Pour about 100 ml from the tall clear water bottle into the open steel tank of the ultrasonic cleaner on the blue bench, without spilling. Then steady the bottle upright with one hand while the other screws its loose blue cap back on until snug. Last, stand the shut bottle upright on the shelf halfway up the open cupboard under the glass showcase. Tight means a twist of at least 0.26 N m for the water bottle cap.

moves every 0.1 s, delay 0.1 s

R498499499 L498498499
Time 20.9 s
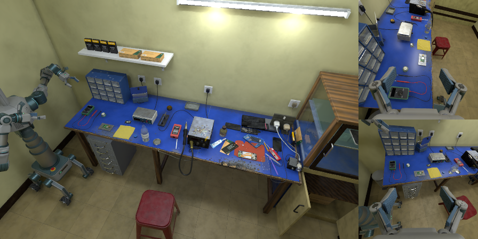C544 R255748514546553571588484455096e206784435 L266762633576560477479489403096e172768691

B501499502
B504495507
R499498499 B507490515
B511485523
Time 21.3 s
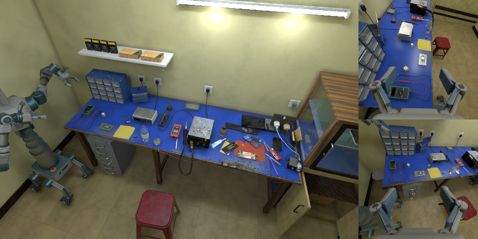C544 R255748515546553571588484456096e208784435 L266762633576560477480489403096e171768690

R498499496 B515481530
B518476537
L499498498 B522472544
B526468550
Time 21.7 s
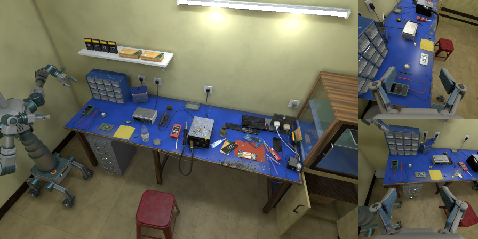C544 R262748514539553575592484463096e221785430 L262762633578560484488489401096e163768681

B529465556
B531462561
B534460566
B537457571
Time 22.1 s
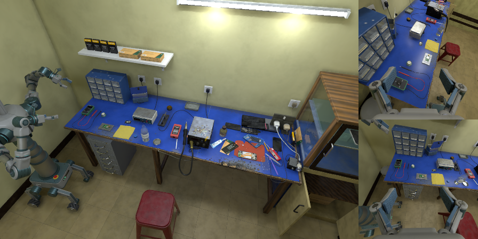C544 R274748513526553581597484479096e248785424 L255762630580560497505489401096e149768662

B540454576
B541452578
B542450581
B543449582
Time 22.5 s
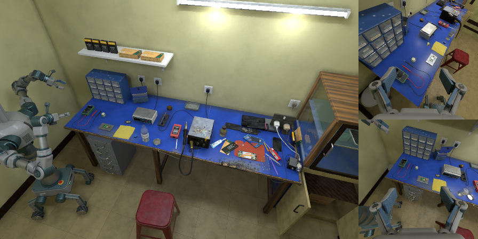C544 R293748517505553585599484504096e285784424 L244762626578560517530489405096e135768633

B543449582
B544449584
B544450584
B543450582
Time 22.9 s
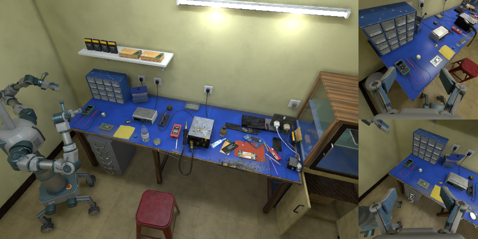C544 R308748523486553584595484526096e326784433 L237762618572560534550489414096e128768598

B542451580
B541452578
B539454575
B537456571
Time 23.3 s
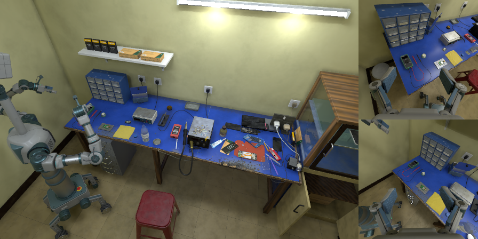C544 R324748536464553577585484551096e362784451 L230762609560560552571489431096e130768563

B535458567
B532462561
B529465557
B526468552
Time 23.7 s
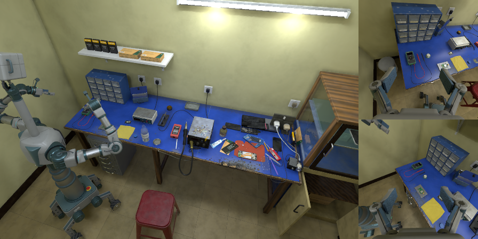C544 R334748548449553568573484566096e387784473 L227762600549560563584489446096e138768535

B522472544
B519476538
B515480531
B512485523
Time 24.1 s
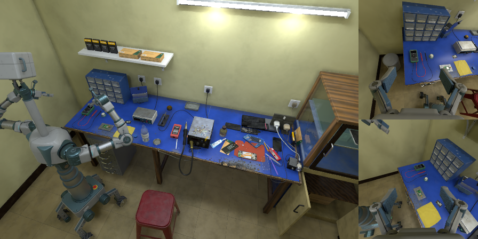C544 R338748556442553562565484575096e402784491 L225762595541560569589489457096e146768517

B508490516
B504495509
hold
hold
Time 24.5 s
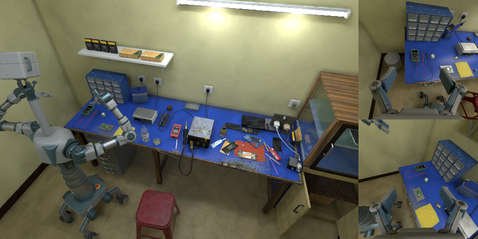C544 R340748559438553559561484578096e407784498 L225762593537560571592489462096e150768511

hold
hold
hold
hold
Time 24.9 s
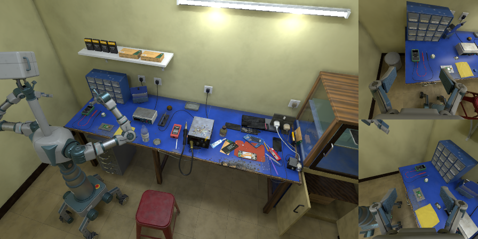C544 R339748560439553559561484578096e407784498 L224762593537560571592489461096e150768511

hold
R512507494501502501500
R524515489502505502500
R534522485502507503500
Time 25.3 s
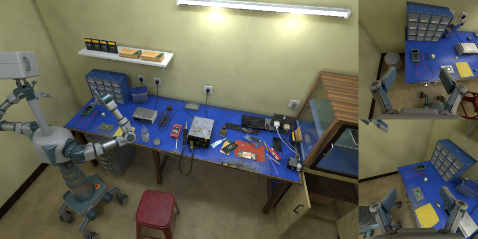C544 R342751559440552561563484576096e408786496 L224763593537560570592489461096e150768511

R539525483502508504500
R541527483502509504500
R541527483502509504500
R540528484502508504500
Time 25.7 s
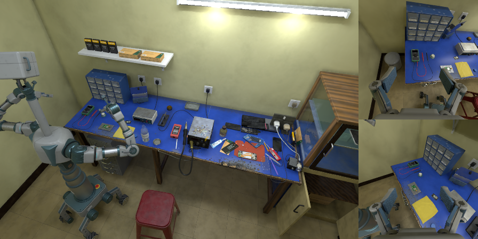C544 R359762552445546570573485567096e415799477 L225762593537560570592489461096e150768511

R540528484502508503500e499527450
R541528483502509503500e495525451
R541527483502509503500
R542528484502509504500
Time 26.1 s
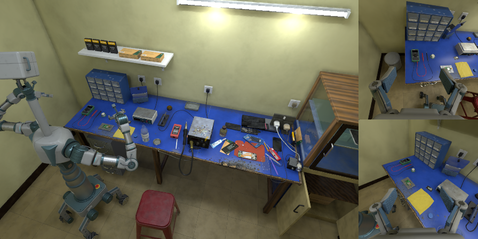C544 R377775546452541578582488557096e415811455 L224762593537560570592489461096e150768511

R541528484502509504500
R541528484502509504500
R541527485502509503500e481524475
R541527485502509503500e480525481
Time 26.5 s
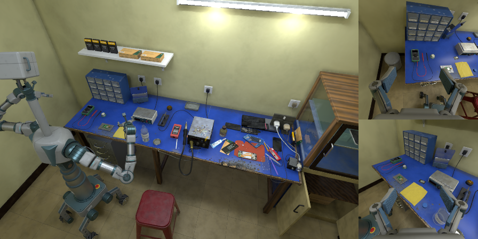C544 R393786540459536584588491546096e409820435 L225762593537560570592489461096e150768511

R540528485502509504500e480523484
R541529485502509504500e480522487
R541529485502509504500
R537531488503508504500
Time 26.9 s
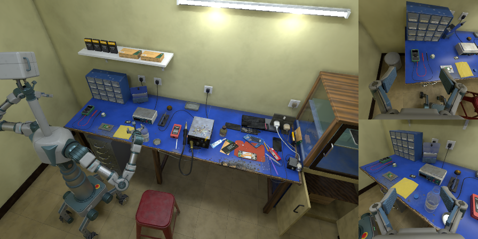C544 R413800532470530591594495532096e400830428 L225762593537560571592489461096e150768511

R533535492504508504500
R527538498505507504500
R520538502505505503500
R513538506506504503500
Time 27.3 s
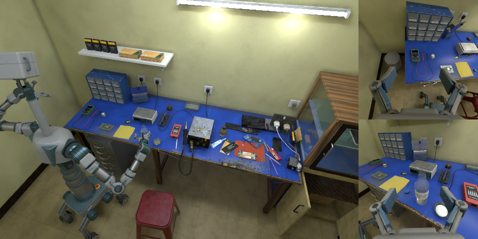C544 R426816530478522595597499522096e392839426 L225762593537560571592489461096e150768511

R506534508506502502500
R502531510505501501500
R500528511505501501500
R498524510505501501500e484514515
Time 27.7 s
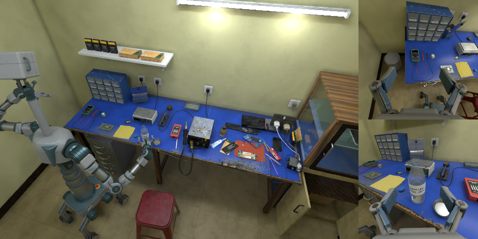C544 R429831534480513597598500520096e384847431 L225762593537560571592489461096e150768511

R498520508504501501500e487512514
R498511505
R499503501
R500498499
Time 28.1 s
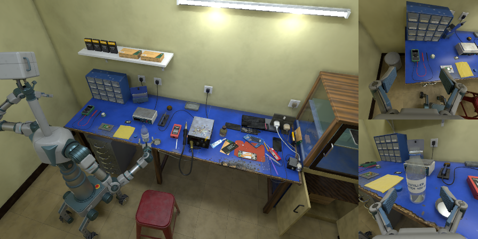C544 R428838537481509598598500519096e378852436 L225762593537560571592489461096e150768511

hold
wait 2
R500498499
R500497498
hold
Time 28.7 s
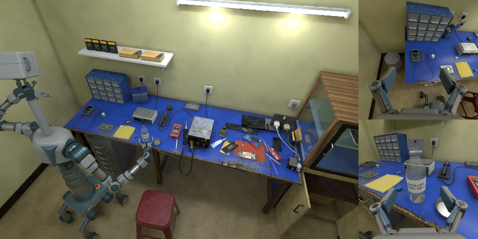C544 R428838537481509598598500519096e378852436 L225762593537560571592489461096e150768511

hold
hold
R495500509
R491501519
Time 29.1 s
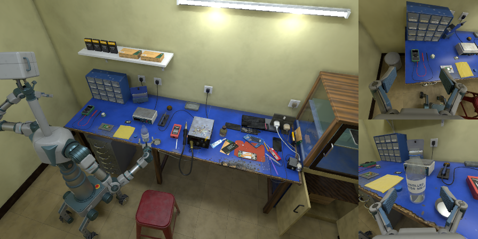C544 R428838537481509598598500519096e379852435 L225762593537560571592489461096e150768511

R491501524
R493500524
R494500524
R495499522
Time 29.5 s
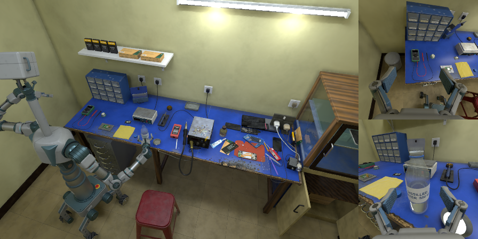C544 R424839548481509598598500519096e379853441 L225762593537560571592489461096e150768511

R496498519
R496498517
R497499514
R497499512
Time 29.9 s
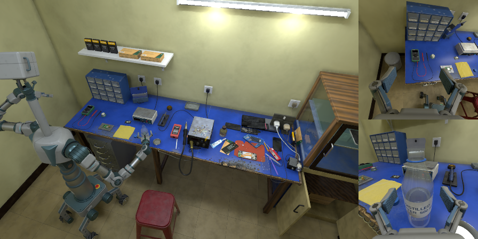C544 R422839557481509598598500519096e380853447 L225762593537560571592489461096e150768511

R498498506
R499498501
hold
R500499499501500500460
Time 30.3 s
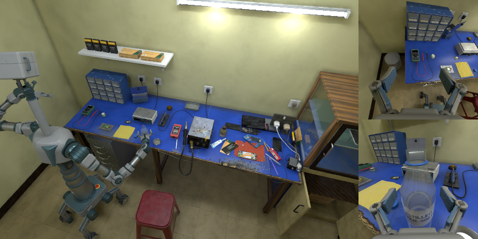C544 R422839560481509598598500519096e380853450 L225762593537560571592489461096e150768511

R500499499501500500460
R500499499500500500460
R500498499500500500462
hold
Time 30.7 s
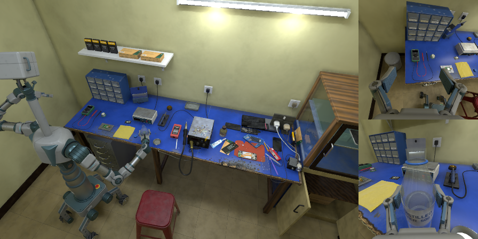C544 R422839560481508598598500519069e380853450 L225762593537560571592489461096e150768511

hold
hold
hold
R500488499
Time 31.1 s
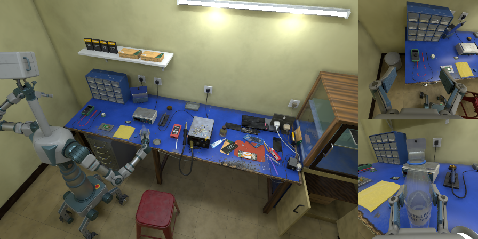C544 R422839560481508598598500519054e380853450 L225762593537560571592489461096e150768511

R500477499e507495502
R500466499e511492503
R500460498e514490502
R500458498e516489502
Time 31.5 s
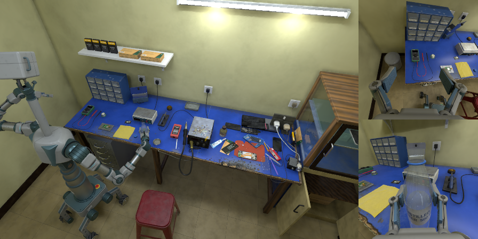C544 R422828560481509598598500519054e382851450 L225762593537560571592489461096e150768511

R499459499e516488504
R499461499e516488505
R500463499e515488505
R500466499500500500500e514488506
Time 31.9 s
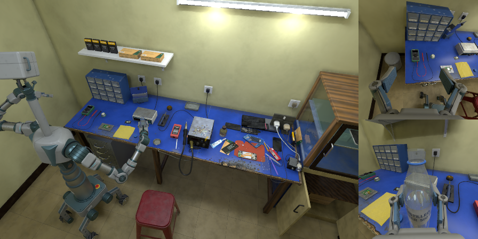C544 R422812560481509598598500519054e389846451 L225762593537560571592489461096e150768511

R500469499
R500472498
R499475498
R499484499
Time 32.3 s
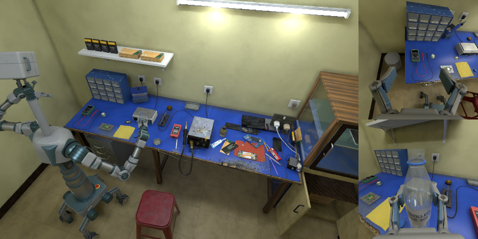C544 R422800560481509598598500519054e395841453 L225762593537560571592489461096e150768511

hold
hold
hold
R500498498 B500500501
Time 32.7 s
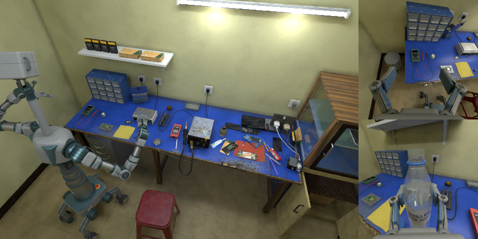C544 R422798560481509598598500519054e396839453 L225762593537560571592489461096e150768511

B503497507
B507492518
B512487531
R503500499500500500500 B517482543
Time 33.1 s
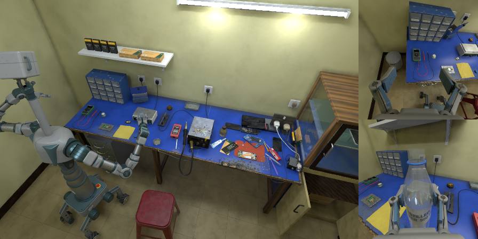C544 R421797566477509597597500523054e399839457 L222763592535560572593488465096e151768508

B522478554
B525474563
B527472569
B530471574
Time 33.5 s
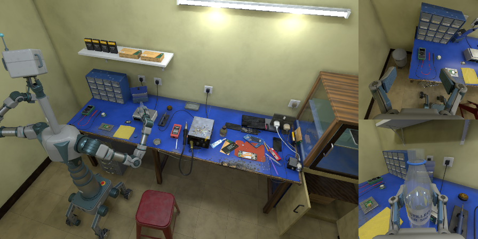C544 R417798592461509592592500539054e412839479 L217762584522560577598489481096e159768491

B531471576
B530471574
B528473570
B525475565
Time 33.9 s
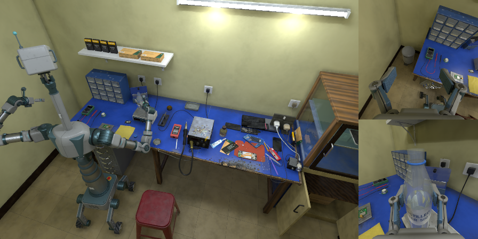C544 R405798625441509580581500559054e425839514 L212762572504560580599489504096e176768469

B522477558
B518481546
B514486534
B509491522
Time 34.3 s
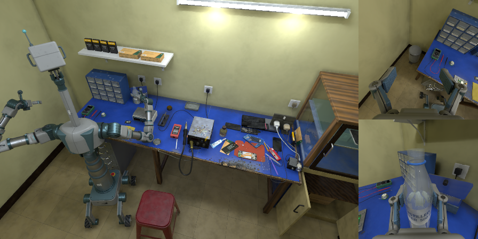C544 R392798647429509570570500571054e429839542 L210762563491560579597489519096e192768454

hold
hold
hold
hold
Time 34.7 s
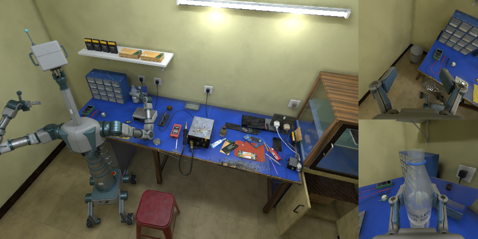C544 R388797650427509568568500573054e429839549 L209762562489560579597489522096e196768451

hold
hold
hold
hold
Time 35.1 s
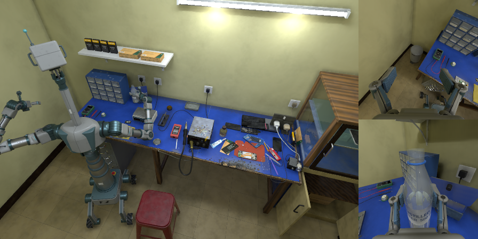C544 R388798650427509568568500573054e429839548 L208762562489560579597489522096e195768452

hold
R507499507500500495500
R515500516501501489500
R523499522501502485500
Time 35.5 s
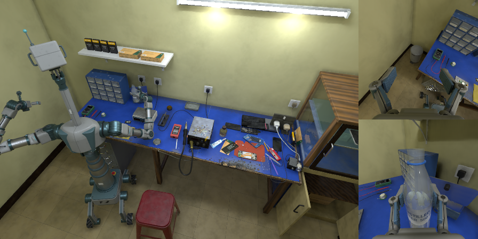C544 R390798652428512568568496573054e430838549 L208762562489560579597489522096e195768452

R528499524500502483500
R533496525500502482500
R536493525500503482500
R537492525500504481500
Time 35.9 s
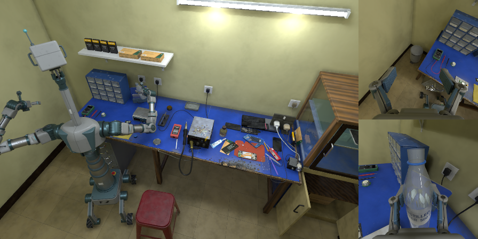C544 R400798662433527569567481572054e435827557 L208762562489560579597489522096e195768452

R537492524500504481500
R536493524500503481500
R534494524500503481500
R529496523500503481500
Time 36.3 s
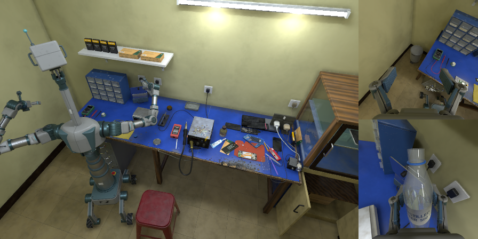C544 R416796674446544572562462569054e438812566 L209762562489560579597489522096e196768452

R525499523499503481500
R519503523499503482500
R513506522500503482500
R508509521500502483500
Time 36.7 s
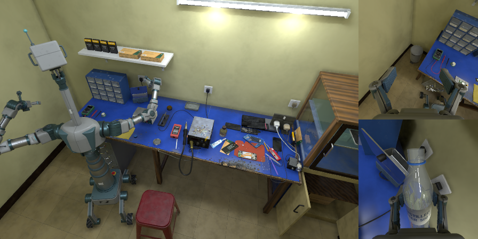C544 R428798686464558573550446568054e435800574 L209762562489560579597489522096e196768452

R504510519499501484500
R500511518499501485500
R497512516499501486500
R495512515500501488500
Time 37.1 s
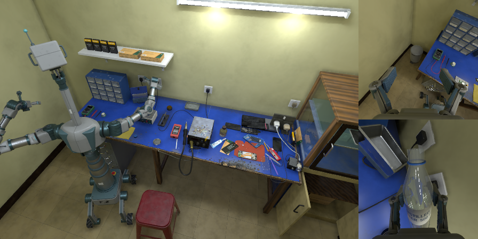C544 R429804695479565573537437568054e429795580 L209762562489560579597489522096e196768452

R495512513500501489500
R494511511500501490500
R493509509500500492500
R495505505500500495500
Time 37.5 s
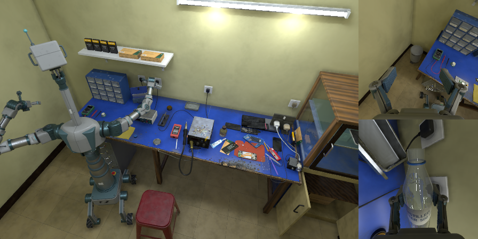C544 R428810701489568572529433568054e423793584 L209762562489560579597489522096e196768452

hold
hold
hold
hold
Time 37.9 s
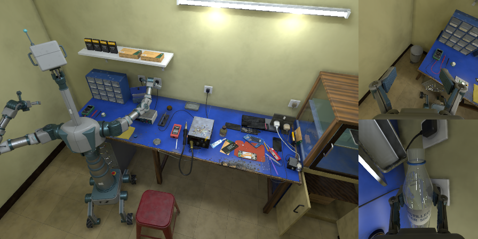C544 R426811702491569572527432568054e421793586 L209762562489560579597489522096e196768452

hold
R499497498
hold
R499497497
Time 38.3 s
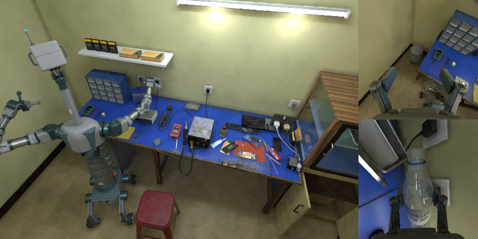C544 R426811702491568572527432568054e421793586 L209762562489560579597489522096e196768451

hold
R500497498
hold
hold
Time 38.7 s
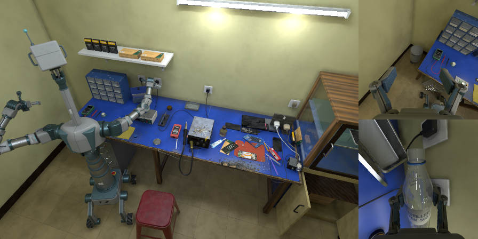C544 R426811702491569572527432568054e421793585 L209762562489560579597489522096e196768452

hold
hold
hold
R499497498500500499500
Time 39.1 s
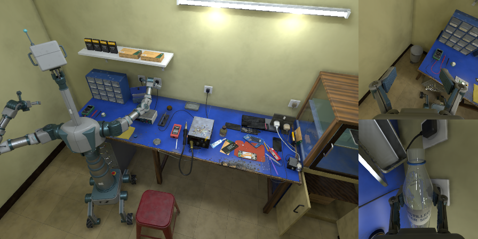C544 R426811702491569572527432568054e421793585 L209762562489560579597489522096e196768452

R498497498500500495500
R497497497499500491500
R497496497499500490500
R497494497499500490500e494502503
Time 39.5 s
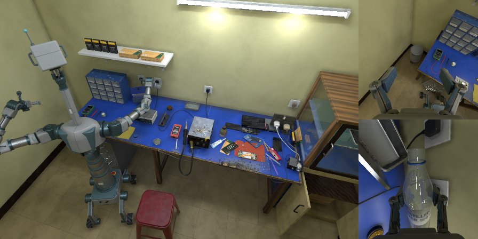C544 R425811702496569572522430568054e421793585 L209762562489560579597489522096e196768452

R498493498500500490500e494502503
R499494498499500490500e495498503
R500494498499500492500e497496502
R500494498500500494500
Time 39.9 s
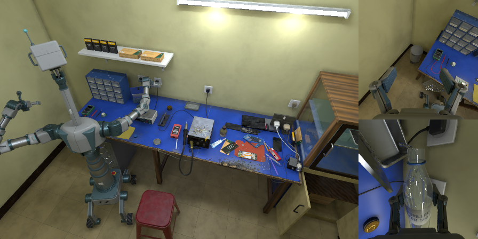C544 R425810702507570571510429569054e420794586 L208762562489560579597489522096e196768452

R500495498500500496500
hold
R500497499500500499500
hold
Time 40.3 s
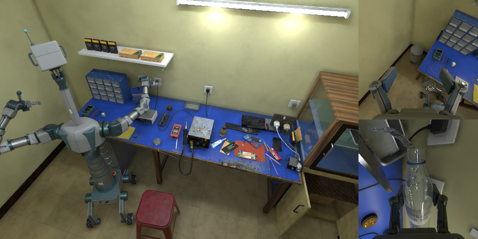C544 R425809702510570571507428569054e420793586 L208762562489560579597489522096e196768452

R500497498500500499500
hold
R500497498500500499500
hold
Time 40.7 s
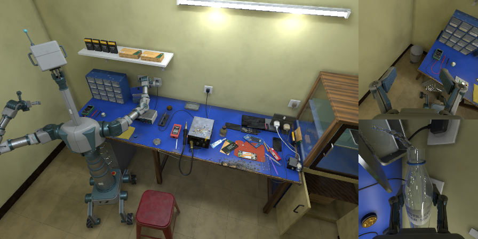C544 R425809702511570571506428569054e420793586 L208762562489560579597489522096e196768452

R500497498500500499500
hold
R500497498500500498500
hold
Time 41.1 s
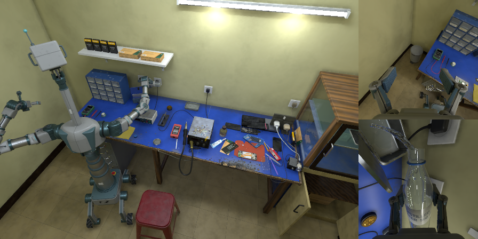C544 R425809702512570571505428570054e420793586 L208762562489560579597489522096e196768452

hold
hold
R500497498500500499500
hold
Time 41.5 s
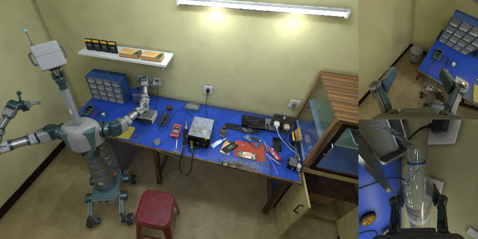C544 R425808702513569571504428570054e420793586 L208762562489560579597489522096e196768452

R500497498500500499500
R500497499500500499500
hold
R500498498500500499500
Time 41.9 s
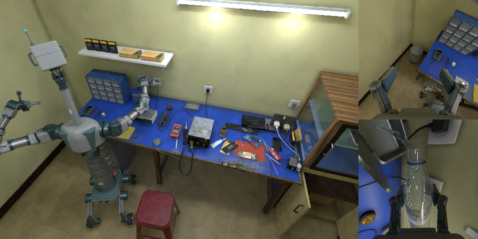C544 R425808702514569571504428570054e420793586 L208762562489560579597489522096e196768452

hold
R500497498500500499500
hold
R500497498500500499500
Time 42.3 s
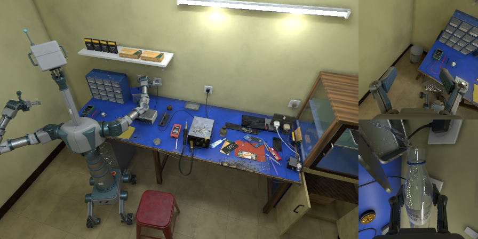C544 R424808702515569571503428570054e420793586 L208762562489560579597489522096e196768452

R500499498501500502500
R500501498501500505500
R501502499501500509500
R501502499501500512500
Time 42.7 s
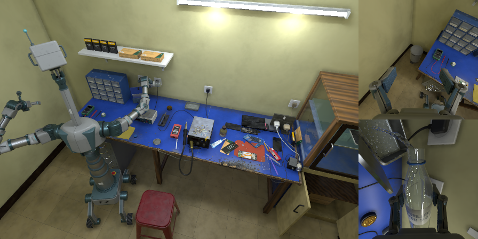C544 R424809702511569571506428569054e420793586 L208762562489560579597489522096e196768452

R500503498501500513500
R501503498501500512500
R504501499501500512500
R505499500501500512500
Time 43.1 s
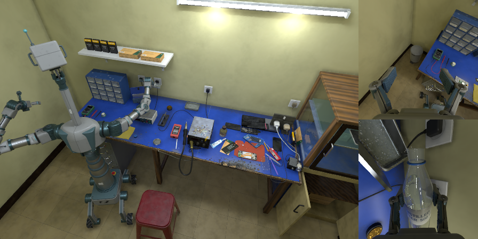C544 R425811702498570572520430569054e421794585 L208762562489560579597489522096e196768452

R504498500501500507500
hold
R500497498
hold
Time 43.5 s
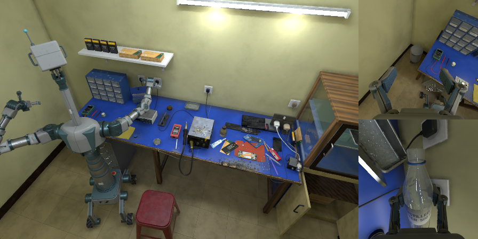C544 R426811703491569572526432568054e421793586 L209762562489560579597489522096e196768452

hold
hold
R503491491501500504500 L510504504498500489500
R505483484501500510500 L521510510496499477500
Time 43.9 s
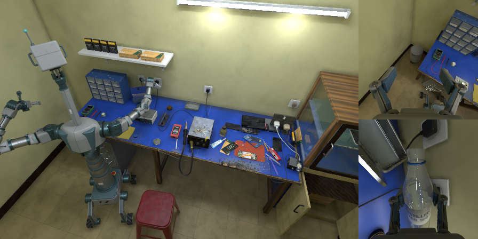C544 R426811702492569572526432568054e421793586 L208762562489560579597489522096e196768452

R507479479501499514500 L534515515492498465500
R505477477501499516500 L543518517487497457500
R501478475501498517500 L546517517482495455500
R496481475501498518500 L546513514478494457500
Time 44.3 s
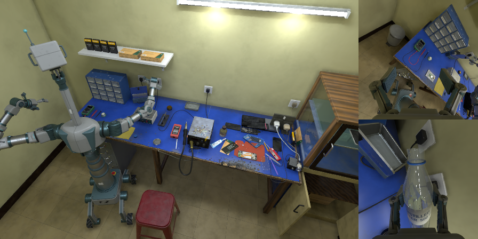C544 R429803694477564573540438567054e429796580 L224770569523568570575442532096e190767461

R491485475501497518500e510515488 L545510511475494460500
R487488476501496518500 L543508510472493464500
R481492476501496518500 L541507509469493468500
R476496476500496518500 L540506508467493472500
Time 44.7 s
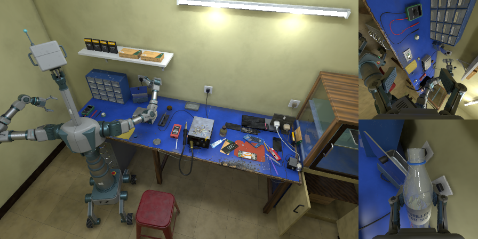C544 R425797683458554573553450568054e434802574 L244775575556568547531430564096e182766479

R471500475500495518500 L539506507465492476500
R468502476500495518500 L537506506464492480500
R466504476500495518500 L536506506462492484500
R464505476500495518500e492531487 L536506506461492488500e510530565
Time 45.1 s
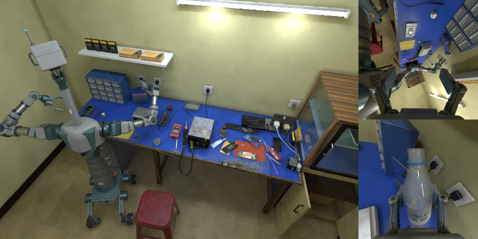C544 R412798673441541570561465572054e437813567 L260778579575562521501468595096e178777505

R465504476499495517500e489530488 L536507507461491492500e514521558
R468503477499495516500 L535509507462491496500
R471502478499496515500 L535511506463491499500
R474501480499497514500 L535512507463490502500
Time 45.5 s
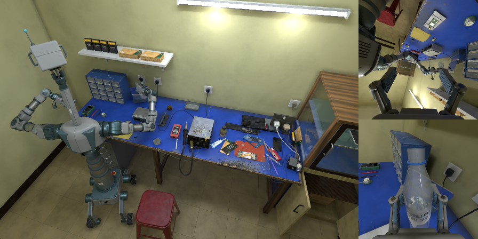C544 R400800665430528566563480575054e434825560 L274782582581559498488519597096e184788531

R477499481499497513500 L535514507464489506500
R480499482499497512500 L534515506467489509500
R483498483499498511500 L529515504472490510500
R487496486499498509500 L521512503480492508500e515497521
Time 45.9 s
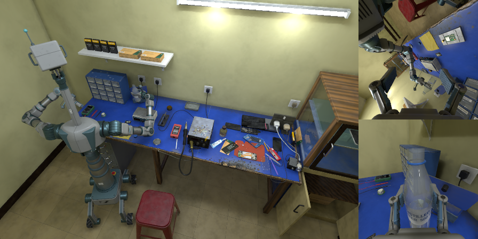C544 R389801656423514562562496578054e430834554 L291789586578558477469568567096e193791550

R492496491 L511506501489495505500
R496497496
hold
R499498498500500501500
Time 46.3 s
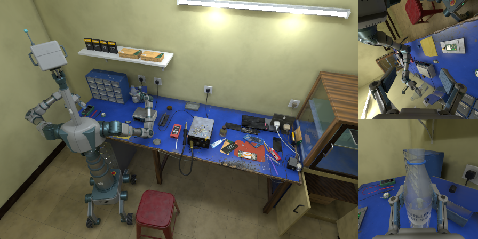C544 R387801653421509561561500579054e429838552 L296792587576560473461574554096e197790555

L499499499
hold
hold
L499498498
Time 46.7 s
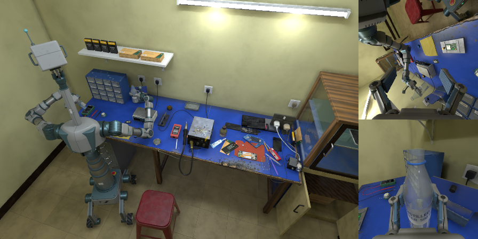C544 R387801653421509561562500579054e428838552 L296792587576560473461574554096e197790555

L498497497
hold
hold
hold
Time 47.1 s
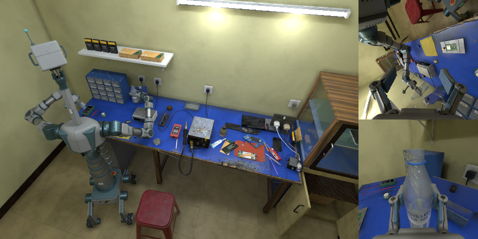C544 R387801653421509561562500579054e428838552 L295792587576560473461574554096e197790555

B499499497
B496498487
B491496472
B487494458
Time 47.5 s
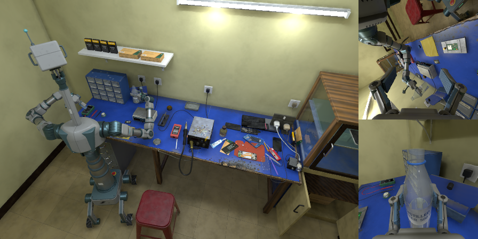C544 R389801652423509563563500578054e430838549 L297792587575559472462574555096e198790556

B483492446
B480491437
B478491431
B477491428
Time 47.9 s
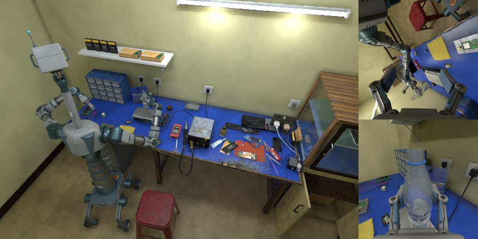C544 R416801633433509574574500567054e440838526 L314792583570559461471574560096e213790568

B477491428
B478492432
B481493440
B484493448
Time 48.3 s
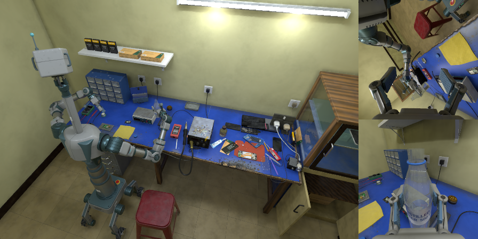C544 R448801600450508586587500550054e448838491 L338792573560560447484574565096e234790580

L497499501 B488494461
B492496475
B497499489
hold
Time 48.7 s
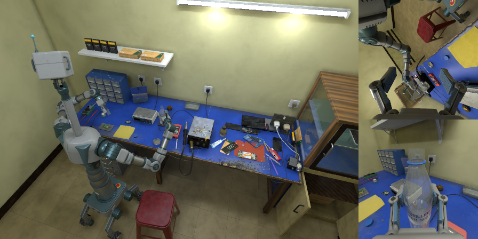C544 R463801578461508592592500539054e449838470 L350792565553560440492574567096e248790585

hold
hold
hold
hold
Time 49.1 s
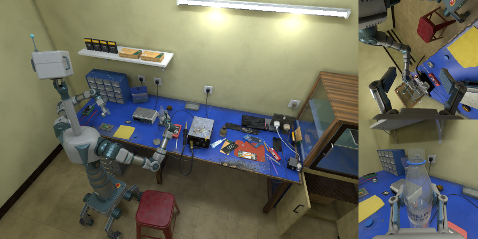C544 R462801579461509592592500539054e449838470 L350792566553559440492574567096e248790585

hold
hold
hold
R492503499500499500500 L507505496496497507460
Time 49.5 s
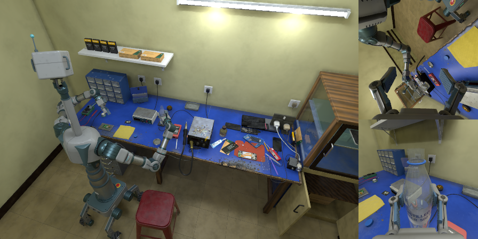C544 R462801578461509592592500539054e449838470 L350792565553560440492574567096e249790585

R485509499500498500500 L516512493491493515460
R481514499500498500500 L523517492489490521460
R479516499500497500500 L526522491489488525463
R477517499500496500500 L527525490491487527500
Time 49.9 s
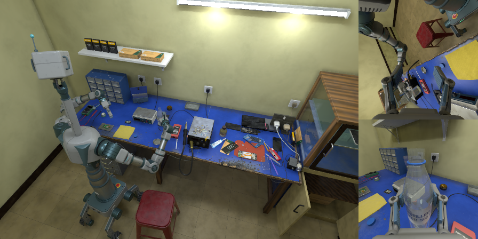C544 R457805578460509591591500541054e447841468 L356797563547562437472578556072e256789588

R476516499500496500500 L526527489493486527500
R477516499500497499500 L525529490496484527500
R479515499500497500500 L524531492499483527500
R480514499500497500500 L524532494502482526500e538487502
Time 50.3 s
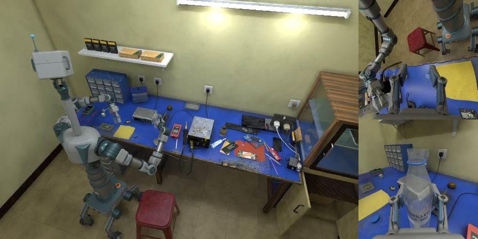C544 R446814578455509589589500545054e442845466 L370811559531573438428560535052e273787592

R480513499 L523534495504481526500
R481512499500498500500 L522534497507480524500
R483511499500497500500 L520533499510480522500
R485510500e491508502 L518531501512480519500
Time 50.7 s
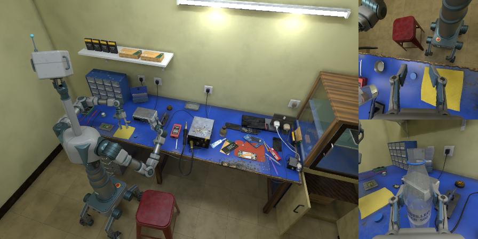C544 R439820578452509587588500548054e437849464 L379824558518584448406530516052e290782592

R485509500500498499500 L517530503513480516500
R486508499500498499500 L516526505514482513500
R487507499500498500500 L515521507514484510500
R488506499 L513519507514485508500e528490490
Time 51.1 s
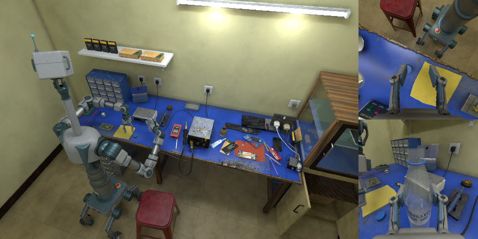C544 R433825578449509586586500551054e434852463 L388839560506595470401502488052e305778589

R490505500500499500500 L512516508514486506500
R494502499 L511513508513487504500
L510511508512489503500
L509508508511491501500
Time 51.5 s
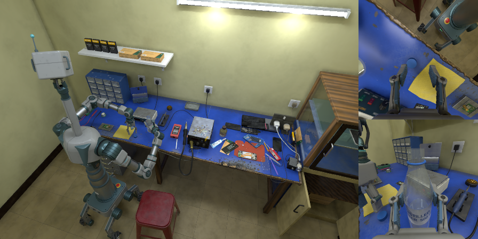C544 R430828578448509585585500552054e431853463 L394846563501599489406497467052e316774585

L507506506509492500500
L503502503505495500500
hold
L499498500
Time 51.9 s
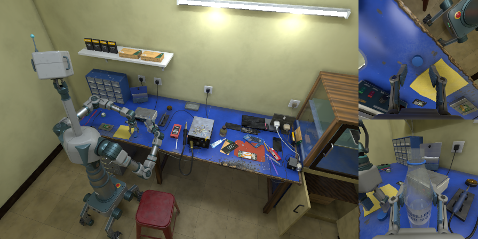C544 R430828578448509585585500552054e432853463 L397849566500600500409500458052e321773582

hold
L499500499
L499505499
L499510499
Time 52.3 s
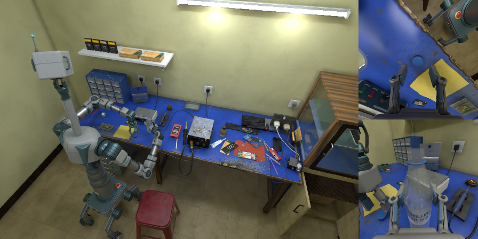C544 R430828578448509585585500552054e432853463 L397849566500600500409500458052e321773582

L500512499
L500512499
L500510499501501500500
L499509500
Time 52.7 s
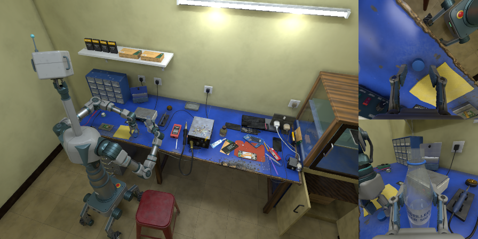C544 R430828578448509585585500552054e432853463 L397855566500600500409500459052e322776582

L499508500
L499507500
hold
L499500499
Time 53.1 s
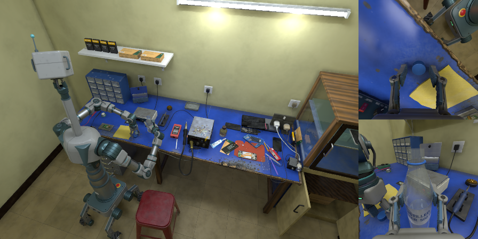C544 R430828578448509585585500552054e432853463 L397859566500600500409500459052e323779582

L499498499500500500460
L499498499500500500460
L499498499500500500460
L499499499500500500465
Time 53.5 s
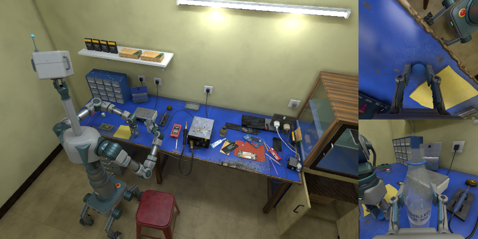C544 R430828578448509585585500552054e432853463 L398859566500600500409500459034e323779582

hold
hold
hold
hold
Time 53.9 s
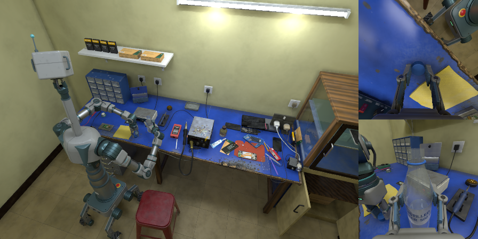C544 R430828578448509585585500552054e432853463 L398859566500600500409500459031e324779581

L498488500e500492500
L498475499e497486501
L499465499e498482500
L498461500e497481500
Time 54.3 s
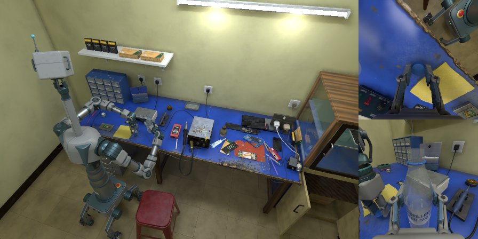C544 R430828578448509585585500552054e432853463 L398853566500600501409500459031e323776582

L498459499e498480499
R497499500 L498458499e496480499
R492501497 L499457500e497481498
R486505494 L499458499e498482498
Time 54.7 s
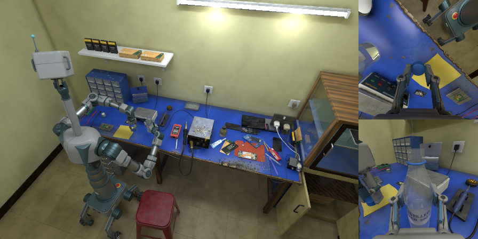C544 R430828578448509585585500552054e432853463 L397837566500600501409500459031e321766582

R481508492 L499459499e498481496
R479510492 L498462499e498483496
R480510492 L498464500e499485496
R481509493 L500466500e500486495
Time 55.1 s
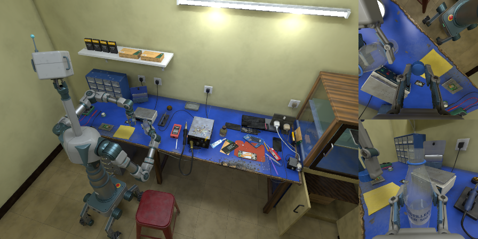C544 R423832575448509585586500552054e427856458 L397820566500600501409500459031e319757581

R482507493 L504469500500498500500e505488493
R482507493 L508473500500495500500e509490491
R484504494 L514481501500492500500
R485503494500499500500 L519490500500490500500
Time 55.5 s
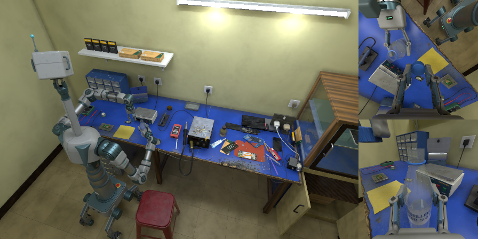C544 R415836572448509585586500552054e422858454 L400806566500600500411500454031e320751578

R486501494 L519498501500490499500
R488501495 L516503501500491499500
R491501497 L511507501500494499500
R493502498 L506511501500497499500
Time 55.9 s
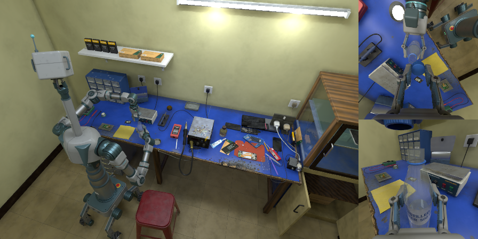C544 R410838570448508585585500552054e419859451 L408806567500600500418500443031e328752573

L501511500
R497500499 L499509499
L499504499501499500500
L498500500
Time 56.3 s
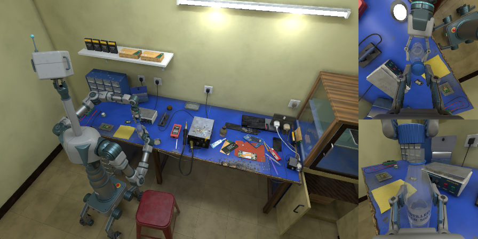C544 R409838569448508585585500552054e418859450 L410811567500600500419500441031e330755573

L498498500500500500500
hold
hold
hold
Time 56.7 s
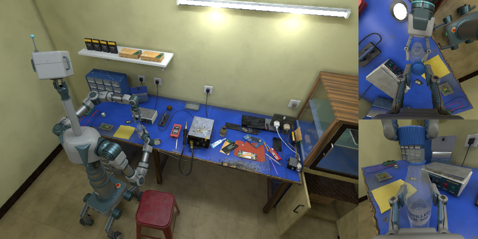C544 R409838569448508585585500552054e418859450 L410811567500600500419500441031e330755573

L500499501
L501499502
L500501501
L499503500
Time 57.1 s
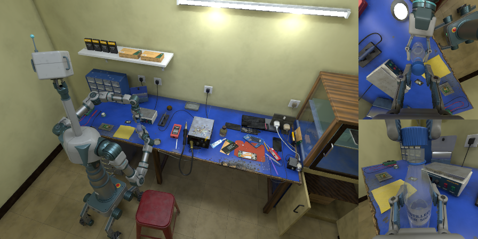C544 R409838569448508585585500552054e418859450 L410811568500600500419500441031e330755573

L498504500
L498504500
R499498500500500500500 L498498500
L499496500
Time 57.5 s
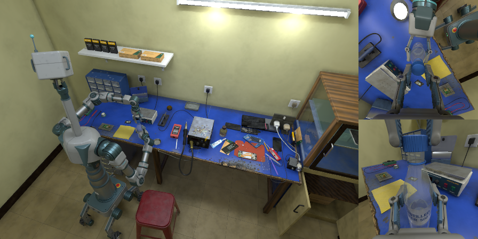C544 R409838569448508585585500552054e418859450 L410813568500600500419500441031e330756574

hold
hold
hold
hold
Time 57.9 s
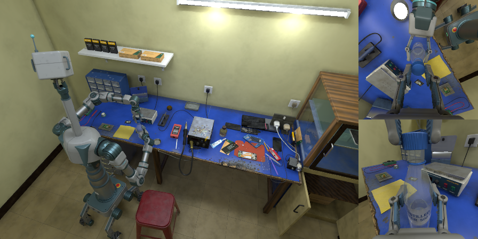C544 R409838569448508585585500552054e418859450 L410812568500600500419500441031e330756573

hold
L498500499
L498501499
L499502499
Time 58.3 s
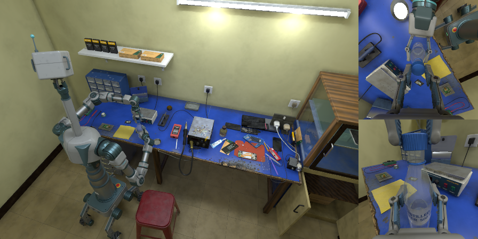C544 R409838569448508585585500552054e418859450 L410813568500600500419500441031e330756573

L499501500
L498501500
L498501499
L498501499
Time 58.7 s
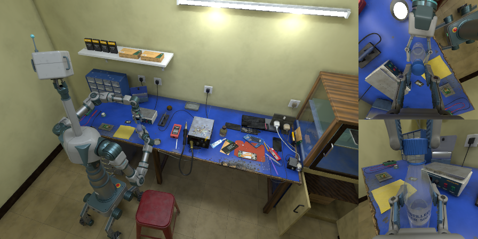C544 R409838569448508585585500552054e418859450 L410814568500600500419500441031e330757574

L499501499
L499501500
L498501500
L498502500
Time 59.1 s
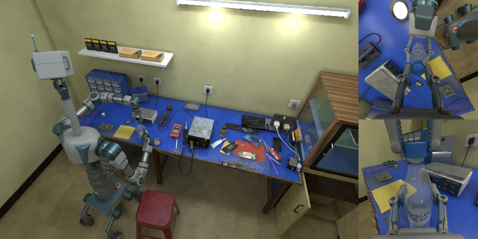C544 R409838569448508585585500552054e418859450 L410815568500600500419500441031e330757574

hold
L498501500
hold
L498501499
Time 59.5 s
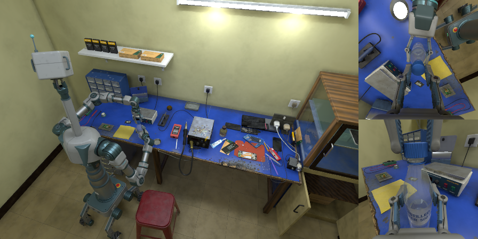C544 R409838569448508585585500552054e418859450 L410815568500600500419500441031e330757574

L498501500
L498501501
hold
L499501501
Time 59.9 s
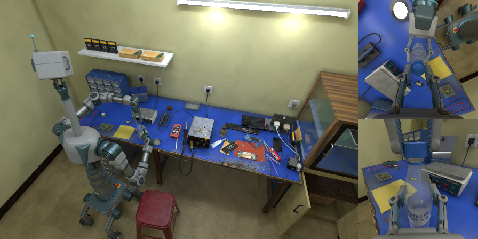C544 R409838570448508585585500552054e418859450 L410815568500600500419500441031e330757574

L500501500
hold
L498501499
L498501498
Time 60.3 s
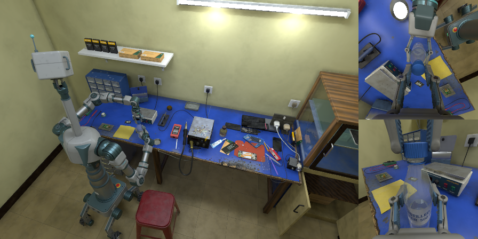C544 R409838569448508585585501552054e418859450 L411815568500600500419500441031e331757573

hold
L498501499
L497501499
L496501499
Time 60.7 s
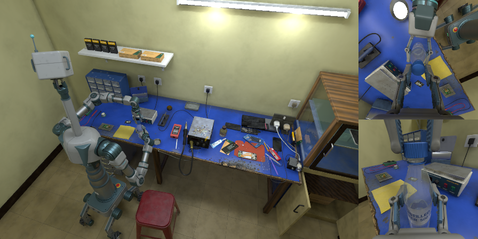C544 R409838569448508585585500552054e418860450 L410815568500600500419500441031e331757574

hold
L497501500
L497501501
hold
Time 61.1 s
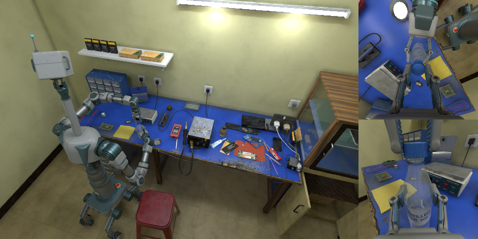C544 R409838569448508585585499552054e418859450 L410815568501600500419501441031e330757574

L498501501
L498501502
L498502502
L499501502
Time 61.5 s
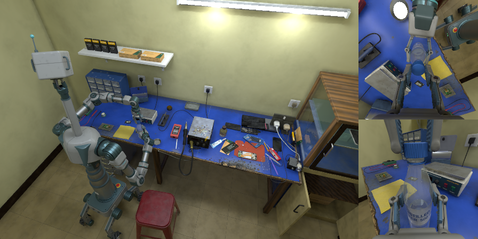C544 R409838570448509585585500552054e418859450 L410815568501600500419500441031e330757574

L500501502
hold
L500501500
hold
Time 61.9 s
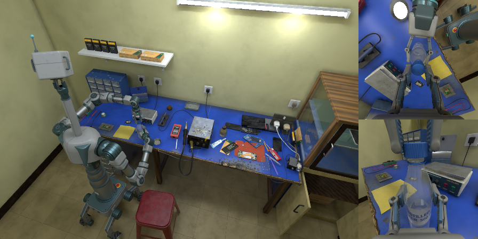C544 R409838570448509585585501552054e418859450 L411815568500600499419500441031e331758574

L500501501
L500501500
L500501499
hold
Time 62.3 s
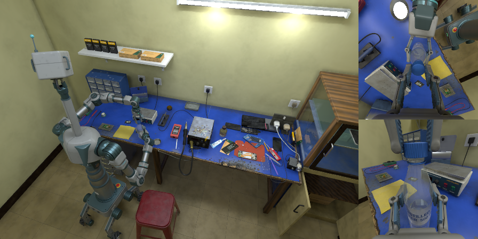C544 R409838570448508585585501552054e418859450 L411815568500600500419500441031e331758573

L499500498
L499501498
L499501497
L498500497
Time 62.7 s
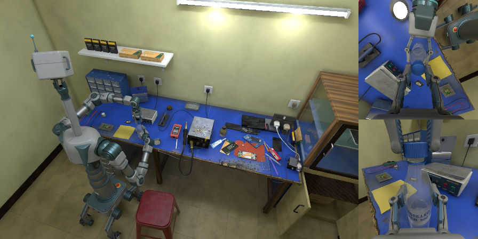C544 R409838569448507585585501552054e418860450 L411815568500600500419500441031e331758573

hold
L497501498
L497501497
L497501497
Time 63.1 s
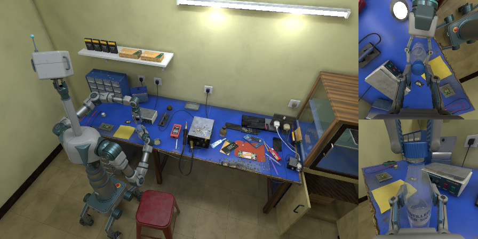C544 R409838569448508585585500552054e418860450 L410815567500600501419501441031e331757574

L496501498
hold
L496501499
hold
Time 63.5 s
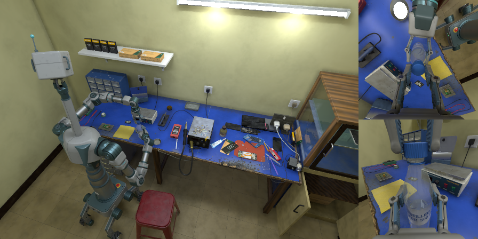C544 R409838569448508585585499552054e418860450 L410815567501600501420501441031e330757574

L496502500
hold
L496501501
L497501502
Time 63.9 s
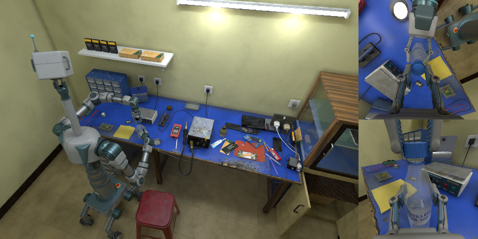C544 R408838569448509585585499552054e418859450 L410814568502600500419501441031e329757575

hold
L497502502
L497501503
L498501503
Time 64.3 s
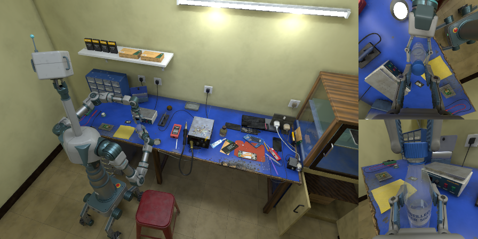C544 R409838570448509585585499552054e418859450 L410814568501600499419501441031e329758575

L499501503
hold
L499501502
L500501502
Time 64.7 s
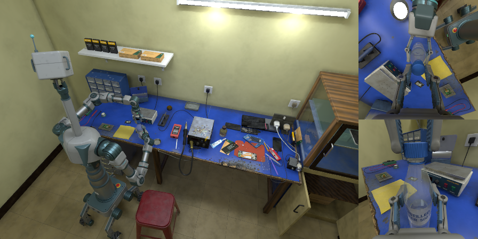C544 R409838570448509585585500552054e418859451 L410814568501600499419500441031e330758574

L500501502
L501501502
L501501501
hold
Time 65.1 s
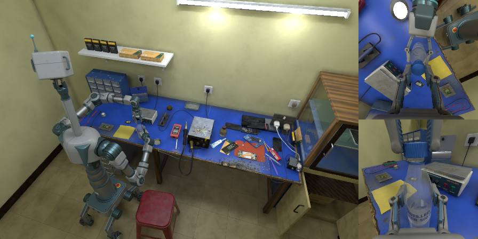C544 R409838570448508585585501552054e418859451 L411815568500600499419499441031e331758574

L500500500
L500500500
L501501499
L501500498
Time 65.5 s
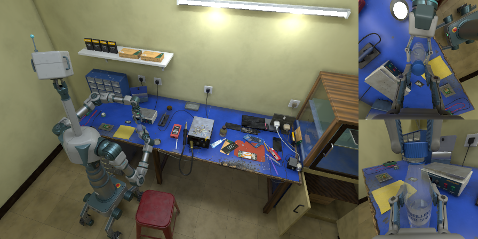C544 R409838570448508585585501552054e418860450 L411815568499600499419499441031e331758573

hold
L500500498
L499501497
L499500496
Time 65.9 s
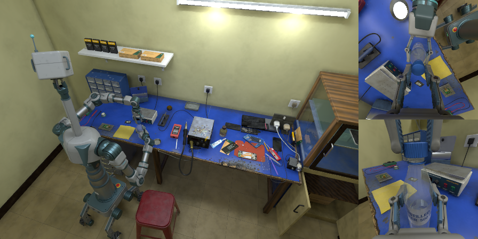C544 R409838569448507585585501552054e418860450 L411815568499600500419500441031e332758573

hold
L499501497
L498501497
L497501497
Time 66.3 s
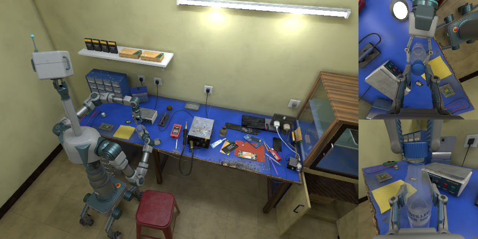C544 R409838569448507585585500552054e418860450 L411815567500600501419500441031e331758573

L497501497
L497501497
L496501498
hold
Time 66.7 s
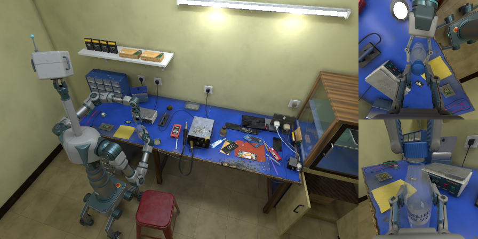C544 R409838569448508585585499552054e418860450 L410815567501600501420501441031e330758574

L496501498
L496501498
L496501499
L496501500
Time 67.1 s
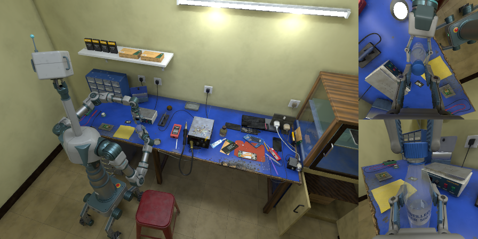C544 R409838569448508585585499552054e418859450 L410815567501600501420502441031e329758574

L496501501
L496501501
L496501502
L497502502
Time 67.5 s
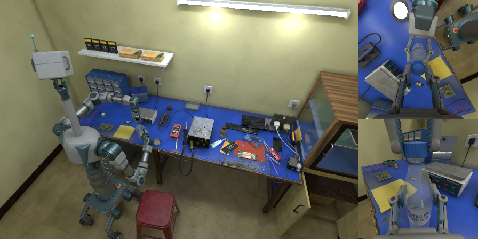C544 R409838569448509585585499552054e418859450 L410814568502600500419501441031e329758575

L498501502
L498501502
L499501502
hold
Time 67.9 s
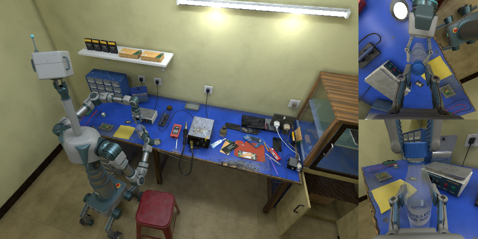C544 R409838570448509585585500552054e418859450 L410814568501600499419500441031e330758575

L499501501
L499501500
hold
L498501499
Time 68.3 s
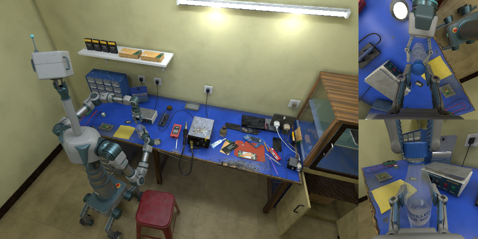C544 R409838570448508585585500552054e418859450 L410815568500600499419500441031e330758574

L498501500501501500500
L499501500500502500500
L498501500500500500500
L498501500500498500500
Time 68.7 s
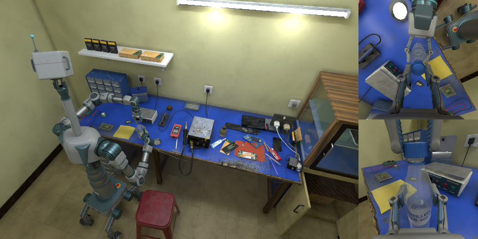C544 R409838570448508585585500552054e418859450 L410815568500600500419500442031e330758574

L498500499500497500500
hold
L499501500500502500500
L498501500500504500500
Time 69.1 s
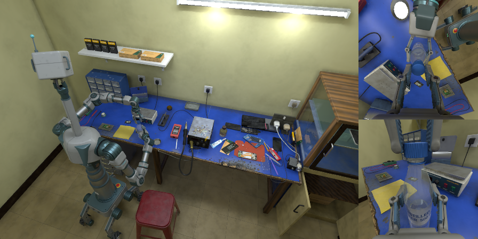C544 R409838569448508585585500552054e418859450 L410815568501600500420500439031e330758574

L498501499500502500500
L498501499500498500500
L498501500500496500500
L499501501500498500500
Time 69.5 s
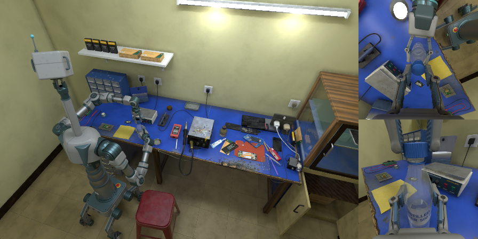C544 R409838569448508585585500552054e418859450 L410815568501600500419500441031e330758574

L499501500500502500500
L498501500500504500500
L499501500
L499501500500499500500
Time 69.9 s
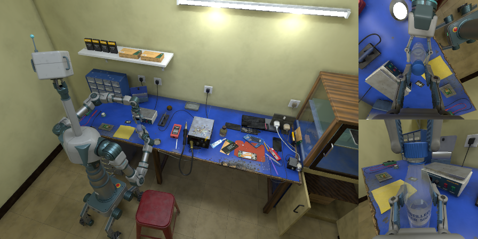C544 R409838569448508585585500552054e418859450 L410815568501600500419500442031e330759574

L499500499500496500500
L499501499
L499501499500501500500
L499501499500503500500
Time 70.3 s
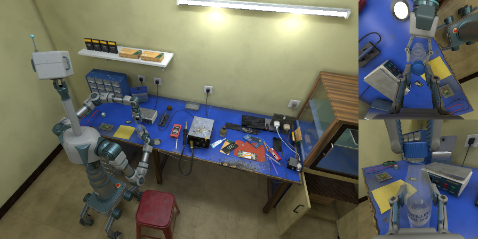C544 R409838569448508585585500552054e418859450 L411815568500600500420500440031e331759574

L498501498500503500500
L497501499500500500500
L498500499500497500500
L498501499500497500500
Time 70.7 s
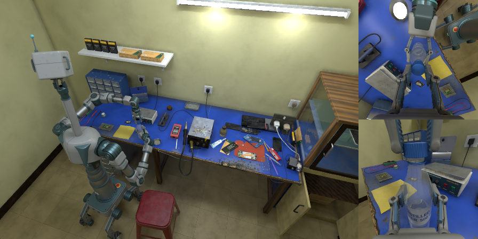C544 R409838569448508585585500552054e418860450 L410815568500600500419500441031e330759574

L497501499500500500500
L497501500500503500500
hold
L498501501
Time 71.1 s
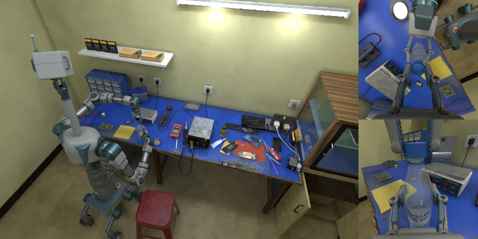C544 R409838569448508585585500552054e418860450 L410815568501600500419501441031e330759574

L498501501500498501500
L498501501500497501500
L499501501
L499501501500502500500
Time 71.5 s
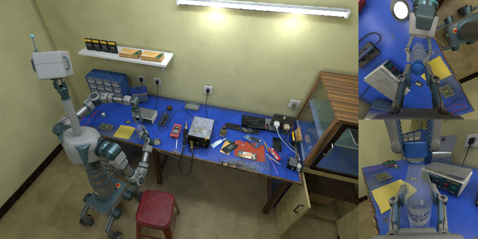C544 R409838570448508585585500552054e418859450 L410815568501600500420500440031e330759574

L499501500501504500500
L499501500501502500500
L500501499500498500500
L500501499500496500500
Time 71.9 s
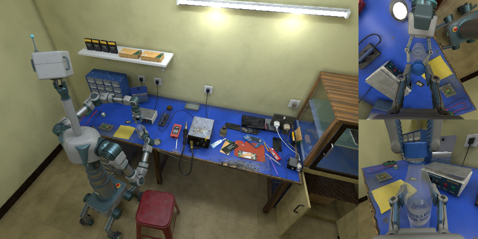C544 R409838570448508585585500552054e418859450 L411815568500600500419500442031e331759574

L499501499
L498501499500501499500
L498501498500504499500
hold
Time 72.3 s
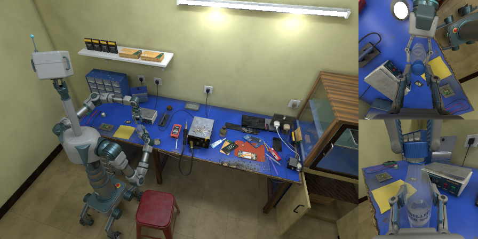C544 R409838569448508585585500552054e418860450 L411815568500600500420500440031e331759574

L499501498500500500500
L498501499500497500500
L497501498500497500500
L497501499499500500500
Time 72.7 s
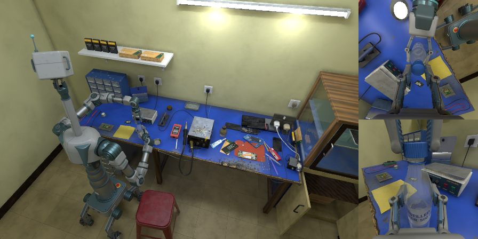C544 R409838569448508585585500552054e418860450 L410815568501600501420501440031e330759574

L497501500499503500500
hold
hold
L497501499500498501500
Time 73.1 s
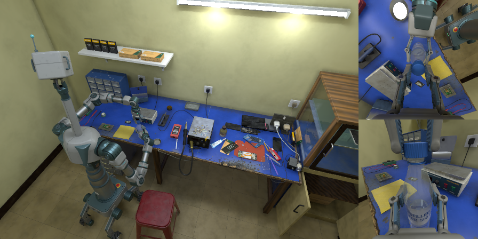C544 R409838569448508585585499552054e418859450 L410815568501600500419501442031e330759575

L497501500500497501500
L498501501
L498501502500502501500
L498501501500504501500
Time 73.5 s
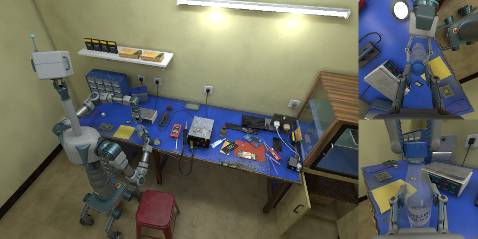C544 R409838570448509585585500552054e418859450 L410815568501600500420500440031e330759575

L498501501500502500500
L499501502501498500500
L499501502501496501500
L500501501
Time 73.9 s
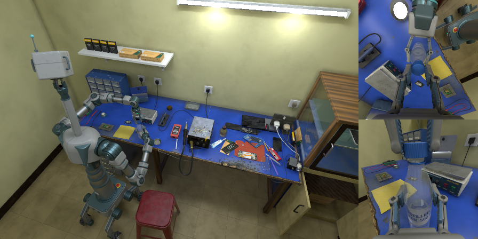C544 R409838570448509585585500552054e418859450 L410814568501600499420500441031e330759575

L500501501501501500500
L500501501501504500500
L499501500
L500501500501499499500
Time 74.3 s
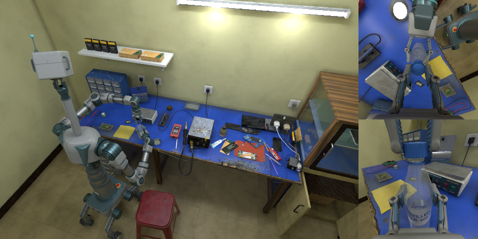C544 R409838570448508585585501552054e418859450 L411815568500600499418500442031e331760574

L500501500500496499500
L500501500
L500501499501500499500
L500501498501503499500
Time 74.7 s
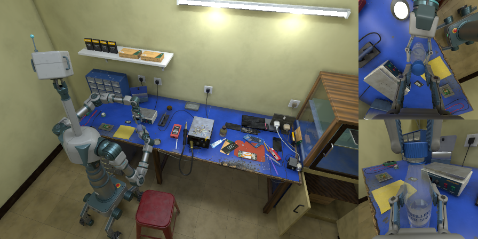C544 R409838570448508585585501552054e418859450 L411815568500600500420500439031e331760574

L499500498500503499500
L499500498500501499500
L499501498500498499500
L498501497500497500500
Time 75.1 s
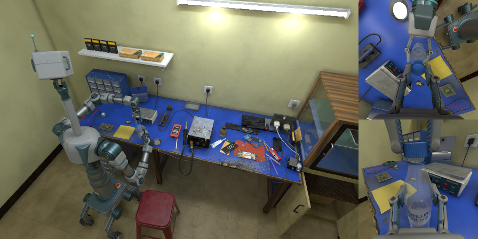C544 R409838569448507585585500552054e418860450 L411815568500600500419500442031e331759574

L498501498499499500500
L498501498499502500500
L498501498499503500500
L498501497
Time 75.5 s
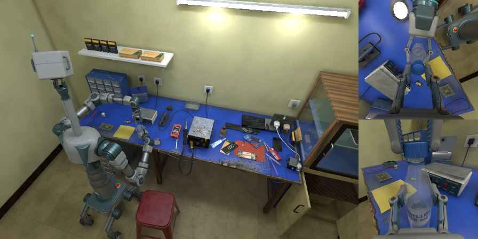C544 R409838569448508585585500552054e418860450 L411815567500600501419501441031e331759574

hold
L498501498499501500500
hold
hold
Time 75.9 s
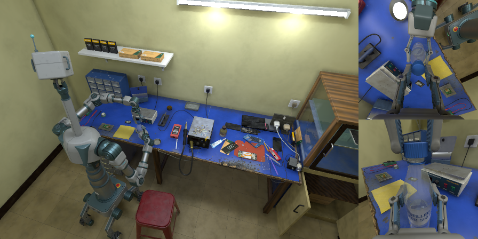C544 R409838569448508585585500552054e418860450 L410815567501600501419501442031e330759574

L499501497499521500500
L499501498500543500500
L499501498500552500500e503507500
L498501498499553500500
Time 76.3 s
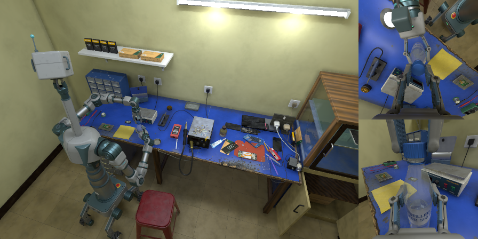C544 R409838569448507585585500552054e418860450 L411815567500600501405501470031e331761575

L498501498499553500500
L499501498499554500500e502508500
L499501498499555500500
L499501497500554500500
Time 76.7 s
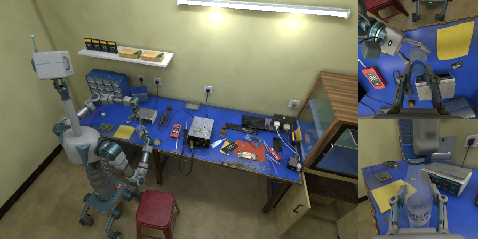C544 R409838569448508585585500552054e418860450 L411815567501600501417500555031e331763575

L498501497500554500500e504505499
L498501497499555500500
L498501497499554500500
L498501498499554500500e504505499
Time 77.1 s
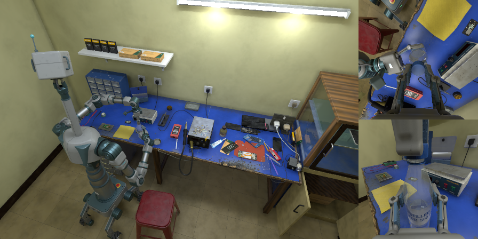C544 R409838569448508585585500552054e418860450 L411815567501600501482499598031e331765575

L498501498499554500500
L498501497500554500500
L498501497500555500500
L498501498499554500500e503504499
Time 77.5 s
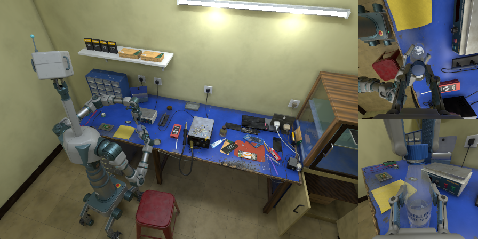C544 R409838569448508585585500552054e418860450 L411815567501600501549499587031e331767576

L498501498499554500500
L498501498500555500500
L498501498500555500500e503506499
L498501498499553500500
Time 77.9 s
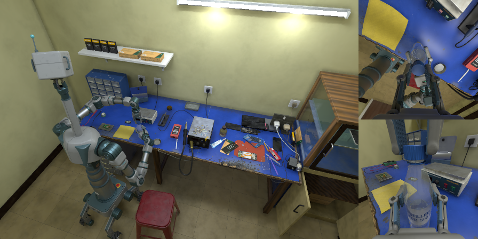C544 R409838569448508585585500552054e418860450 L411815567501600501599499514031e331768576

L498501498500542500500
L498501498500532500500e502502499
L498501498499527500500
L498501498499526500500
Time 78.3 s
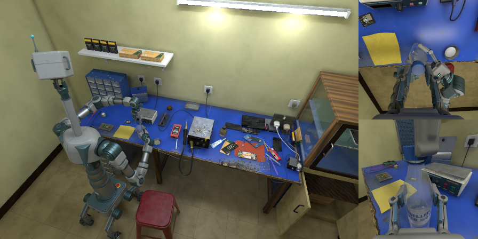C544 R409838569448508585585500552054e418860450 L411815567501600501591499458031e331769576

L498501498500526500500
L498501498500527500500
L498501498500527500500e502502499
L498501498499526501500
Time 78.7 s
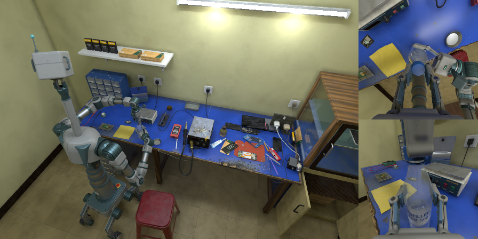C544 R409838569449508585586500552054e418860450 L410815567501600501572500431031e331770576

R499498500500500500500 L499499500500497500500
hold
hold
hold
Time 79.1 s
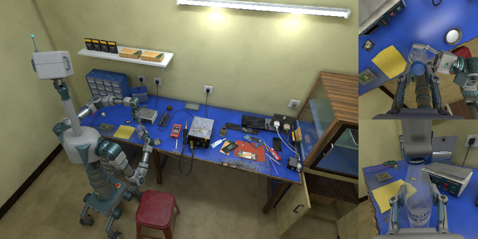C544 R409838569447508585585500553054e418860450 L411815567501600501566500425031e331770576

hold
L498499499500498500529
hold
R499498499500502500500
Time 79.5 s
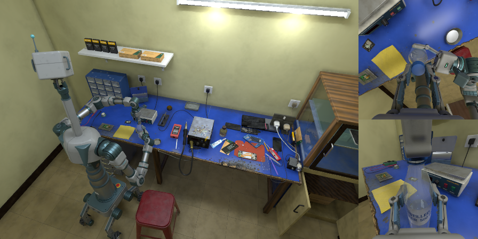C544 R409838569448508585585500552054e418860450 L410815567501600500567500426035e331770576

hold
hold
hold
L499496499
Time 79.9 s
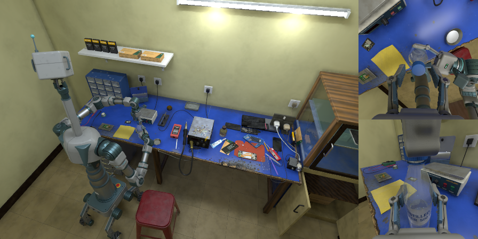C544 R409838569449508586586500551054e417860449 L410815567501600500568500426060e331770576

L498485499
L497471499
L492460501501501498500
L485455502503501496500
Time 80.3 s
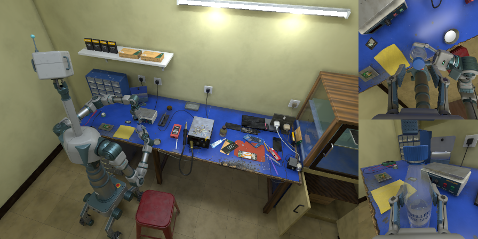C544 R409838569449508586586500551054e417860450 L410807567501600501568500426060e331767576

L473460505505500494500e471479513
R498497500 L462467507506500493500e460481518
R498489500 L455472508507501492500e454489520
R498478500 L453475509508501491500e451492518
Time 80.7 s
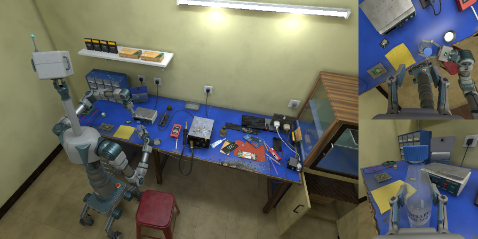C544 R409838569449508586586500551054e417860450 L400793569509599508567499426060e319758581

R500467499 L453476510508501490500
R503463498500502500500 L453477509508501490500
R513466497500506499500 L452478509508501491500
R522471496501510500500 L452480509508501490500
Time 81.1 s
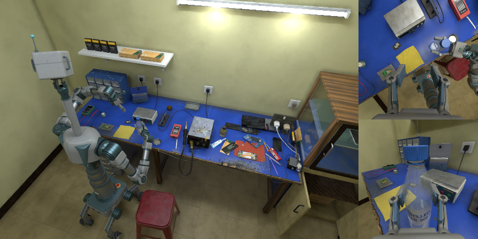C544 R410826569450508586587500550054e422858452 L380783573525595520566499425060e295755588

R529481495501513500500 L453482509509501490500
R533491495500515500500 L454483509509501490500
R533495495500516500500e491504496 L455485508509501490500e442507494
R530496495501515500500 L458487508508501490500
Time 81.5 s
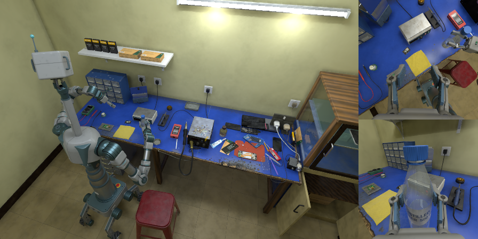C544 R424818567469508595595500531054e425857451 L358774577541585533564499423060e271756589

R528497495500514500500 L461488508508501491500
R526497496500513500500 L464490507507501492500
R524497496500512500500 L467490506506501492500
R523497496500511500500 L469491505506501492500
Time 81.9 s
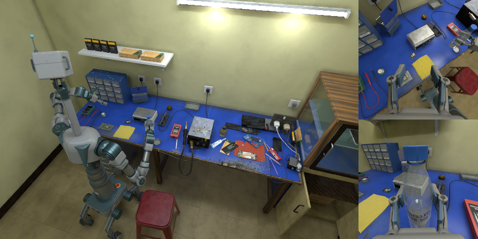C544 R436818566489508599599500511054e421858450 L341769580553574542563499422060e247761583

R520497496500509500500 L473492504506501493500
R517497497500508500500 L477493504505500495500
R511498498500506500500 L486495502503500497500
L495497500
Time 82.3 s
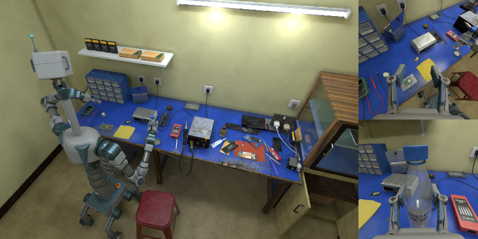C544 R444817564501508600600500499054e419859451 L330766582560564548562500422060e230767574

hold
hold
hold
hold
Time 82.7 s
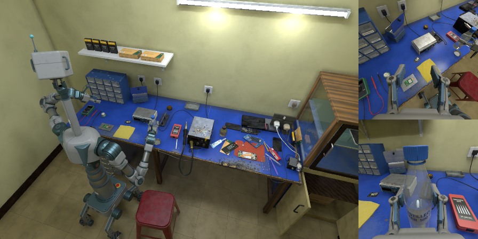C544 R445817564503509600600500497054e418860452 L330766582560564547562500421060e229767573

L501498499
R501499498 L502498498
hold
hold
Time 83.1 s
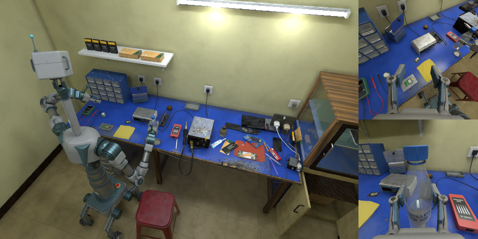C544 R445817564503509600600500497054e418860451 L330766582560564547562500422060e229767574

hold
hold
B497500500
B490499501
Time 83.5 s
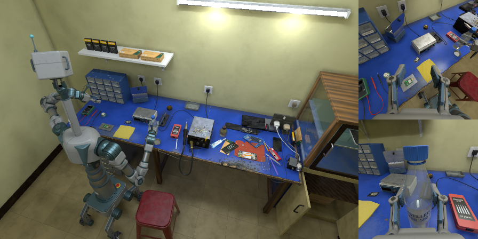C544 R445817564503509600600500497054e418860451 L330766582560564547562500422060e229767574

R499497498 B481499503
B473498504
B467498505
B460497506
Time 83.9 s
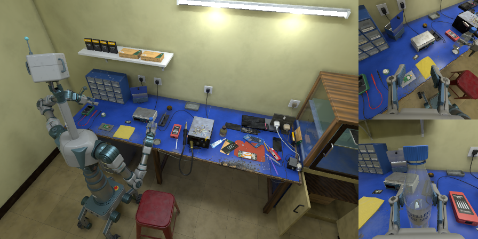C544 R441817557502509600600500498054e415860445 L326766574560564548563500422060e226767566

B453497506
B446497507
B442497508
B438496509
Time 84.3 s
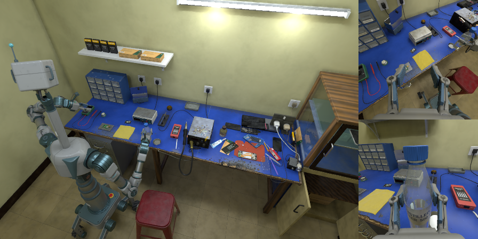C544 R431817539500509600600500500054e409860428 L316766554559564549564500423060e217767545

B434495510
B431495510
B430495510
L500498498 B429495510
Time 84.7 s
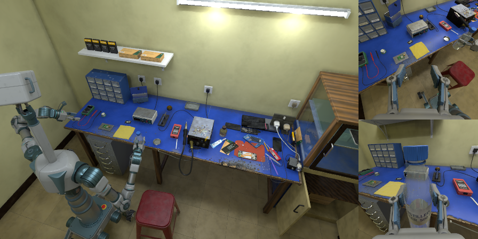C544 R421817518497509600600500503054e400860404 L305766530558564551566500425060e205767515

B429495510
B430496509
B432496509
B435496509
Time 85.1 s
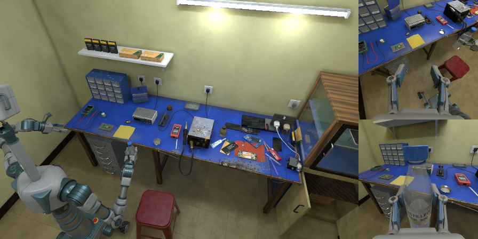C544 R407817489494509599600500506054e391860377 L291766497556564553569500427060e193767483

B439496509
B443496508
B450496507
B455497506
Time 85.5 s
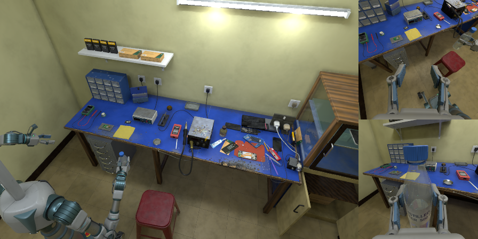C544 R397817466491508599600500509054e384860354 L281766471555564554570500429060e183767454

B461498506
B469498505
B477499503
B485499502
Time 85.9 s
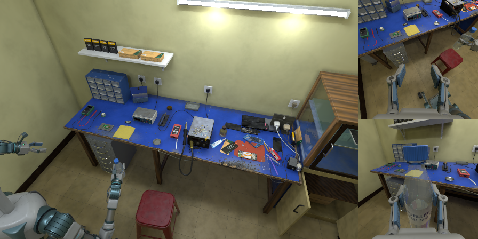C544 R392817452490508599599500510054e380860339 L276766455554564555572500430060e177767436

B492499501
B498498500
B499494500
B498487500
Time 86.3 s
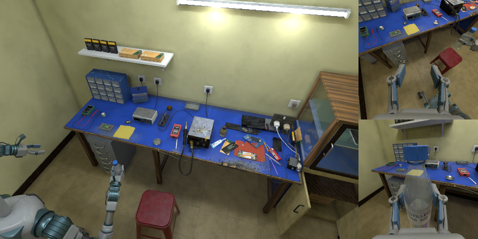C544 R391817450490509599599500510054e379860335 L275766453554564555572500430060e176767431

B496480501
B495474501
B493468500
B492463500
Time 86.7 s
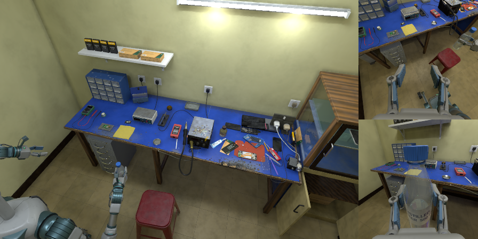C544 R399817446490509599599500511054e386860331 L283766448554564555572500430060e184767428

B491458501
B490454501
B489448501
B488444501
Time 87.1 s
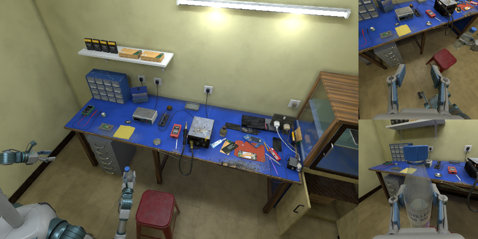C544 R416817436489509599599500511054e403860322 L300766439553564555572500431060e200767419

B487440501
B486437501
B486435501
B486432502
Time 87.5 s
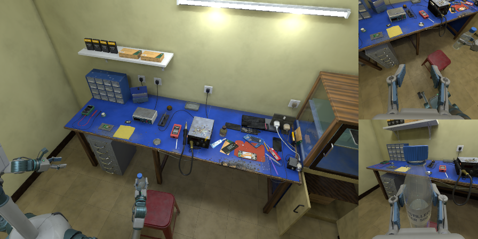C544 R440817423489509599599500511054e426860309 L323766425553564555572500431060e222767405

B485429502
B484429501
B484428501
B485429501
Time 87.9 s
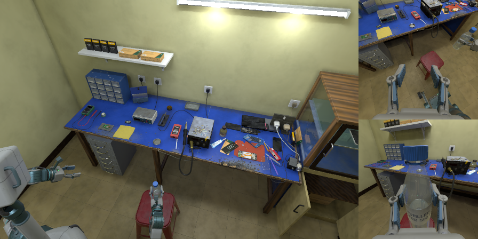C544 R467817408488509599599500512054e453860294 L351766410553564556573500431060e249767389

B485429501
B485430502
B485432502
B485434501
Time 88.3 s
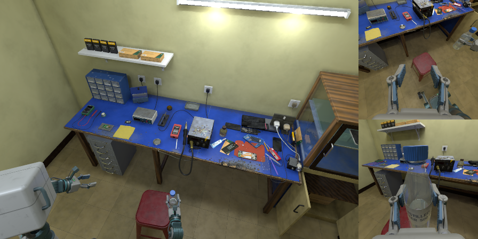C544 R490817396488509599599500512054e480860280 L374766397553564556573500431060e275767373

B486437501
B487439501
B488443501
B489447501
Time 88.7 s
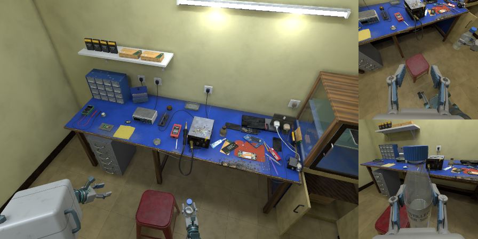C544 R518817381488508599599500512054e505860267 L402766381552564556573500432060e300767359

B490452501
B491457501
B492462500
B493468500
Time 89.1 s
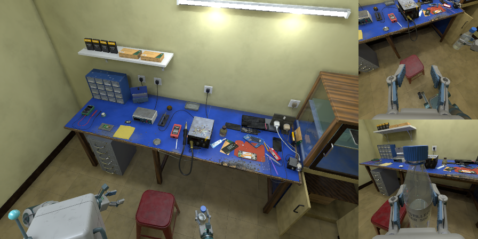C544 R535817372487508599599500513054e525860257 L419766372552564556573500432060e319767348

B494473501
B495479501
B497485500
B498492500
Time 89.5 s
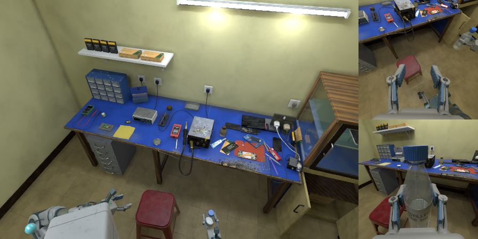C544 R546817366487508599599500513054e535860251 L430766366552564556573500432060e329767342

hold
B502497500
B505493500
B507489500
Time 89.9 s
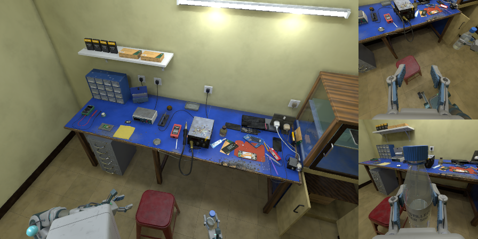C544 R547817366487508599599499513054e538860250 L431766366552564556573500432060e332767341

B508484500
B511480500
B513476500
B516473500
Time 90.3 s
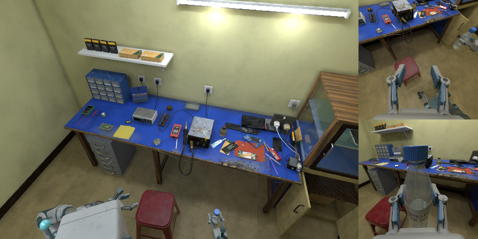C544 R554817367487509599599499513054e545860251 L437766367553564556573500432060e340767344

B518469500
B520466500
B522462500
B524458500
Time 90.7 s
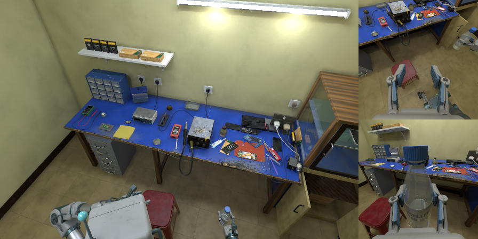C544 R571817372487509599599500513054e560860255 L455766372552564556573500432060e355767347

B525455500
B527452500
B529449500
B530447500
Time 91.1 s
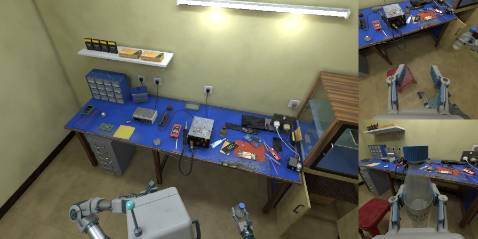C544 R594817377487509599599500513054e582860260 L478766377552564556573500432060e377767353

B531445500
B533442501
B534441501
B535439500
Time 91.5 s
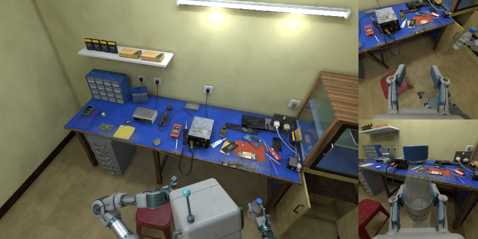C544 R621817384487509599599500513054e608860267 L505766384552564556573500432060e403767359

B536437500
B537436500
B536436500
B536435500
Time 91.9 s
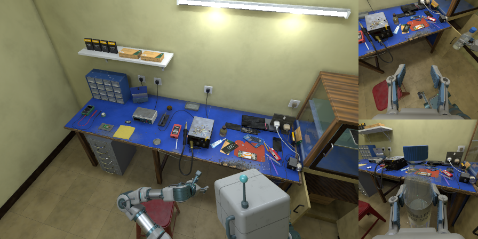C544 R652817391487509599599500513054e639860274 L536766391552564556573500432060e434767366

B537434500
B537436500
B538435500
B536436500
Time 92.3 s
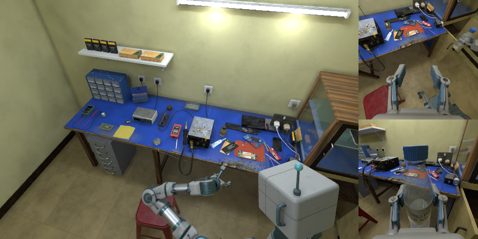C544 R683817399487509599599500513054e671860282 L567766399552564556573500432060e465767374

B536436500
B535437500
B535438500
B534440500
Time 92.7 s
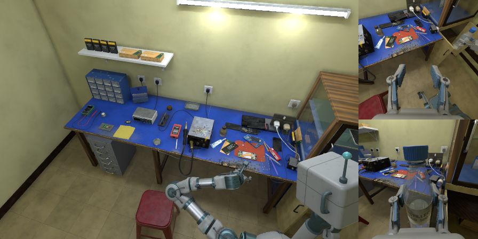C544 R710817405487509599599500513054e702860290 L594766405552564556573500432060e496767381

B533443500
B532444500
B530447501
B529449501
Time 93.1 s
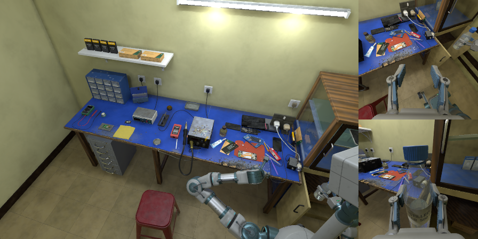C544 R742817413487509599599500513054e730860297 L627766413552564556573500432060e524767388

B528452500
B526455500
B524458500
B521462500
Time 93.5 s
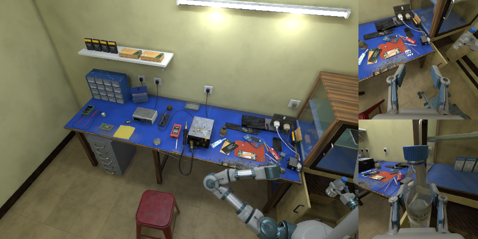C544 R763817419487509599599500513054e754860303 L647766418552564556574500432060e548767394

B520465500
B518469500
B516472500
B514475500
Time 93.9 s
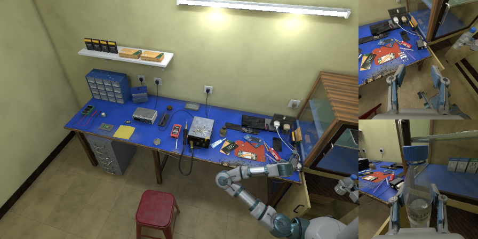C544 R782817423487509599599500513054e771860307 L666766423552564556574500432060e565767398

B511480500
B509484500
B507488500
B504493500
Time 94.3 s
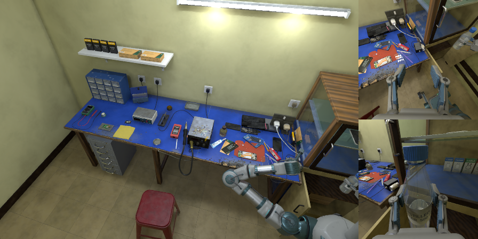C544 R791817425487508599599500513054e781860309 L675766425552564556574500432060e575767400

B502497500
hold
hold
hold
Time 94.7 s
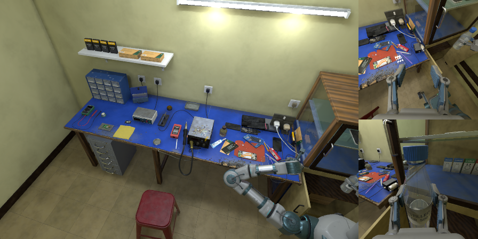C544 R792817426487508599599500513054e783860310 L676766426552564556574500432060e577767401

hold
hold
R500499499 L500499499
R500502499e501504501 L500503499e502508504
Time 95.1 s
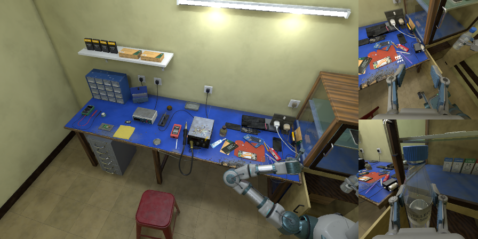C544 R792817426487509599599500513054e784860310 L676766426552564556574500432060e578767401

R499508499e501509501 L500508499e504515507
R500513499e502514501 L500513500e505521508
R500517500500500500500e502518501 L500517500e505525509
R500521499e502520500 L500522499499500500500e505528509
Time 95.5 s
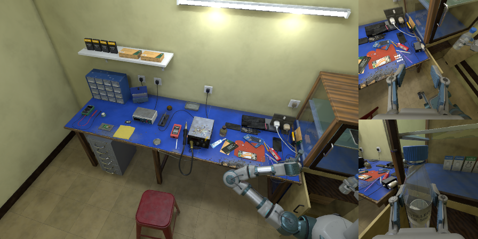C544 R792823426487509599599500513054e784863310 L676771426552564556574500432060e579773403

R500525499500500500500e500521498 L500526499e504529509
R500524499e500521499 L501524499e504528508
R500522499e501521500 L500522499e504526508
R500520499500500500500e502521501 L500520499e504525508
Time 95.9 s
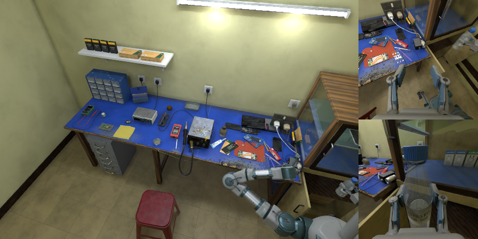C544 R792833426487509599599500513054e784872308 L676781426552565556574499432060e580785406

R500519499e501521502 L500520499e504525509
R500518499e501521503 L500518499e505523509
R499520499e502521502 L500520499e505524509
R499520499e502521501 L500521500e505525510
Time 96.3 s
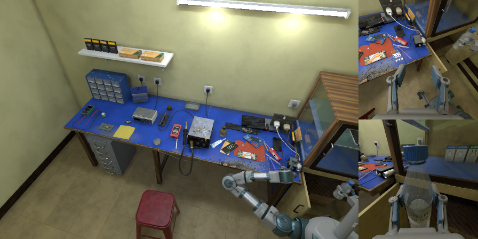C544 R792843426487509599599500513054e784882308 L676792426552565556574499432060e581795410

R500520499500500500500e501521501 L500521500499500500500e504525509
R500519499e501521502 L501523502498500501500e504525509
R500519499e501521502 L502529505497500501500e504528509
R500517499e502521503 L503530507496500501500e504529509
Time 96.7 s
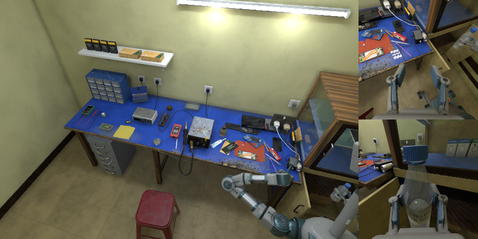C544 R792852426487510599599500513054e785891308 L677801427552566555574499433060e583806413

R500518499e502521502 L502531507496500501500e503529509
R500520499e501521501 L502535508495500502500e503531508
R500519499e500521502 L502535508495500502500e503531508
R500517499e501521503 L503532507496500501500e503529509
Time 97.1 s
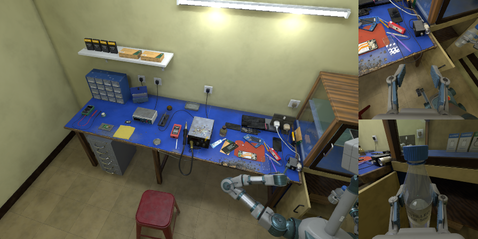C544 R792862426487510599599500513054e785900308 L678818431550571550574495433060e584819417

R500518499e501521502 L503534507496500501500e503530508
R500518498e501521502 L502536507495500502500e503531508
R500517499e501521502 L502535507495500502500e503532509
R499516499e501521503 L502532506495500501500e503531508
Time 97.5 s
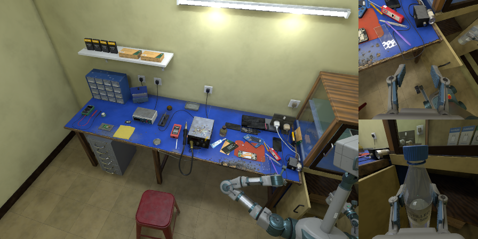C544 R792871426487510599599500513054e785909308 L679834435548576544574492433060e585831421

R499512499501500500500e502521505 L502528505496500501500e504528509
R500508499e503519507 L501520503497500501500e505523509
R500503499501500500500e502512505 L501512501e503515506
R500498498e500504503
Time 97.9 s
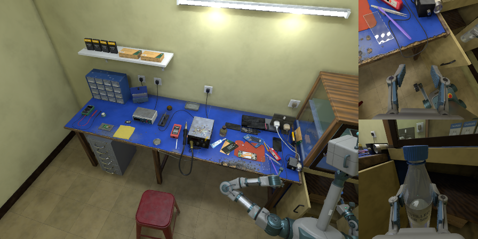C544 R792876426487510599599500513054e786918310 L680845437547578540574489434060e587843424

R500497498501500500500e499500502
Re499500501
hold
R500499499
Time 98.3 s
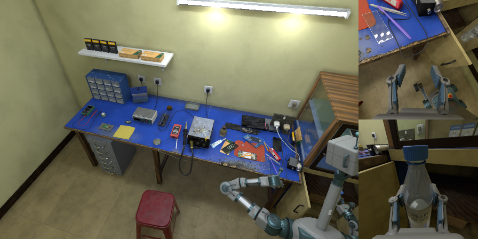C544 R792876426487508599599500513054e786919310 L680846437547578540574489434060e587844425

R501502500
R506513504
R510525509500501500500
R514534512500502500500
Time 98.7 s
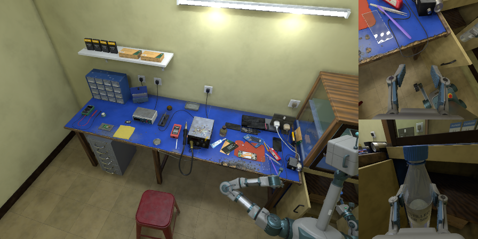C544 R794880427487508599599500513054e785919309 L680846437547578540574489434060e587844425

R516539515499503500500
R517541517499503500500
R517539520499503500500
R518535525
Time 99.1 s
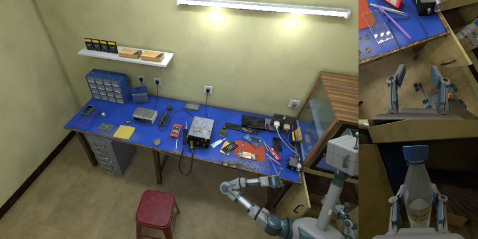C544 R800895434491508599600500510054e784919309 L680846437547579540574489434060e587844425

R519528531500502500500
R520520537
R519512541499501500500
R518505541
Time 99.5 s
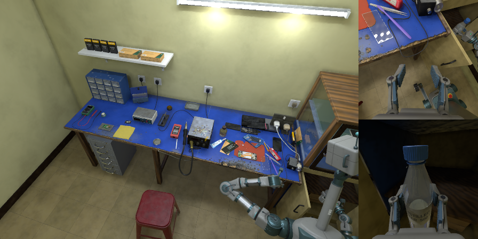C544 R809909450493508599600500507054e789920319 L680846437547579540574489434060e587844425

R516502541
R515500538
R514499536
R512499532
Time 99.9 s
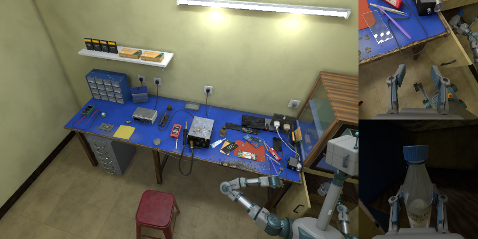C544 R815911466493509599600500507054e795918336 L680846437547579540574489434060e587844425

R511499530
R510501527
R509502524
R507504521
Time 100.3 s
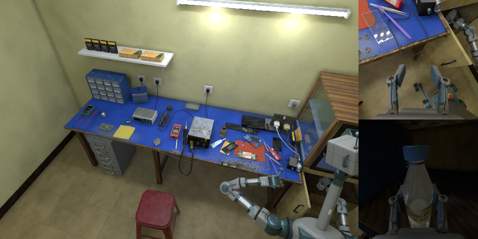C544 R820913481493509599600500507054e797914350 L680846437547579540574489434060e587844425

R506506518
R504507514
R502505510
R501501504
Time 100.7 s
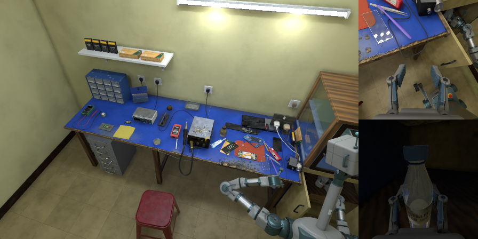C544 R822916488493509599600500507054e797911359 L680846437547579540574489434060e587844425

hold
hold
hold
hold
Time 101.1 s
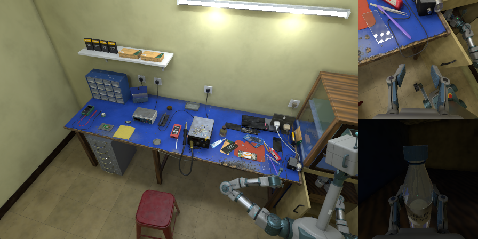C544 R822917489493509599600500507054e796911361 L680846437547579540574489434060e587844425

R500499500500501500500
R500500500
R499501500
R500502499
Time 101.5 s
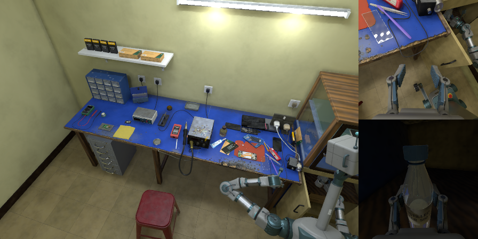C544 R822918489494509599600500506054e796911361 L680846437547579540574489434060e587844425

R500503499
R500504499
R500504499
R499497499
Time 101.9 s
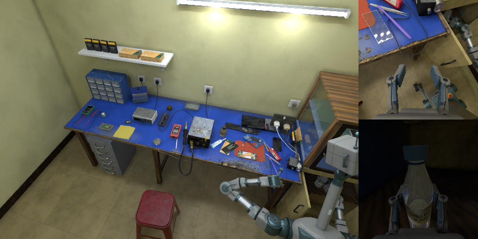C544 R822919489494509599600500506054e795911361 L680846437547578540574489434060e587844425

hold
hold
hold
hold
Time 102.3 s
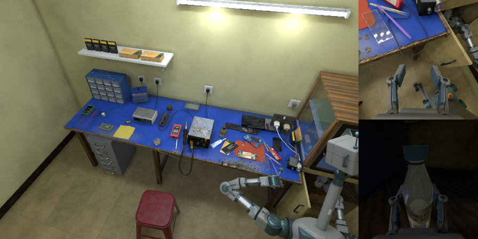C544 R822919490494509599600500506054e795911361 L680846437547579540574489434060e587844425

hold
R500498499501500500540
R500498499501500500540
R500498499500500500540
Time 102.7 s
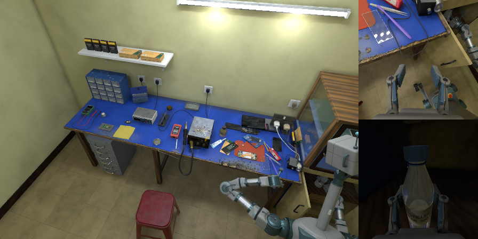C544 R822919490494508599600500506062e795911361 L680846437547579540574489434060e587844425

hold
hold
hold
R500498495
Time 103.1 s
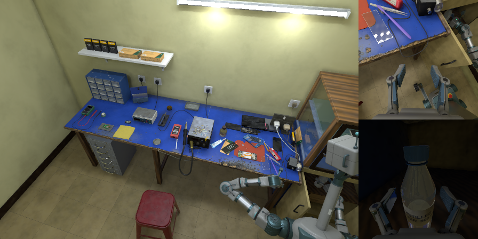C544 R822919490494509599600500506096e795911361 L680846437547579540574489434060e587844425

R500498483
R501498469
R501497457
R499495451499500500500e505508453
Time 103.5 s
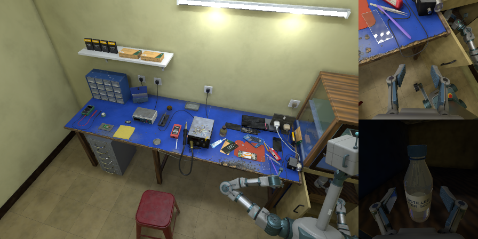C544 R823919480494509599600500506096e797913354 L680846437547579540574489434060e587844425

R495492449497500500500e506505450
R492487451495500500500e506501452
R489485454494499500500e502499458
R487484458494499500500
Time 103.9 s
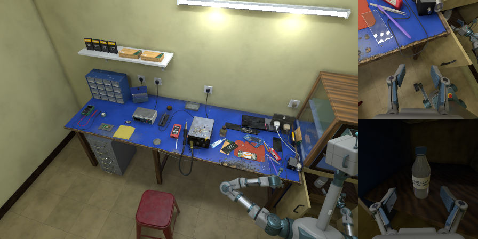C544 R821916459495515599600500505096e800915331 L680846437547579540574489434060e587844425

R487485461494499500500
R489486465494500500500
R490487469495500500500
R491488471495499500500
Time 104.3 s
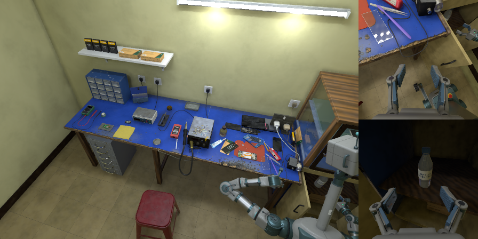C544 R816910442495524597600500505096e798915316 L680846437547579540574489434060e587844425

R492489474495499500500
R494491479496500500500
R497495488
R499497496
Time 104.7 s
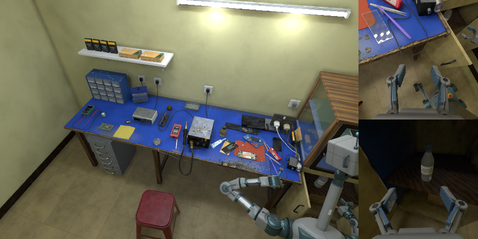C544 R814906432495530595600500505096e797913307 L680846437547579540574489434060e587844425

hold
hold
hold
hold
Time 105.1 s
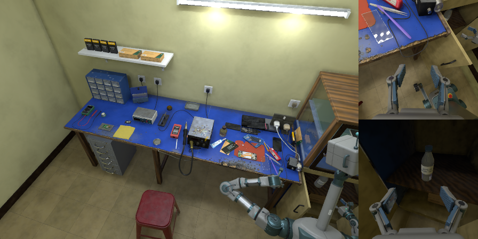C544 R813906432495530595600500506096e797913306 L680846437547579540574489434060e587844425

hold
hold
hold
hold
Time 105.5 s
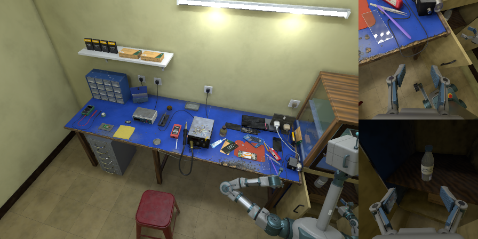C544 R814906432495530595600500506096e797913306 L680846437547579540574489434060e587844425

hold
hold
hold
hold
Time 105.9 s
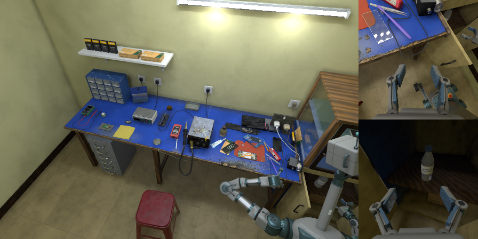C544 R814906432495530595600500506096e797913306 L680846437547579540574489434060e587844425

hold
hold
hold
hold
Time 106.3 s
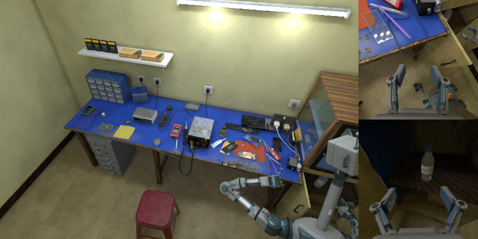C544 R814906432495530595600500506096e797913306 L680846437547579540574489434060e587844425

done
